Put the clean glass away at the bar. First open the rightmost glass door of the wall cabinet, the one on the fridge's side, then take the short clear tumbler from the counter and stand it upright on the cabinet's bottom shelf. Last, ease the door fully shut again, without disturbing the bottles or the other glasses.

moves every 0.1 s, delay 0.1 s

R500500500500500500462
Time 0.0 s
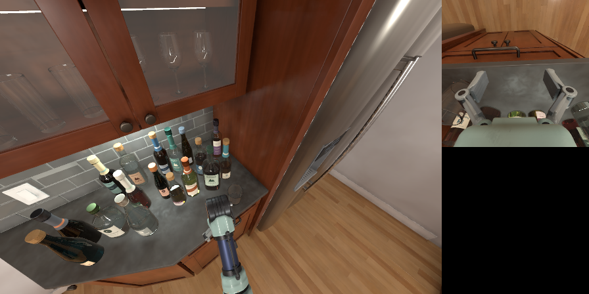C545 R498676297500600500418500443096e517642227

R499497500501501502500
R498492500503504506500
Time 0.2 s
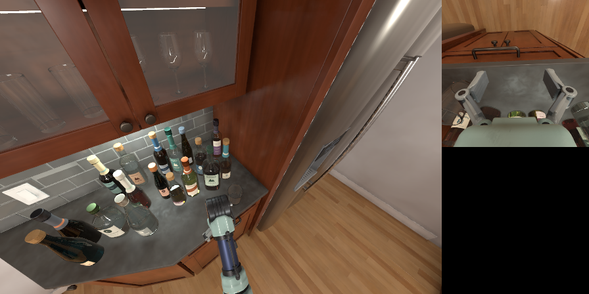C545 R498676297500600500418500443094e517642227

R497486499504507509500
R495482499505508512500
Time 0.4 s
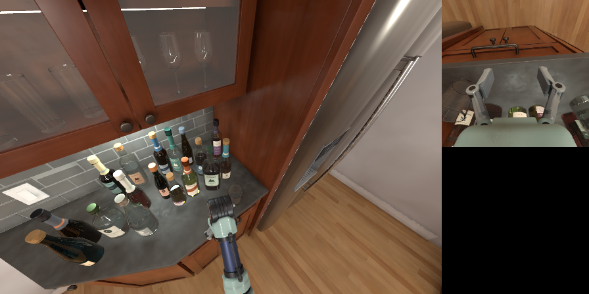C545 R497674297494600503415497447071e518642226

R493479500506509514500
R494479501506510514500
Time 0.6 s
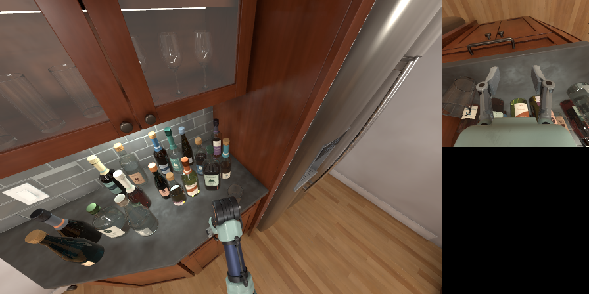C545 R496670297485599508413491452058e520643224

R493478501506510514500
R493476502506510515500
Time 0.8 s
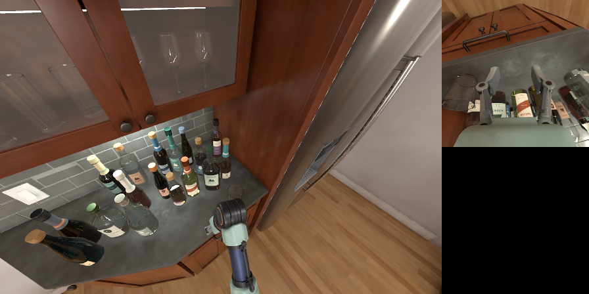C545 R495665297476596514411484458058e521644223

R493476502506510515500
R492475503506510514500
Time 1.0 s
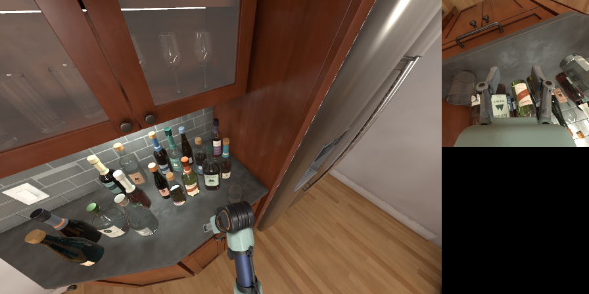C545 R493660297467592521410476464058e523645221

R491474503506510514500
R491474503505510515500
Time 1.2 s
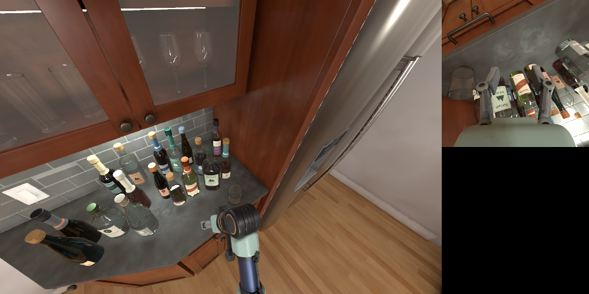C545 R491654298460587528410468470058e524646219

R491472504505510515500
R490471505505510515500
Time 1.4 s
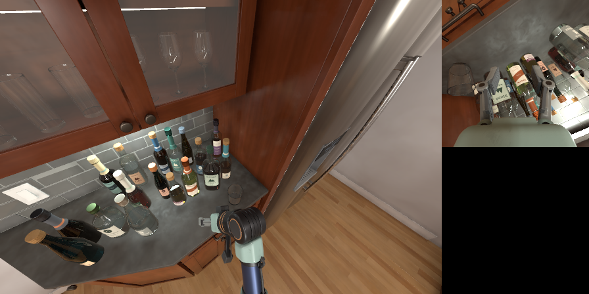C545 R490648299453581534412459475058e524646218

R490471505505510515500
R490471505505510515500
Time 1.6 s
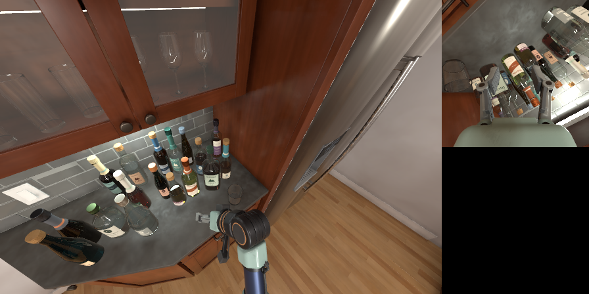C545 R487642300447574541415451480058e525647217

R489469506505511515500
R488467506505511515500
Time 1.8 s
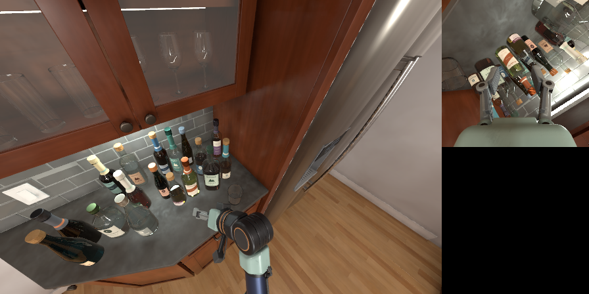C545 R485635301443567548420442485058e525647216

R488466507505510515500
R488465508505510515500
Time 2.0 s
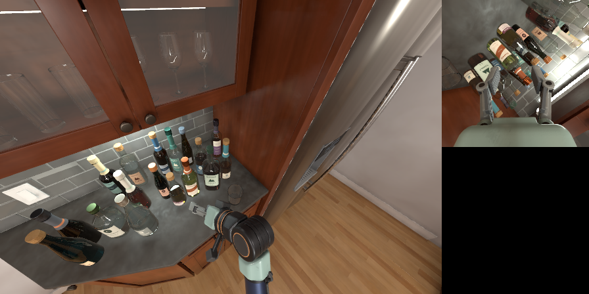C545 R483628302440559555425434489058e525647216

R488465508504510515500
R487464508504510515500
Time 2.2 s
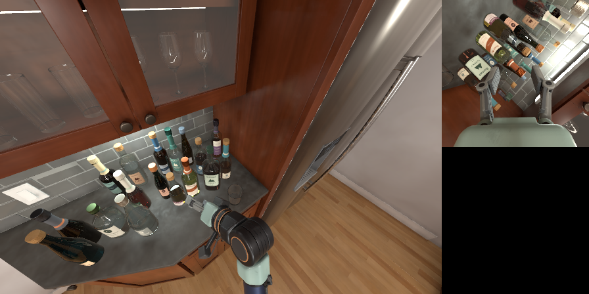C545 R480621304439550561432427492058e524647216

R486462509504510516500
R486462510503510516500
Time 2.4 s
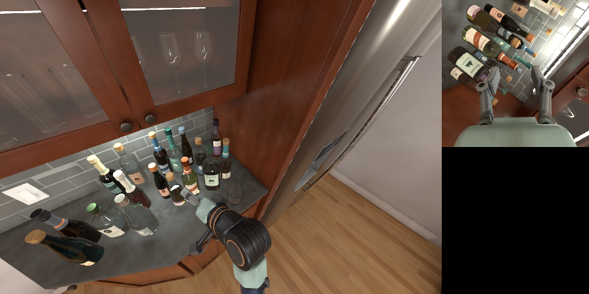C545 R477613306438542567440420495058e523646217

R485461511503510515500
R484459511503510515500
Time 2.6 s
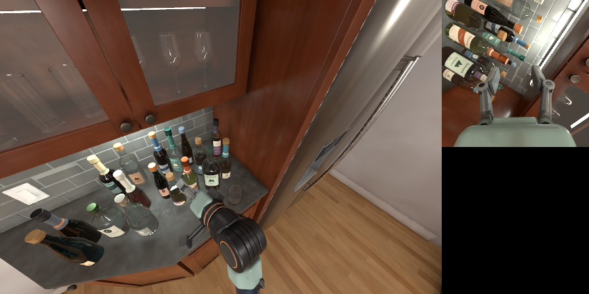C545 R474604308439533572450414498058e521646219

R484458511503510516500
R484457512503510516500
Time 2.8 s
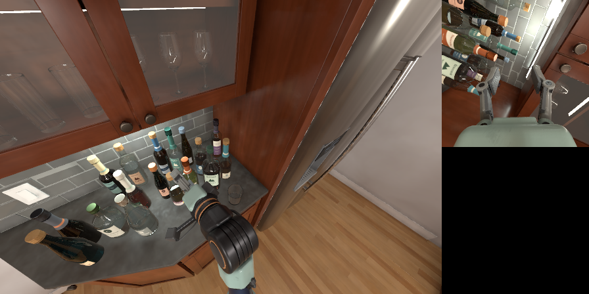C545 R471595310442525577460408499058e518644223

R483456513503510516500
R482454514502510516500
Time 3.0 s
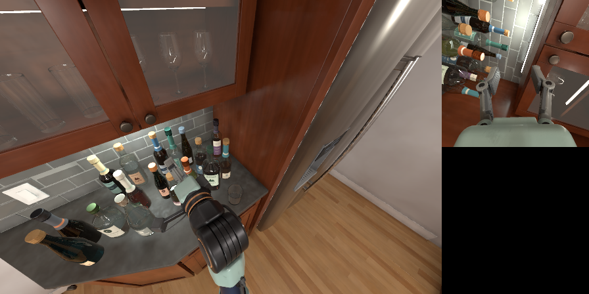C545 R467586313445517582471404500058e514642226

R483456514502510515500
R483456514502509515500
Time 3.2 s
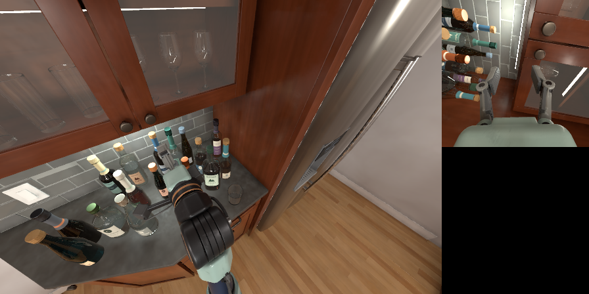C545 R463576316450510586482402501058e509638231

R484462511501507513500
R488472508501506510500
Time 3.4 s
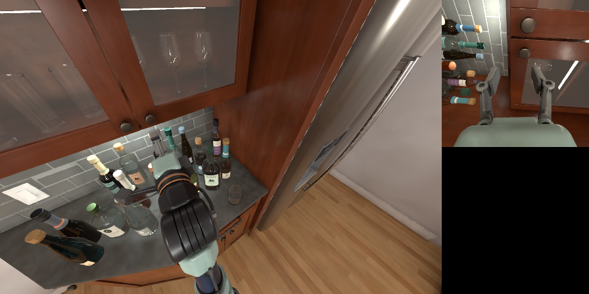C545 R460567319454504589493400501058e504634235

R494484505501504506500
R498494502
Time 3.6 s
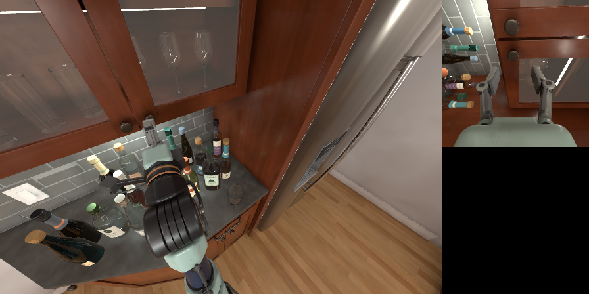C545 R457562321458501591499400500058e500630238

hold
hold
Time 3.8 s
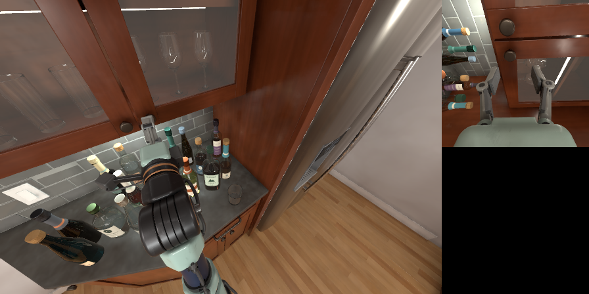C545 R457561321458500591500400500058e499629238

R499501502
R496502509
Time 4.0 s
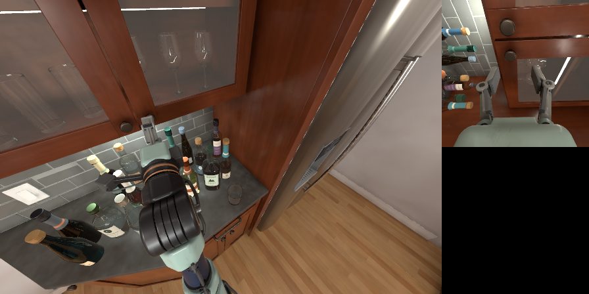C545 R457561321458500591500400500058e499629238

R492503517
R490504523
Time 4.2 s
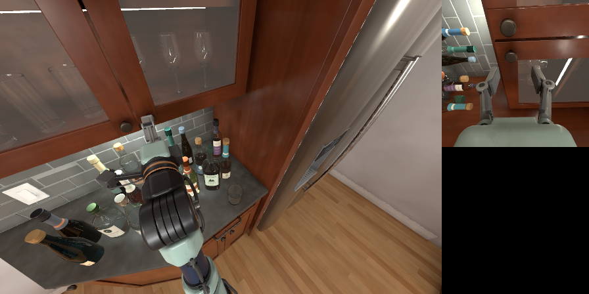C545 R456562324458500591500400500058e499629239

R489505525
R488505525
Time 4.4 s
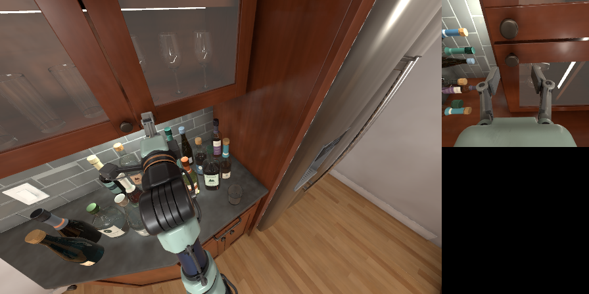C545 R454563329458500591500400500058e498628240

R488505524
R490504521
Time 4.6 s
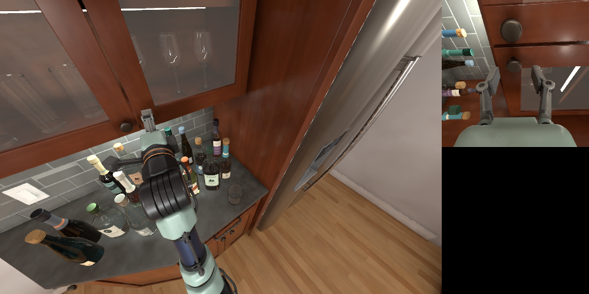C545 R451564335458500591500400500058e498626242

R493503516
R496501509
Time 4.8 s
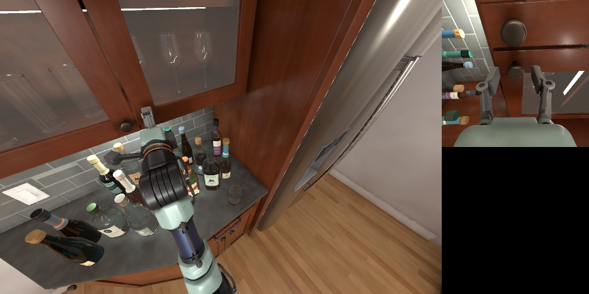C545 R449565339458500591500400500058e497624243

hold
hold
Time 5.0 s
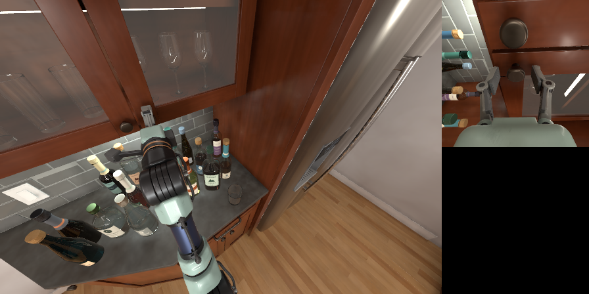C545 R449565340458500591500400500058e497623244

R500500500500499500460
R499500500500500500460
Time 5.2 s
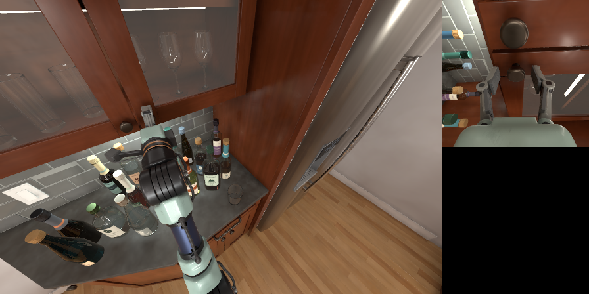C545 R449565340458500591500400500058e497623244

R500500500500500500460
R500500500500500500460
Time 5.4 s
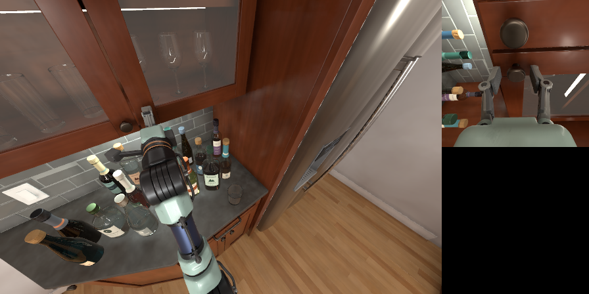C545 R448565340458500591500400500048e497623244

R501500500500500500460
R500501500500500500469
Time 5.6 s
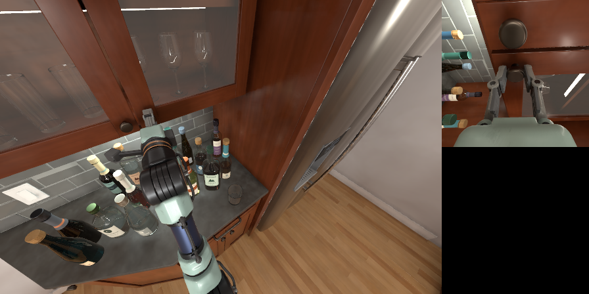C545 R449565340458500591500400500031e497623244

hold
hold
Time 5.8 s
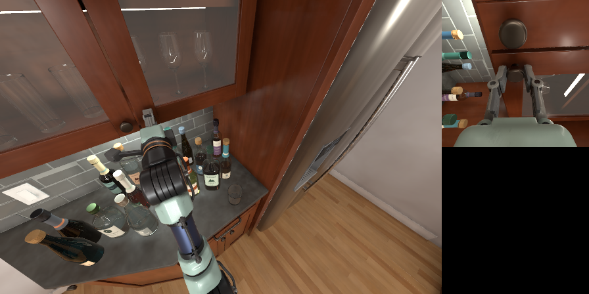C545 R449565340458500591500400500031e497623244

hold
hold
R503501496
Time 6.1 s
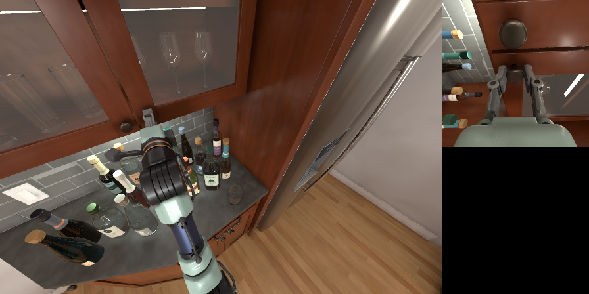C545 R449565340458499591500400499031e497623244

R507501492499498499500
R514501483499496499500
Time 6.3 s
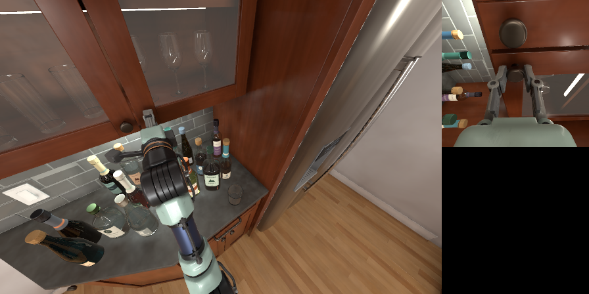C545 R449565340457499590500400499031e497624244

R523501474499495500500
R531501469500494500500
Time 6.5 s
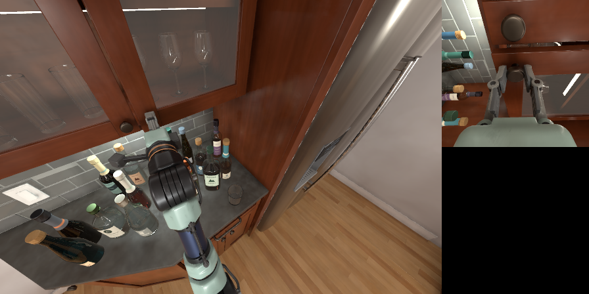C545 R453565335454500589500400500031e499625243

R535501468500493500500
R540501468500493500500
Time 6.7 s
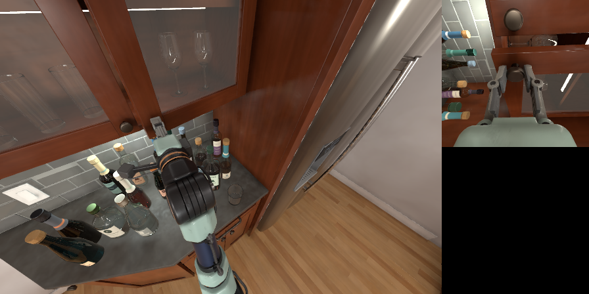C545 R460565328449500586500400500031e504629241

R541501471500493500500
R544501473500493500500
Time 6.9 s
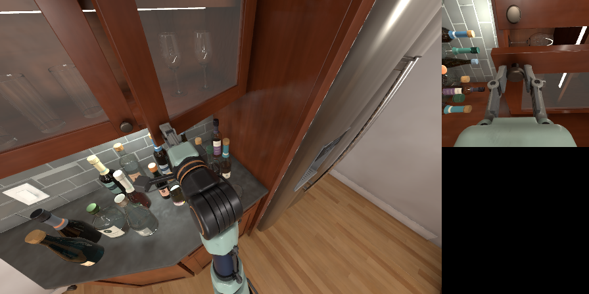C545 R468565321444500583500400500031e510632240

R545501475500493500500
R547501478499493500500
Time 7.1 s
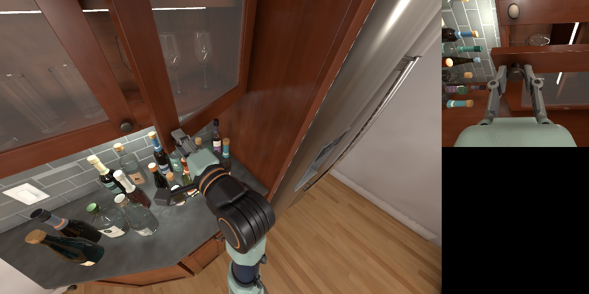C545 R477565315438500579500400500031e517634239

R548501480499493500500
R549501484500494500500
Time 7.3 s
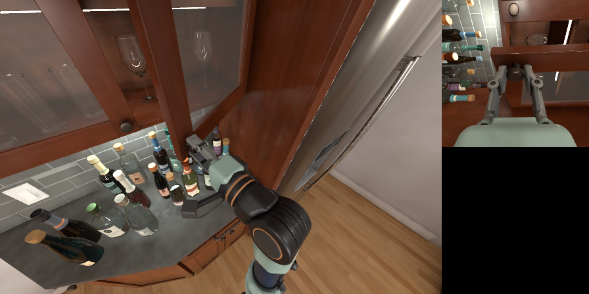C545 R488565310433500575500400500031e525636238

R549501486500494500500
R550501490500493499500
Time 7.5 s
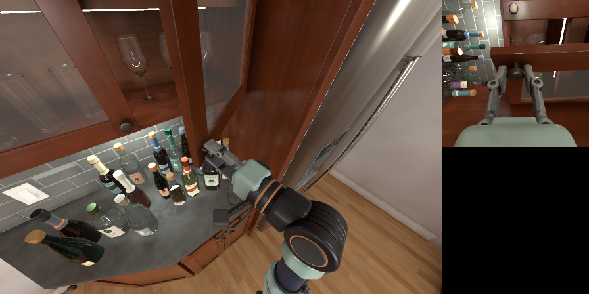C545 R498565306429499571500400500031e533636237

R552501492499493499500
R552501495499494499500
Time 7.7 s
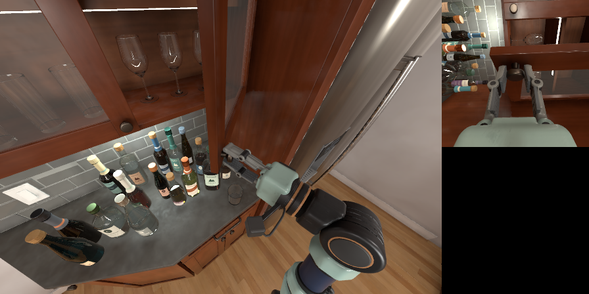C545 R509565303424499565501400499031e542636236

R553501498499494499500
R554501501499493499500
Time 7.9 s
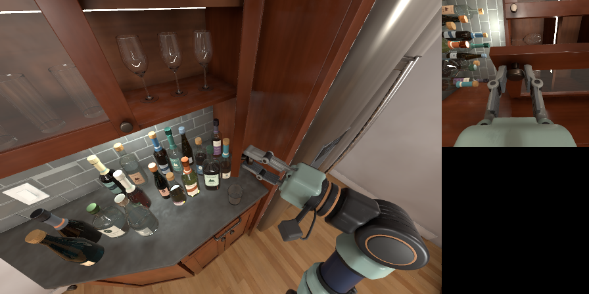C545 R520565301421499561500400500031e550634236

R553501504500493499500
R550501507500494499500
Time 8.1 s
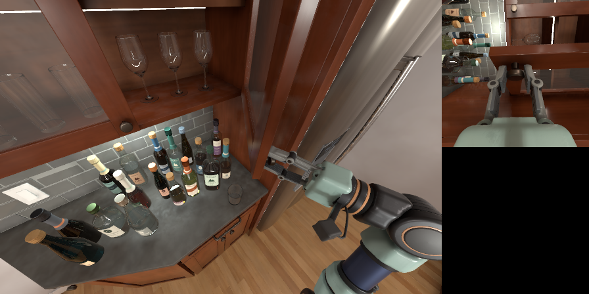C545 R532565301417499555500400500031e557632236

R544501509499495500500
R535501509499496500500
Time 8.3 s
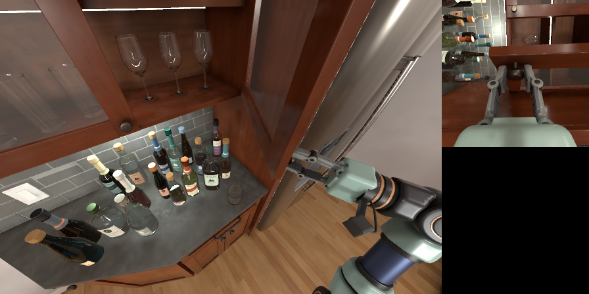C545 R542564302414499551500400499031e564628236

R524501508499498499500
R511501506
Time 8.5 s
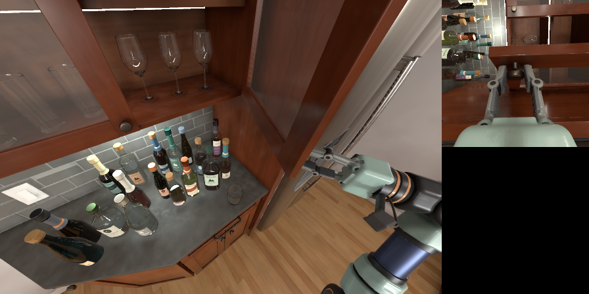C545 R549564303412499548501400499031e569624237

R503501504
hold
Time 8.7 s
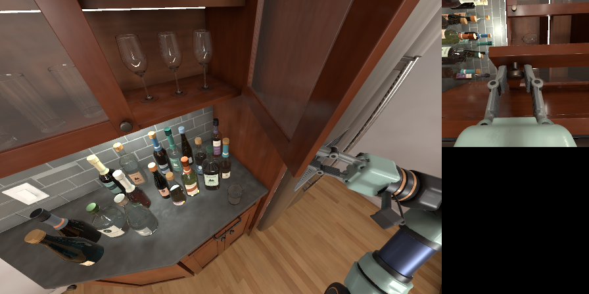C545 R551564304412499547500400499031e570623238

hold
R499501503499500500527
hold
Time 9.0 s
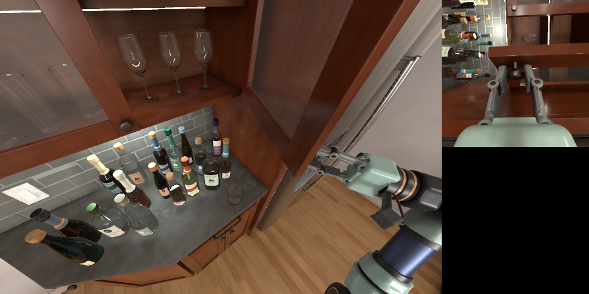C545 R551564304412499548500400499031e570623238

hold
hold
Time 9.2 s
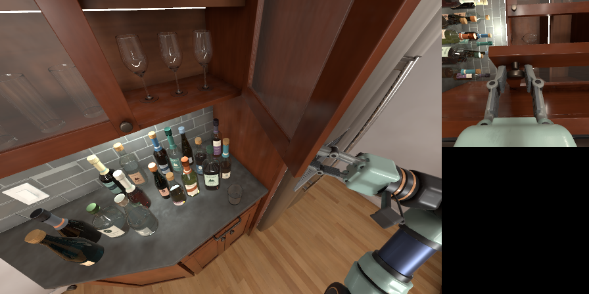C545 R551565304412499547501400500037e570623238

hold
hold
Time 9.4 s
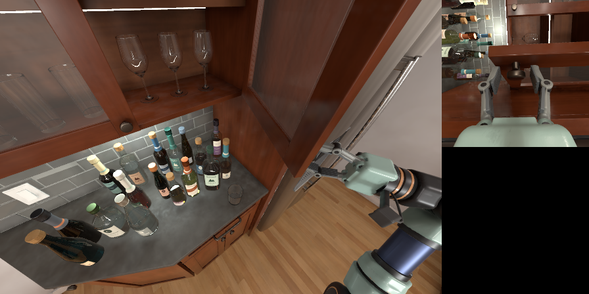C545 R551565304412500547501400500058e570623238

hold
hold
R508501489500505500500
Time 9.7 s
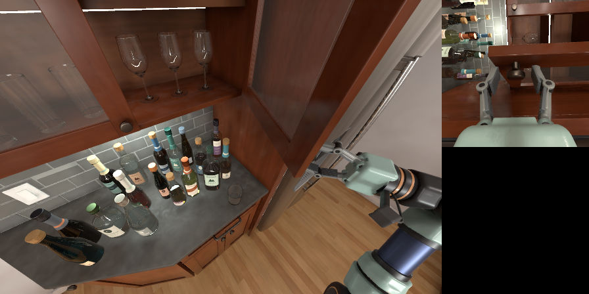C545 R551565304412500548500400500058e570623238

R517502478500509500538
R521510472497512501500
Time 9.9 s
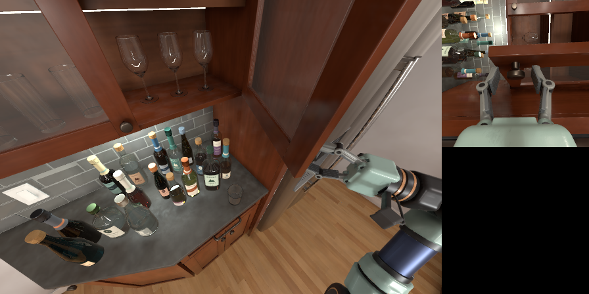C545 R552565303413500550500400500058e571624236

R520518473494514503500
R512530481490513505500
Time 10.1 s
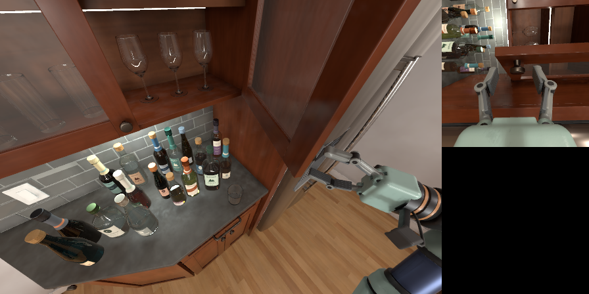C545 R557566297418500558501400502067e572627230

R504538493488511507500
R498542502486509509500
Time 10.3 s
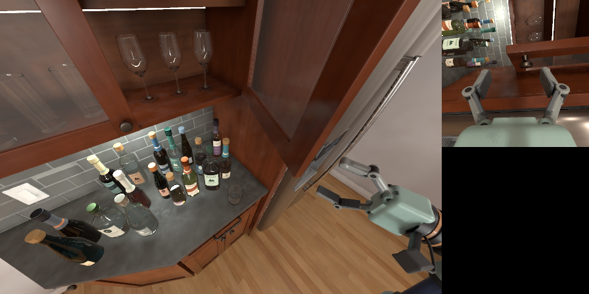C545 R560572292425502566505400508092e570633224

R496543505485508509500
R494543506485508509500
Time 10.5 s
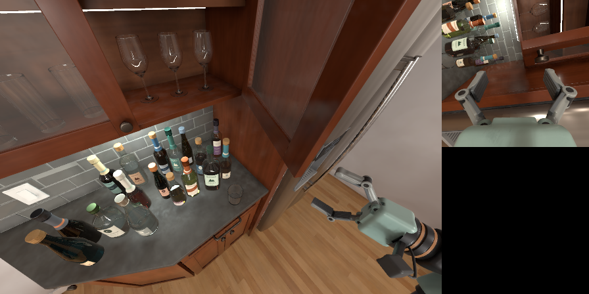C545 R560581292429503571513402517096e564638219

R493541507486508509500
R491542509485507510500
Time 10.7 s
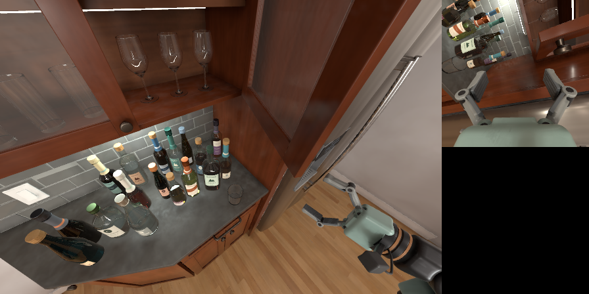C545 R558590294433506574521406527096e559642215

R490542511485507510500
R490541512485507510500
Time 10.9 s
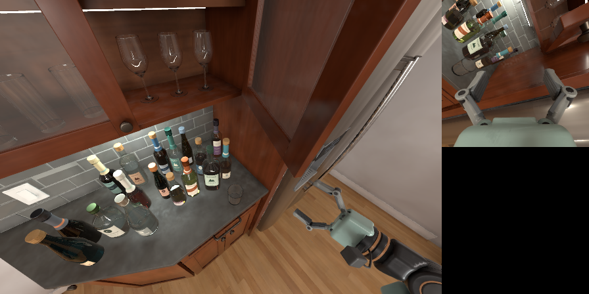C545 R556599296437510577529411535096e553645211

R489540512486506510500
R488540514486506510500
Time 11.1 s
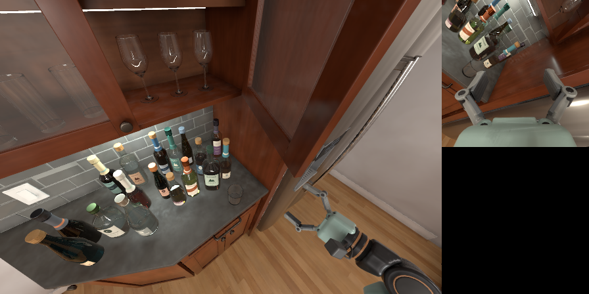C545 R554608298440513579538418543096e548647208

R487540515486505511500
R486538516486505511500
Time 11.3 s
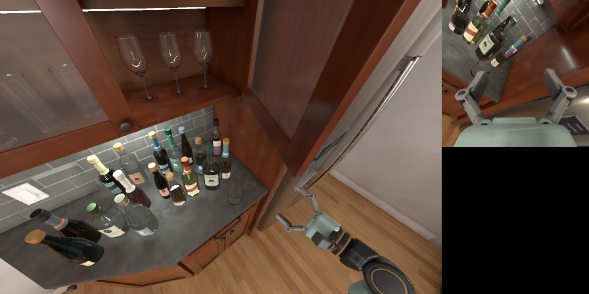C545 R552617301442517580546426549096e544649206

R485538517485505511500
R484538518486505511500
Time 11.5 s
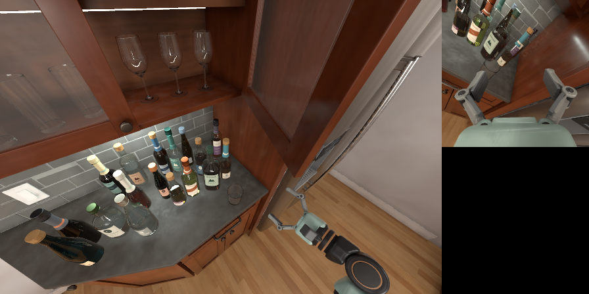C545 R549626305443520580554436555096e541649204

R484538519486505512500
R483537520486505512500
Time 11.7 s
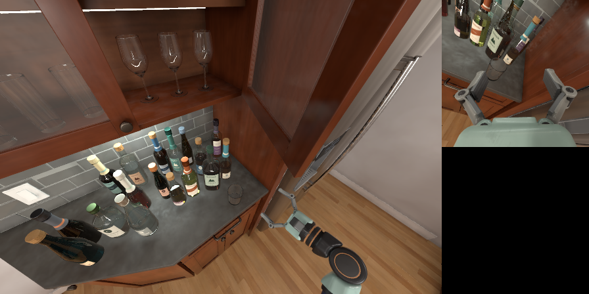C545 R545634309444523579561447559096e539650204

R482537520487504512500
R482538520486504512500
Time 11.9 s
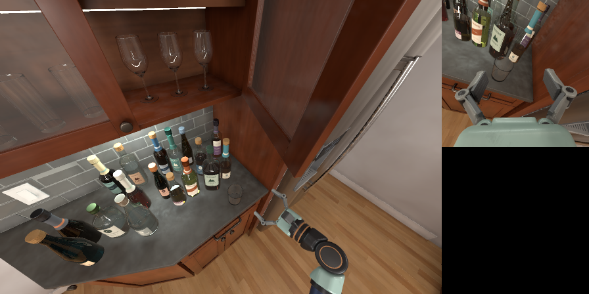C545 R541642313444526579568460562096e538650204

R483537520486505512500
R484535520487505512500
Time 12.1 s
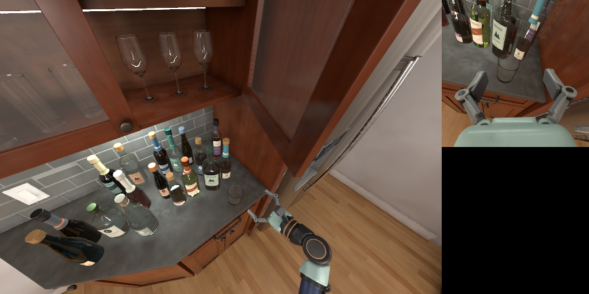C545 R537651317443529577572473563096e537650205

R484534519488504511500
R487526515490503508500
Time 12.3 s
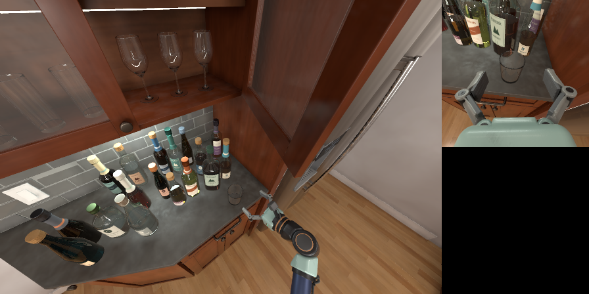C545 R534659322443531576577486563096e537649207

R491517510493502506500
R496509506496502503500
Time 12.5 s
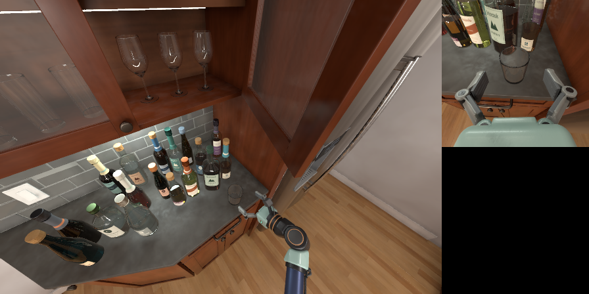C545 R531665325443533575578496562096e537649210

hold
hold
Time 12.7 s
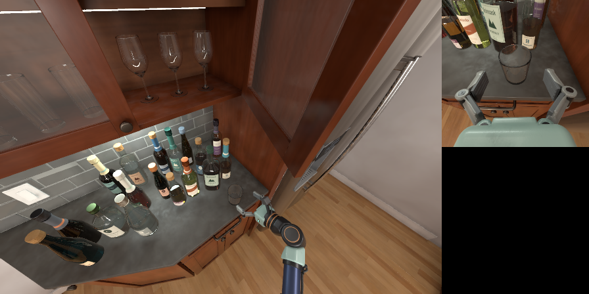C545 R530667326443534575579500561096e537648211

hold
R494507507
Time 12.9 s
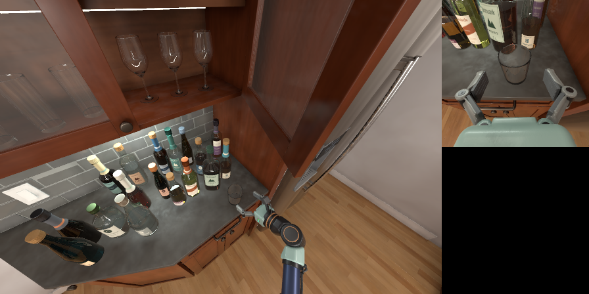C545 R530667327443534575580500561096e537648211

R488514515
R484518520
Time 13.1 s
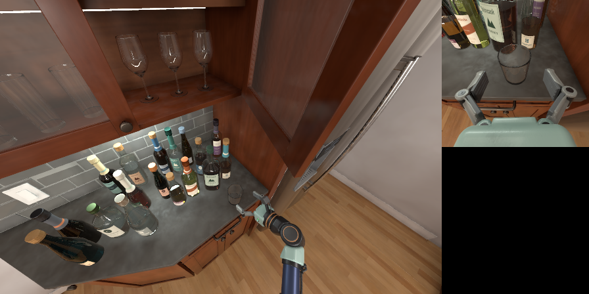C545 R529668328443535575580500561096e537648212

R483520521
R483521521500500500500
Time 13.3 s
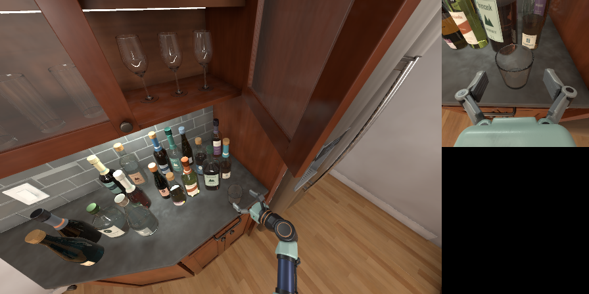C545 R525672332443534575579500561096e537647215

R483520521
R486517518
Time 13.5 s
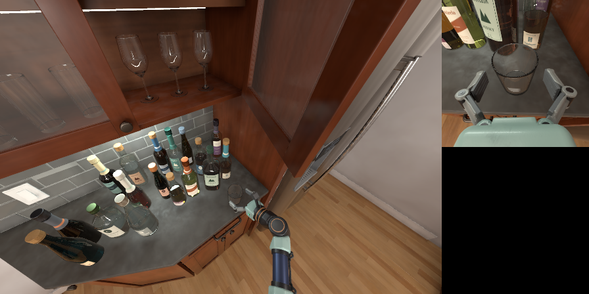C545 R522677336443534575579500561096e537645220

R489514513
R495508507
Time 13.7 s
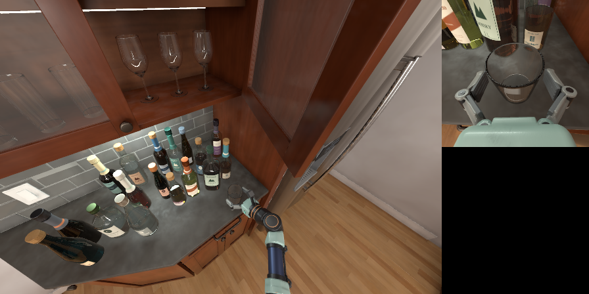C545 R518681341443534574579500561096e536643224

hold
R500500500
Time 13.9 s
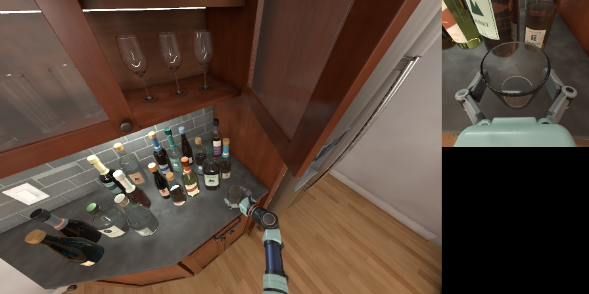C545 R517682342443534575579500561096e536642227

R500500499500500500460
R500500500500500500460
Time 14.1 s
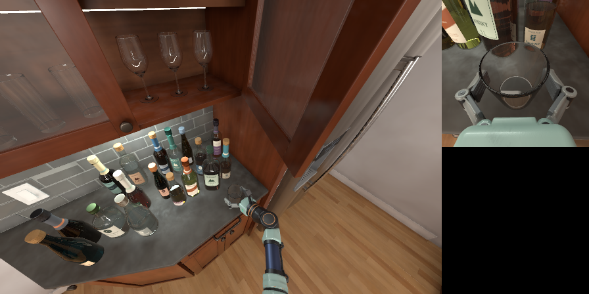C545 R517682342443534575579500561096e536642227

R500500500500500500460
R500500500500500500460
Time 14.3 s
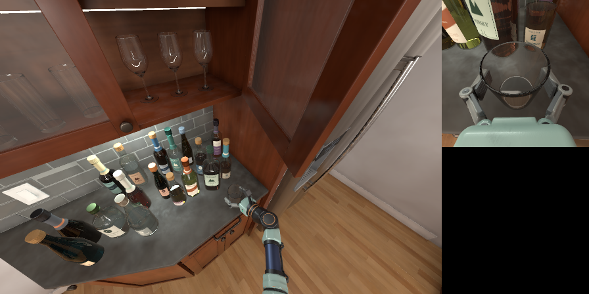C545 R517683342443534575579500561084e536642227

R500500500500500500460
R500500500500500500490
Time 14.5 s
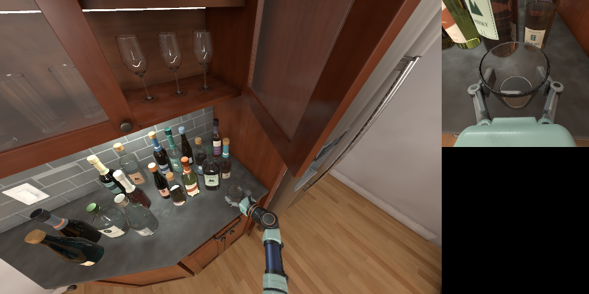C545 R517682342443534575579500561075e536642227

R500500500500500500490
R500500500500500500490
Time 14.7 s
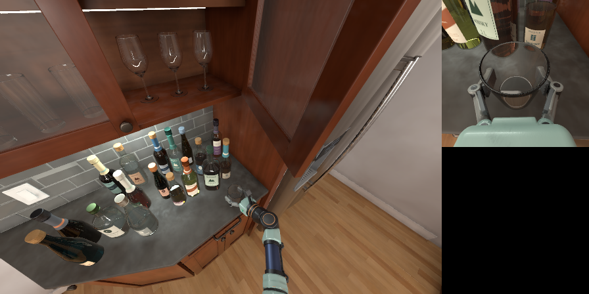C545 R517682342443534575579500561075e536642227

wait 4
R500487500
R499472500
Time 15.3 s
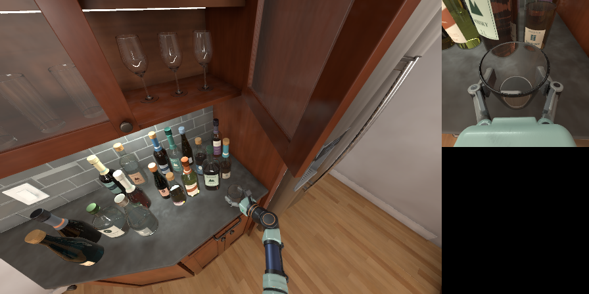C545 R517682342443534575579500561075e536642227

R497458499
R494451497
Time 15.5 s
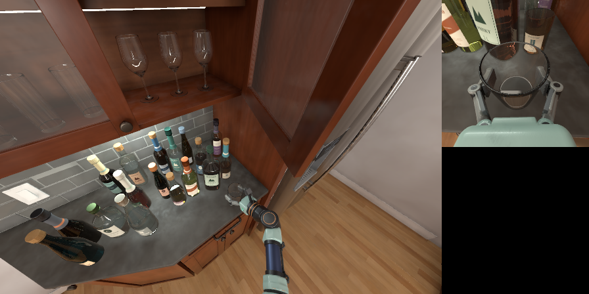C545 R517677342443535575580500561075e536643225

R488449492500499500500
R481451488501498500500
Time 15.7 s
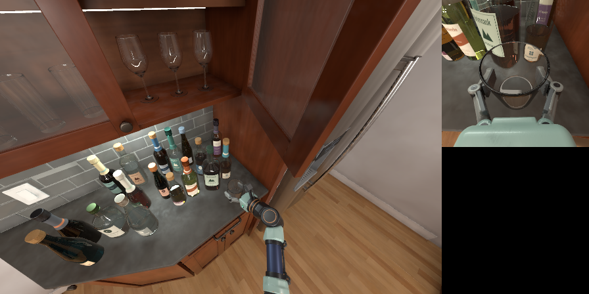C545 R516667341443535575580500561075e535644223

R474456483501497501500
R470459479501497501500
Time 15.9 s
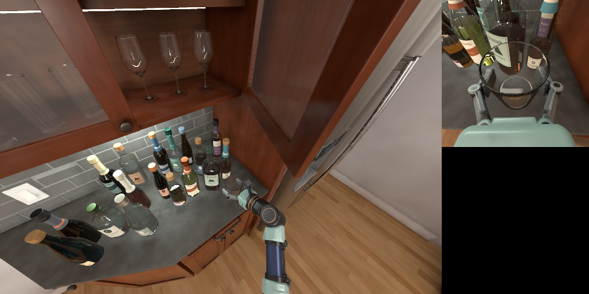C545 R512656339443535574579500561075e534645221

R467460478500497501500
R467461479500497501500
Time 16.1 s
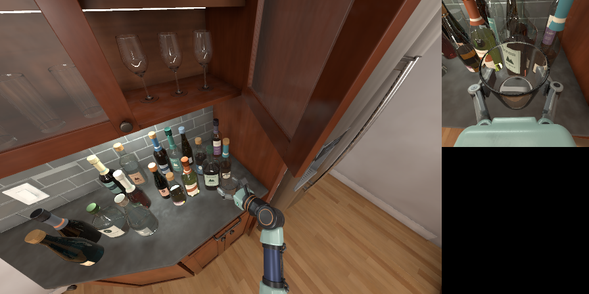C545 R506648334441535573578500563075e532646218

R468460480500496500500
R469459481501496500500
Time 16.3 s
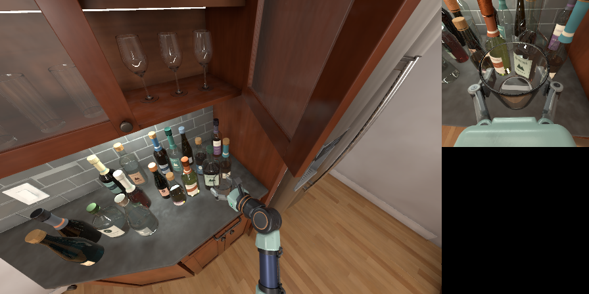C545 R499639330440535572577500564075e530647217

R470456485501496501500
R472455487500496501500
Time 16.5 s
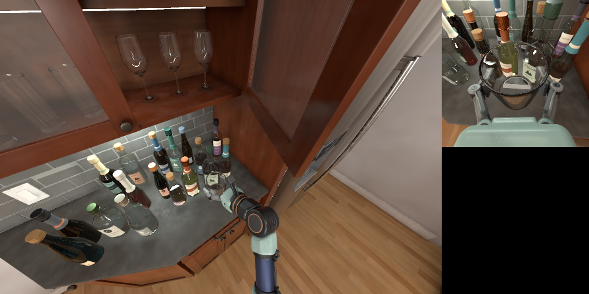C545 R492631326439535571575500566075e528647217

R475452491500496500500
R478450494500496500500
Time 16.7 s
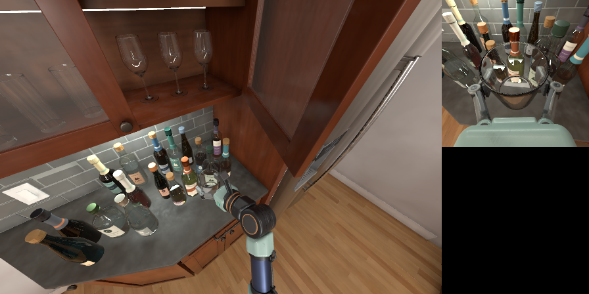C545 R487622323437534569574500567075e527646220

R483448500501496500500
R486447505501496500500
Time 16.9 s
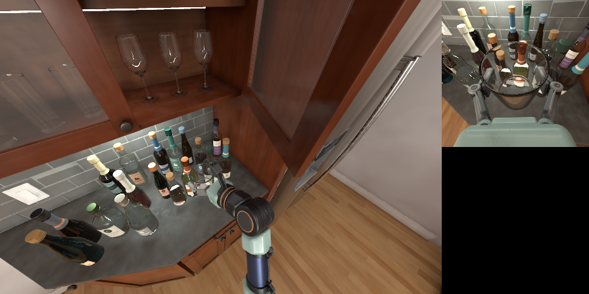C545 R482611321435535568572500569075e525643226

R489448511500497500500
R491448515500498500500
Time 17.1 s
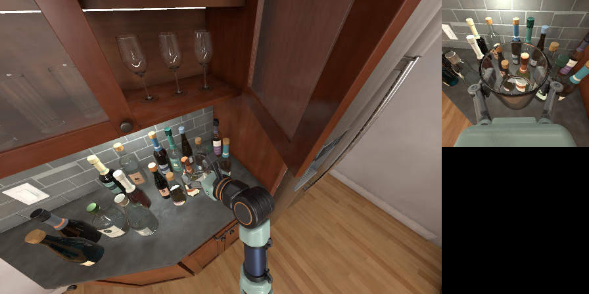C545 R479600322433534566570500571075e523638234

R492450519
R493450522
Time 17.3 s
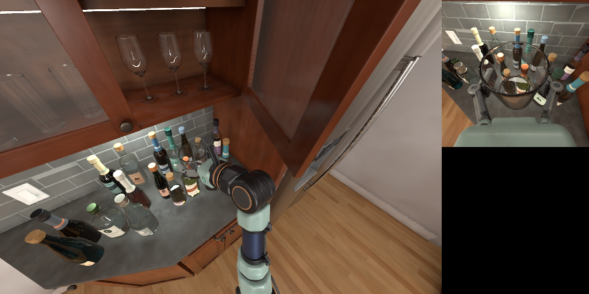C545 R477589325432535565569500572075e522631243

R494452524
R495454525
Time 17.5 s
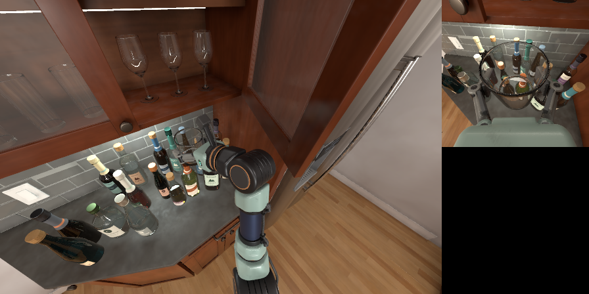C545 R475578330432535565569500573075e520623252

R495454527500501501500
R495457526
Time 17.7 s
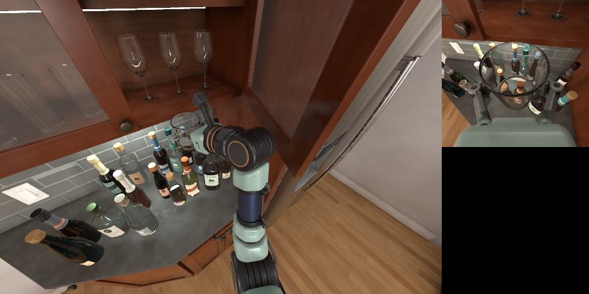C545 R474569335432535565569500573075e519614259

R496466520501502500500
R498478513
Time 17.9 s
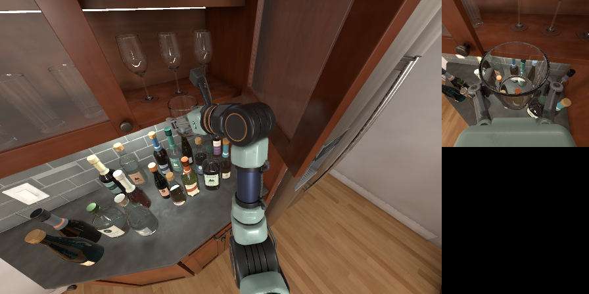C545 R473559341432535565569501572075e518605265

R500490506
R501497502
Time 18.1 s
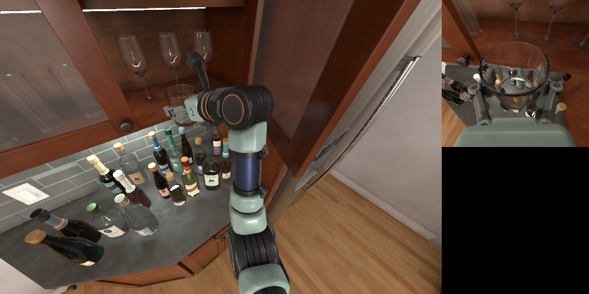C545 R472554344433535566570500571075e517600267

hold
hold
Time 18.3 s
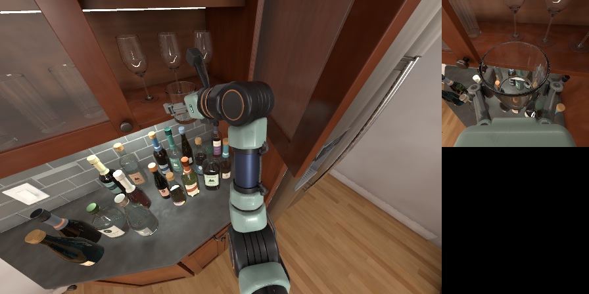C545 R473553345433534566570500571075e517599267

R493501511
R485502522500501500500
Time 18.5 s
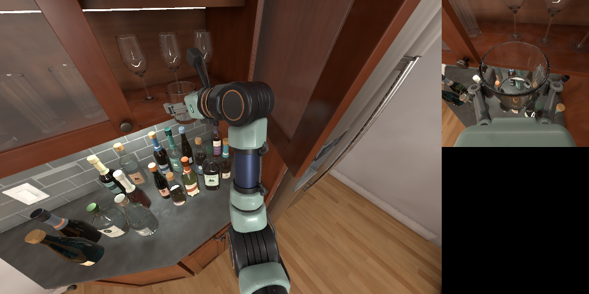C545 R473553345433534566570500571075e517599267

R479503529
R476504532500502500500
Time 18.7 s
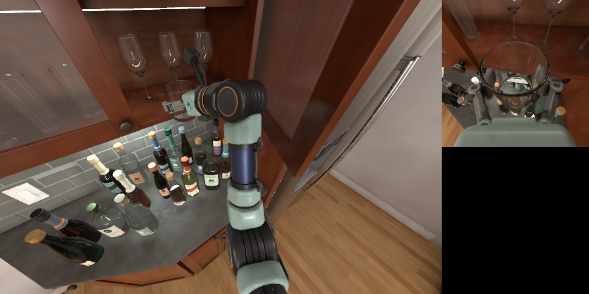C545 R470554349433534566570500571075e515597268

R475504536
R475503536501502500500
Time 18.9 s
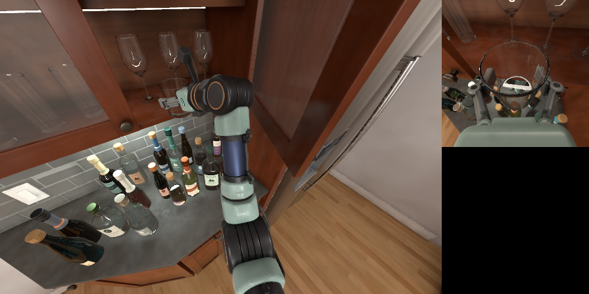C545 R465555356434535567571500570075e512593269

R475504536
R475504533500502500500
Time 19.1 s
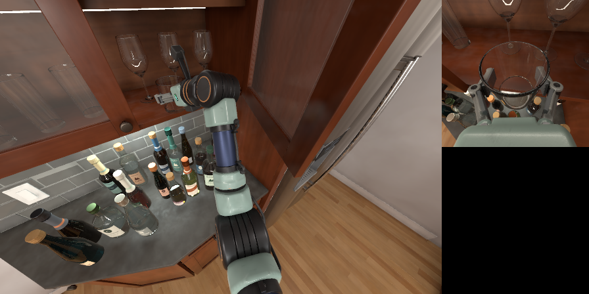C545 R459556364435535567572500570075e510587270

R478504530500503500500
R483504525
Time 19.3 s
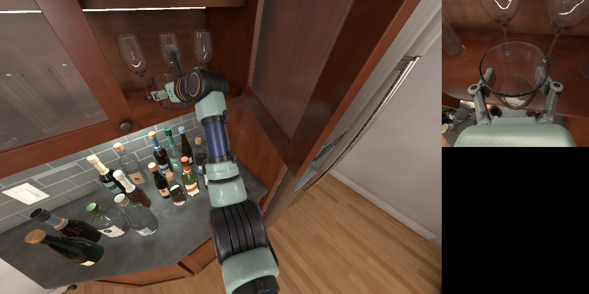C545 R454557372435535568572500569075e507580271

R488506517
R494507509
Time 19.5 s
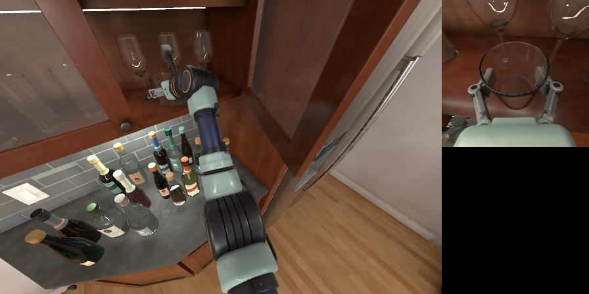C545 R450558377436535569573500568075e505573272

R497509504
R498509503
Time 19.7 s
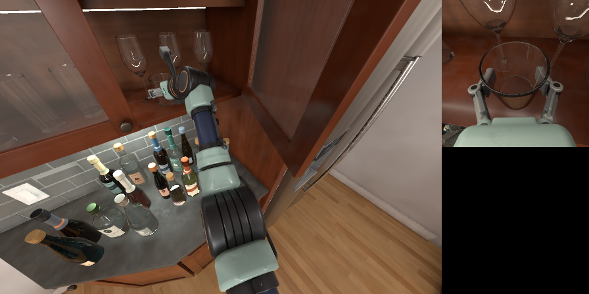C545 R448559379437535569574500568075e504570272

hold
hold
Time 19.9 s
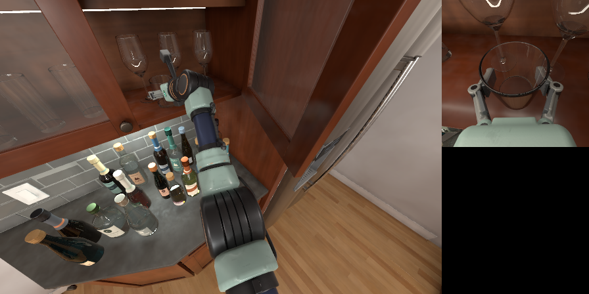C545 R448561380437534569574500568075e504571272

hold
R500503500500500500521
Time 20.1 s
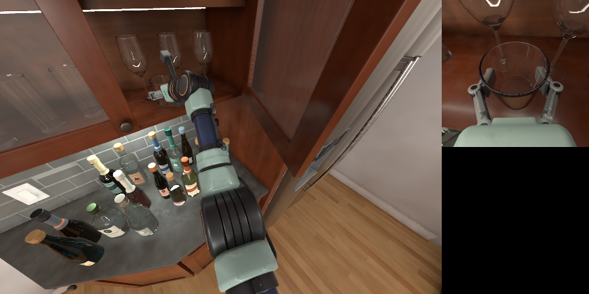C545 R448561380436534569574500568075e504571272

hold
hold
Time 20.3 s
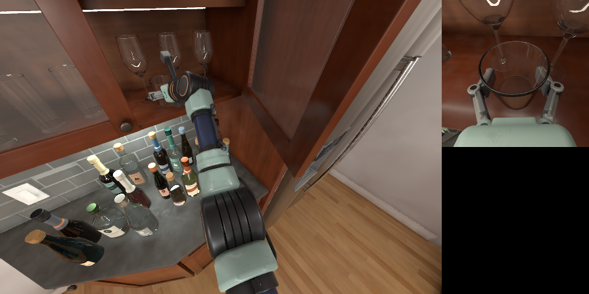C545 R448562380436534569574500568079e504571272

hold
hold
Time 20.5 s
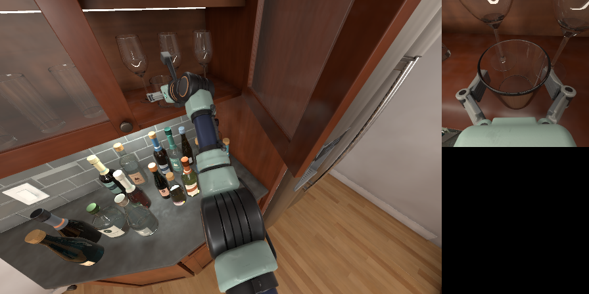C545 R448562380436534569574500568096e504571272

hold
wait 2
R509498491
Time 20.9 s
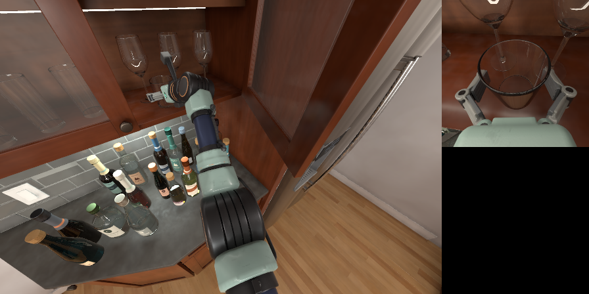C545 R448562380436534569574500568096e504571272

R518497480
R526498472
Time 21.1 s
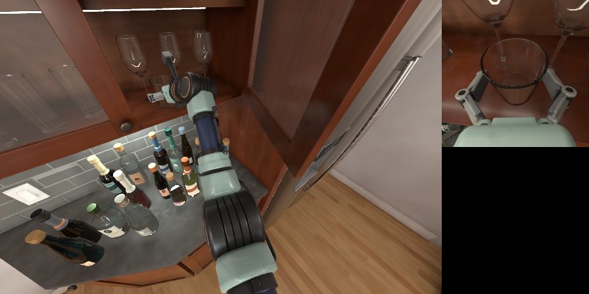C545 R450561377436534569574500568096e505574272

R528497469
R529498467501499499500
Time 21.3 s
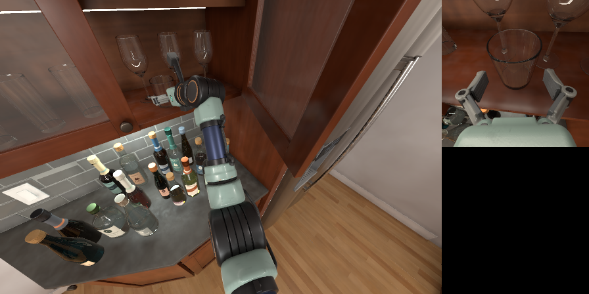C545 R456561371437534570574500567096e507583271

R528498465503498498500
R528499461506497496500
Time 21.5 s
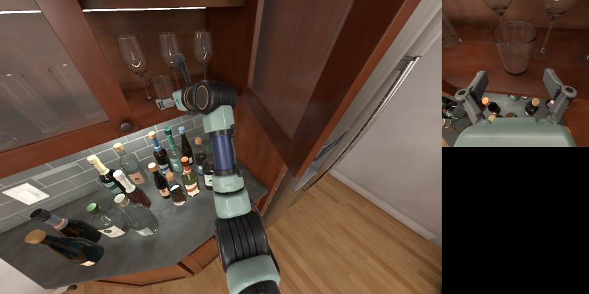C545 R462560364437533570574498568096e510591269

R526500458508497495500
R526502454511496493500
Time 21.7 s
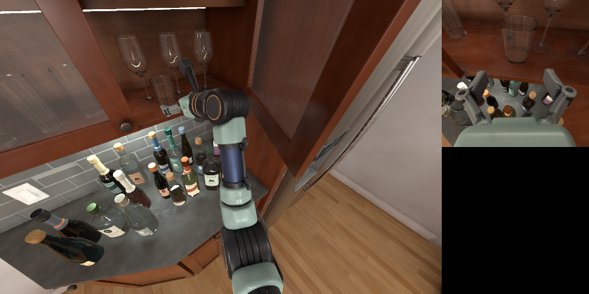C545 R468560355436532570572492569096e513598267

R525503452513494491500
R524504451514493490500
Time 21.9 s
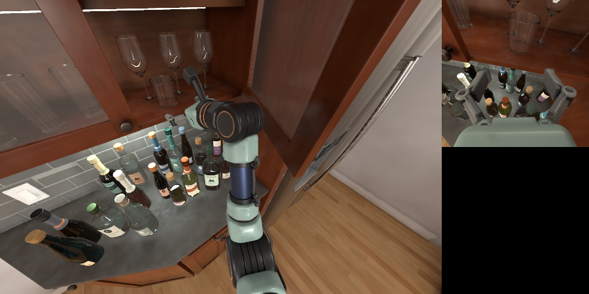C545 R474560345436529571570482569096e516606264

R524504450514494491500
R524504452514494491500
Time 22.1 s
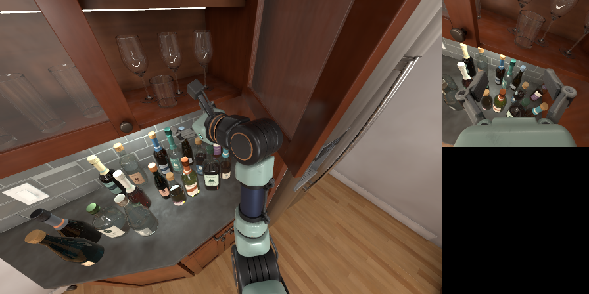C545 R479561335435526571565470570096e519613260

R526504453514494490500
R527503456515494490500
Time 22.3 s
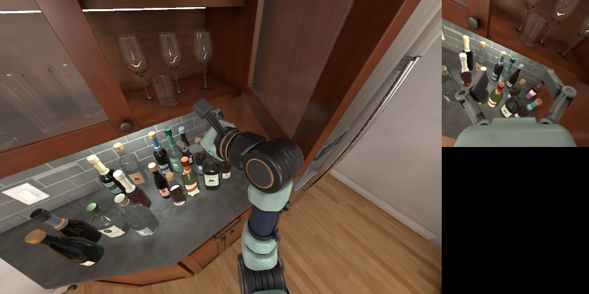C545 R484562324434523572560458568096e523619256

R529503458515493490463
R531503461515493490500
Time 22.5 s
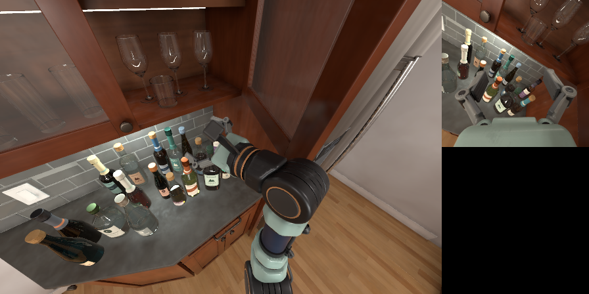C545 R490562315433519571554447565096e527623252

R533502464516494491500
R533502468516494491500
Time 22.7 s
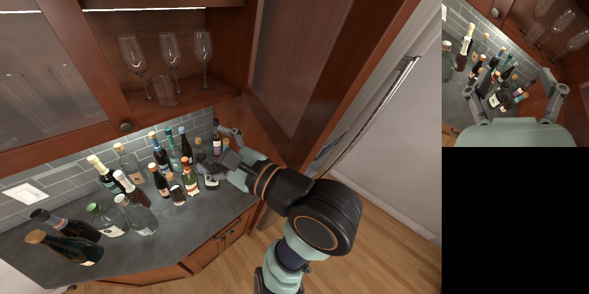C545 R497563307431516570547436561079e533627248

R535502470516494490500
R536501473515495491500
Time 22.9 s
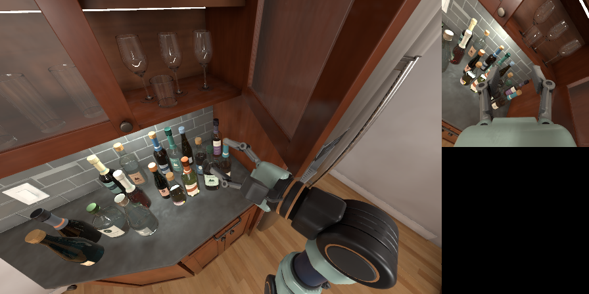C545 R504564300429513569540426554059e540630244

R537502474515495491500
R538502477516494491500
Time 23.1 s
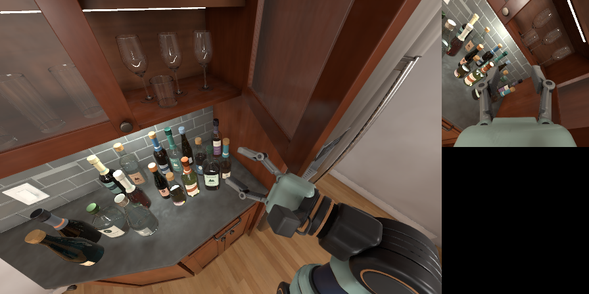C545 R512564294428510568533418546059e546632240

R539501479516494491500
R540501480516495491500
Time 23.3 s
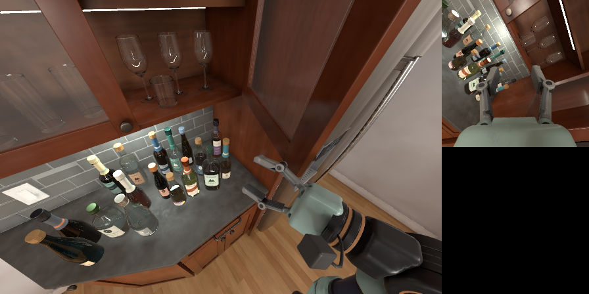C545 R520564289425507566525411537059e552634235

R541501482516495492500
R545501488516496492500
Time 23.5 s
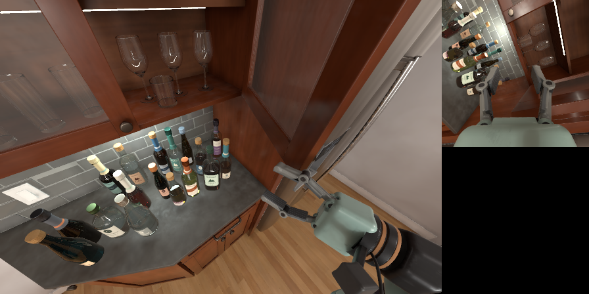C545 R528564285424504564518405527059e558635230

R549501495516497491500
R551501506514498491500
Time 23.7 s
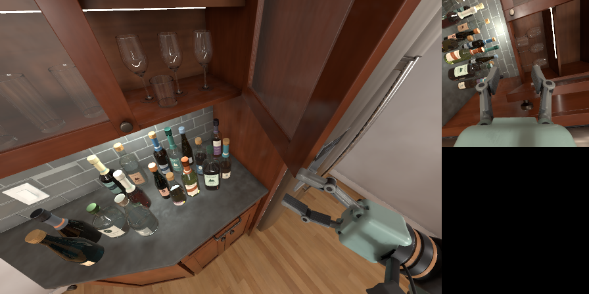C545 R538565282422501563511402516059e563635226

R548501518511499493500
R536501528508497495500
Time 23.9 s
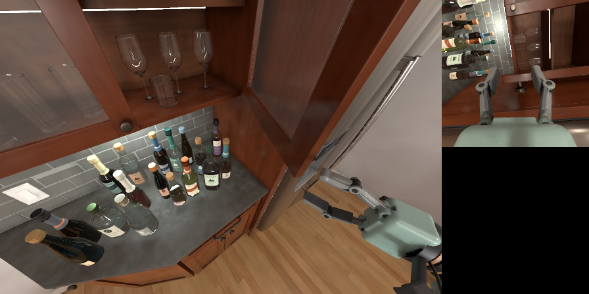C545 R549565284421500562505400507059e568633224

R519500533505495496500
R503499534503494498500
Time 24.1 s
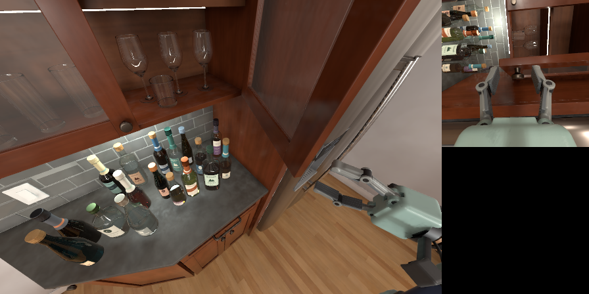C545 R555565291419500559502400502059e571630226

R492499531501492499500
R486500525500492500500
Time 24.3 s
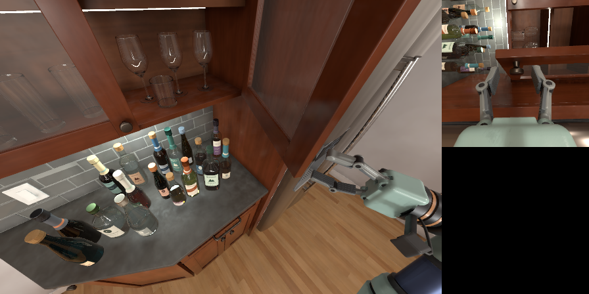C545 R555565298416500554500400500059e572627231

R487499519500494500500
R492499511
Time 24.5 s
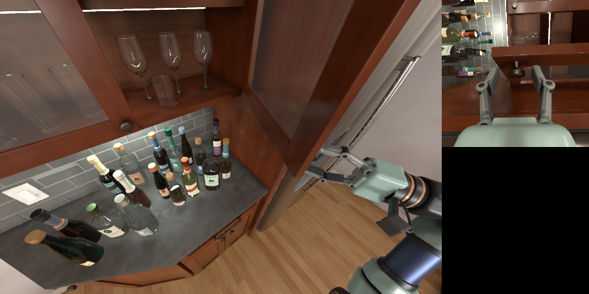C545 R552565302413500549500400500059e571624236

hold
hold
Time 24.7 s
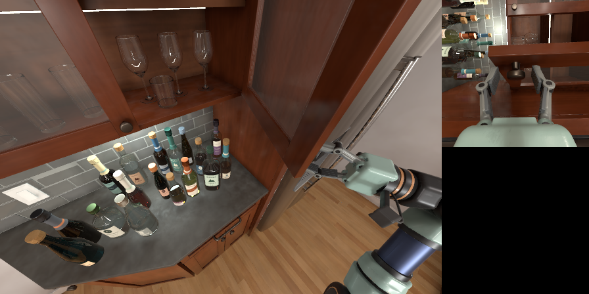C545 R551565304412500548500400500059e570623238

R500500500500500500460
R500500500500500500460
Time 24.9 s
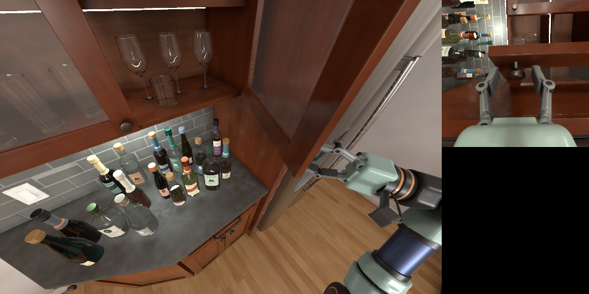C545 R551565304412500548500400500059e570623238

R500500500500500500460
R500500500500500500460
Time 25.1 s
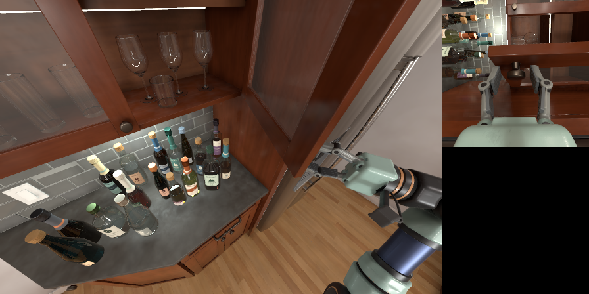C545 R551565304412500548500400500048e570623238

R500500500500500500460
R500501500500500500469
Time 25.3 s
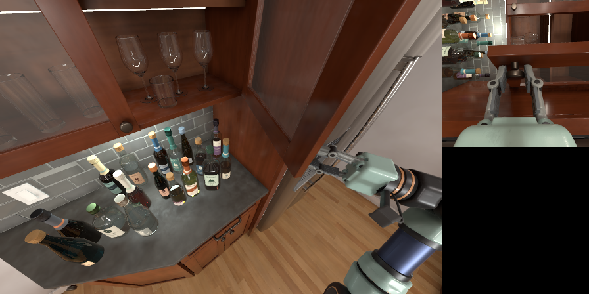C545 R551565304412500548500400500031e570623238

hold
hold
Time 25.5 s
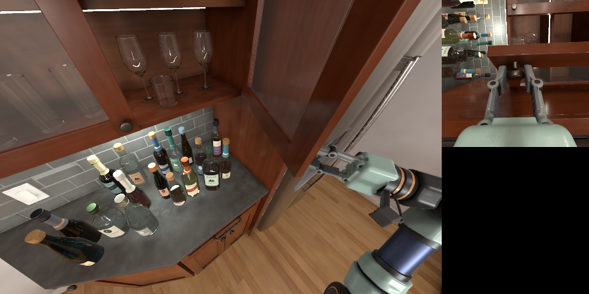C545 R551565304412500548500400500031e570623238

hold
hold
R488501497500502500500
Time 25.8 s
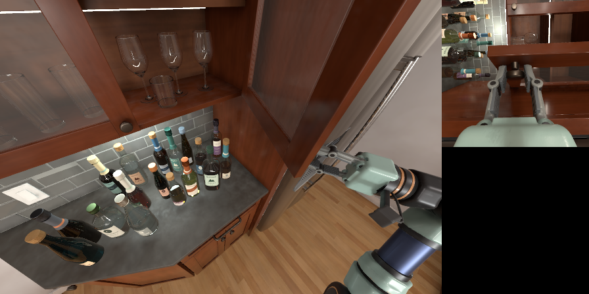C545 R551565304412500548500400500031e570623238

R474501495500504500500
R458501493500506500500
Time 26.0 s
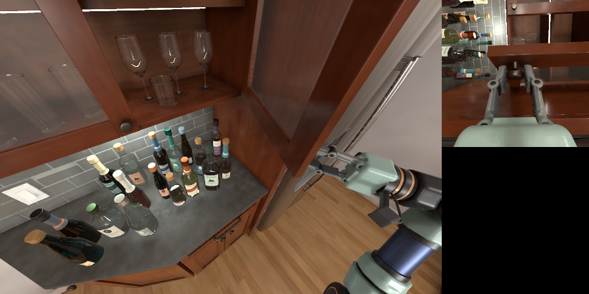C545 R549564304413500549500400500031e569624237

R451501494500507500500
R445501497500508500500
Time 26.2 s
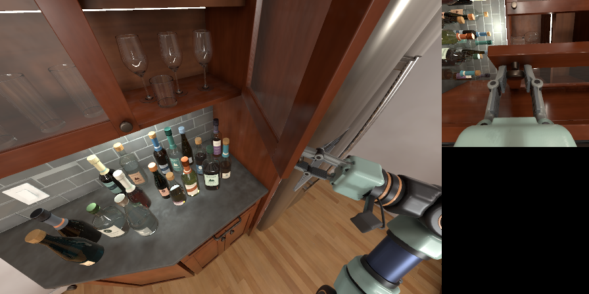C545 R541564303416500554500400500031e564628236

R443501500500508500500
R445501503500507500500
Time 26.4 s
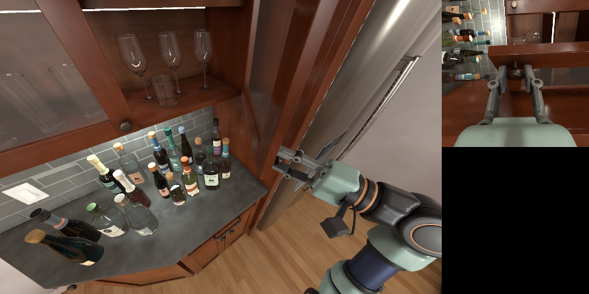C545 R529564302420500559500400500031e557631236

R446501506501507500500
R446501510501507500500
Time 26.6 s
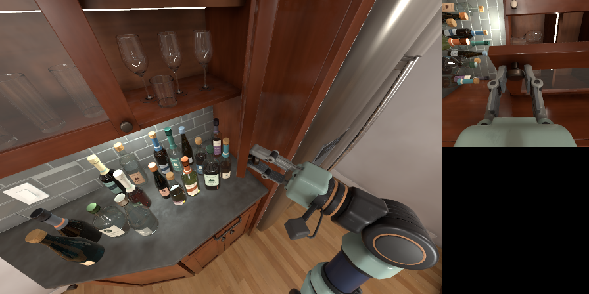C545 R517564302423500564500400501031e549634236

R446501513500508500500
R449501516500508500500
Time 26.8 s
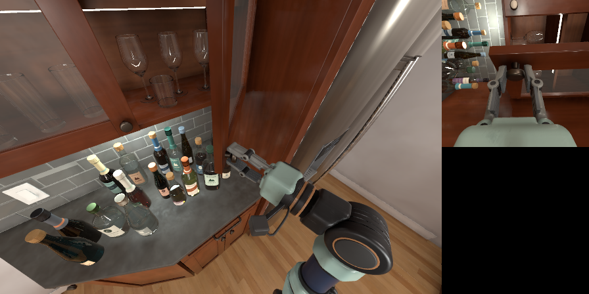C545 R505564304428500569500400500031e541636237

R450501519500507500500
R450501522500507500500
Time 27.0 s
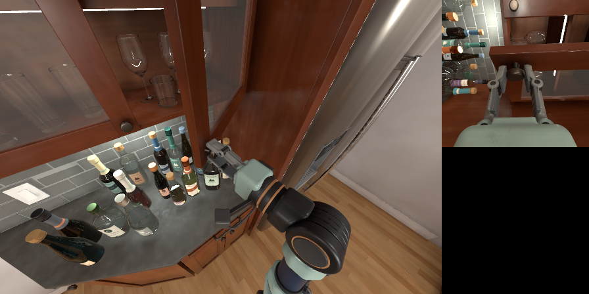C545 R494564308433500574500400500031e532636238

R452501525500508500500
R453501528500508500500
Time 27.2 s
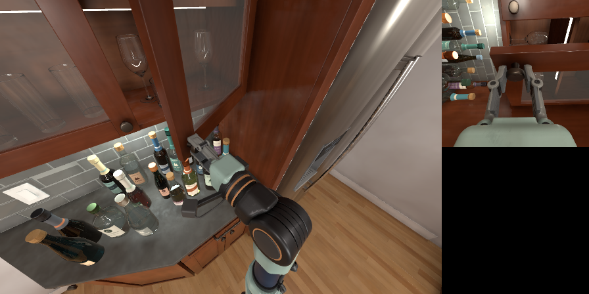C545 R483564312437500578500400500031e523635238

R456501530500508500500
R458501532500508500500
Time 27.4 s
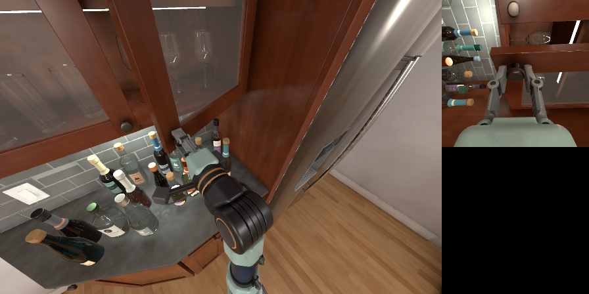C545 R473564318443500582500400500031e514634239

R461501533500507500500
R468501530500506499500
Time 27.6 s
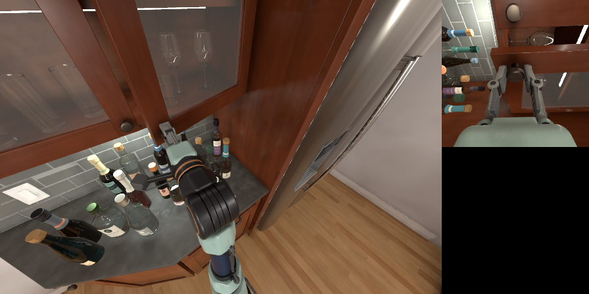C545 R463564325448500586500400500031e507631240

R476501524500505499500
R482501519500504499500
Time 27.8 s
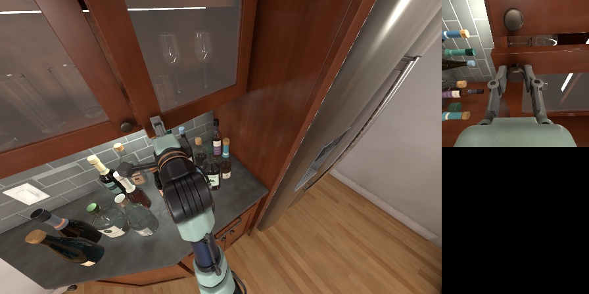C545 R456565332453499588501400500031e502628242

R487501515500503499500
R491501510
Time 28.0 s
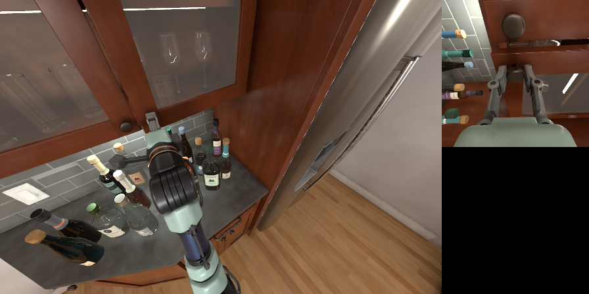C545 R452565337456499590501400499031e499625243

R494501507499501499500
R495501505
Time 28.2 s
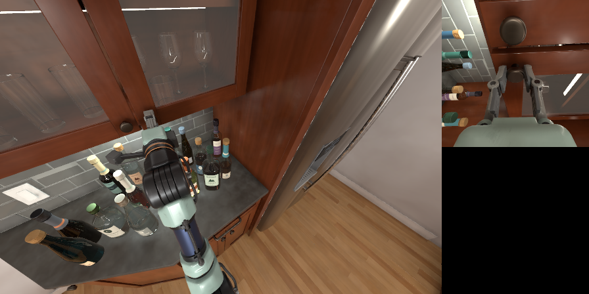C545 R449565339457499590500400499031e498624244

R497501503499501500500
hold
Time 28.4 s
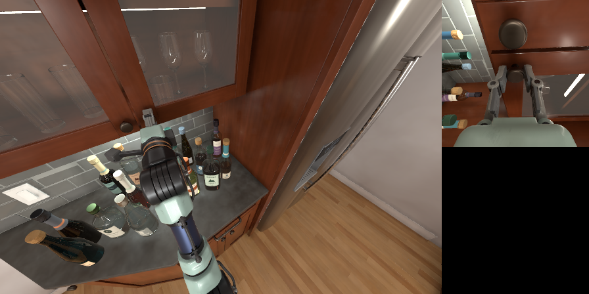C545 R448564340458499591500400500031e497623244

R498501502
hold
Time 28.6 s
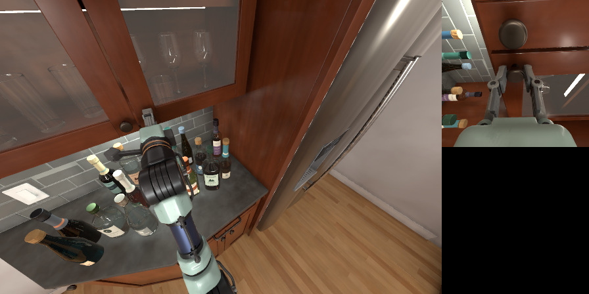C545 R448564341458499591500400500031e497623244

hold
R498501502500500500528
hold
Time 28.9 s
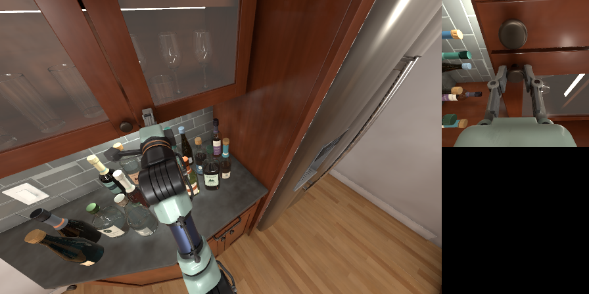C545 R448564341458500591500400500031e496623244

hold
hold
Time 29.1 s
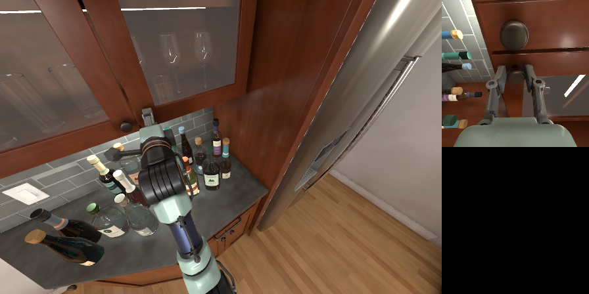C545 R448565341458500591500400500039e496623244

hold
hold
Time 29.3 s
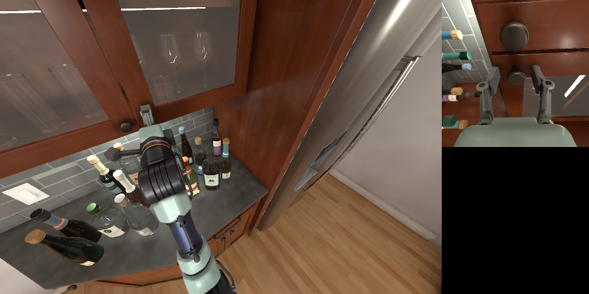C545 R448565341458500591500400500059e496623244

R503500494500500500537
R507500485
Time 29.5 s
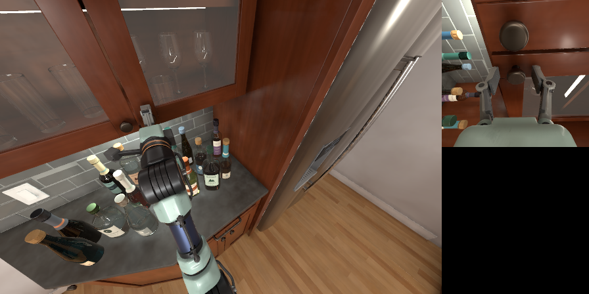C545 R448565341458500591500400500059e496623244

R512501474
R516501465
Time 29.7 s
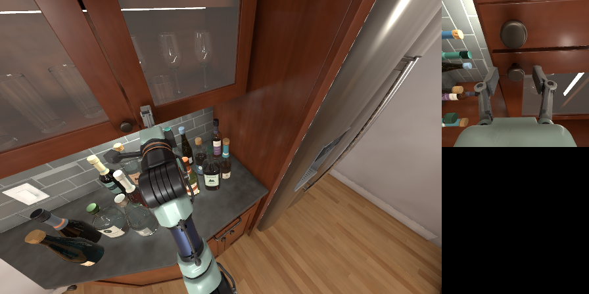C545 R449565338458499591500400500067e497624243

R518500460
R518500461
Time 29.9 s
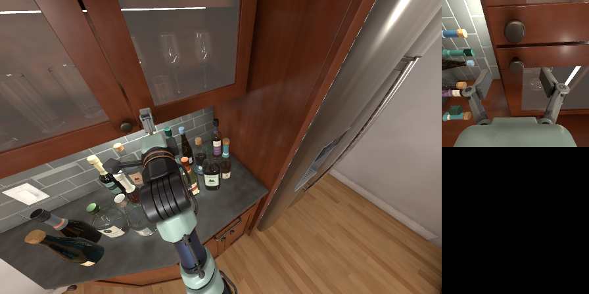C545 R453565330458499591500400500092e498628240

R516500466
R512500477
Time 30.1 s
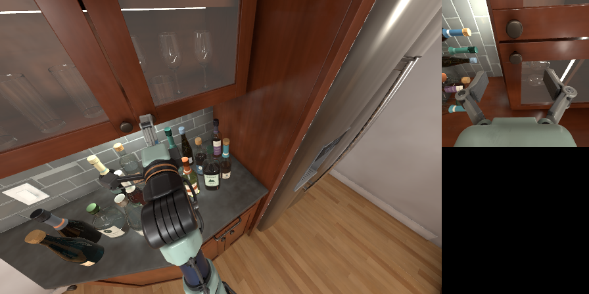C545 R456565322458499591500400499096e500632236

R507500486
hold
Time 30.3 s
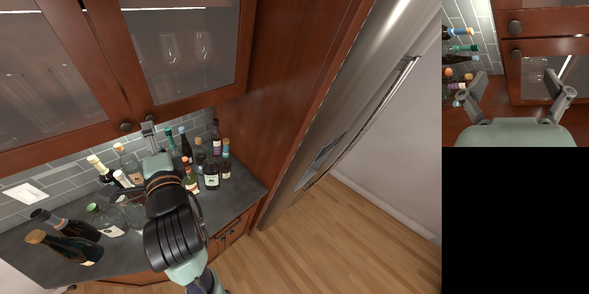C545 R459565316458499591500400499096e501633234

hold
R500499500
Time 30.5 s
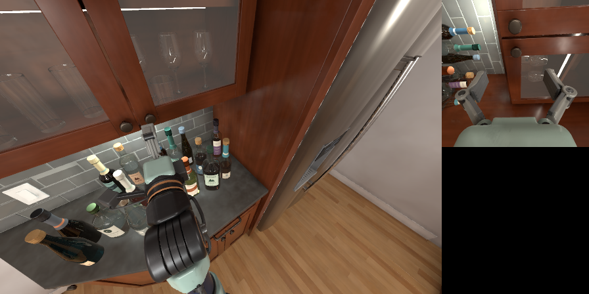C545 R460565315458500591500400500096e501634233

hold
hold
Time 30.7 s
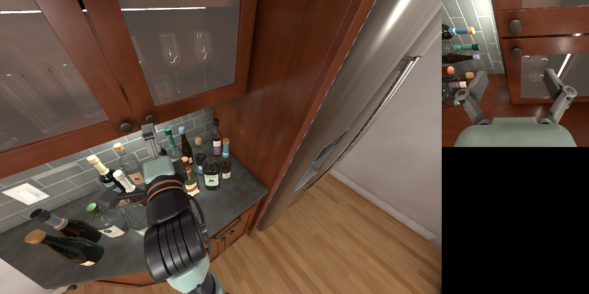C545 R460565315458500591500400500096e501634233

hold
hold
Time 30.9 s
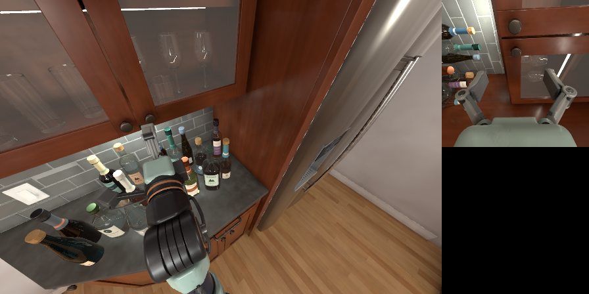C545 R460565315458500591500400500096e501634233

hold
hold
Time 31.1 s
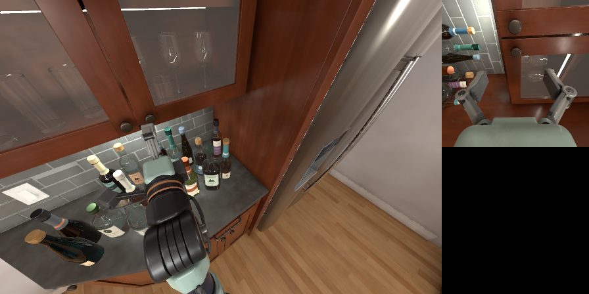C545 R460565315458500591500400500096e501634233

hold
hold
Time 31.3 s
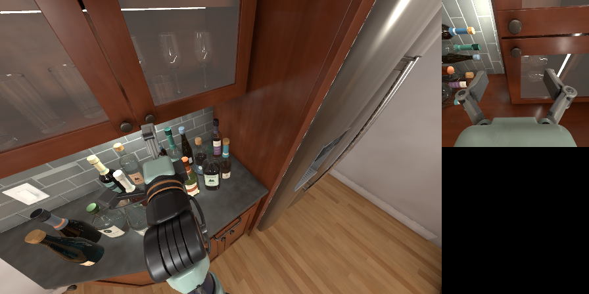C545 R460565315458500591500400500096e501634233

done
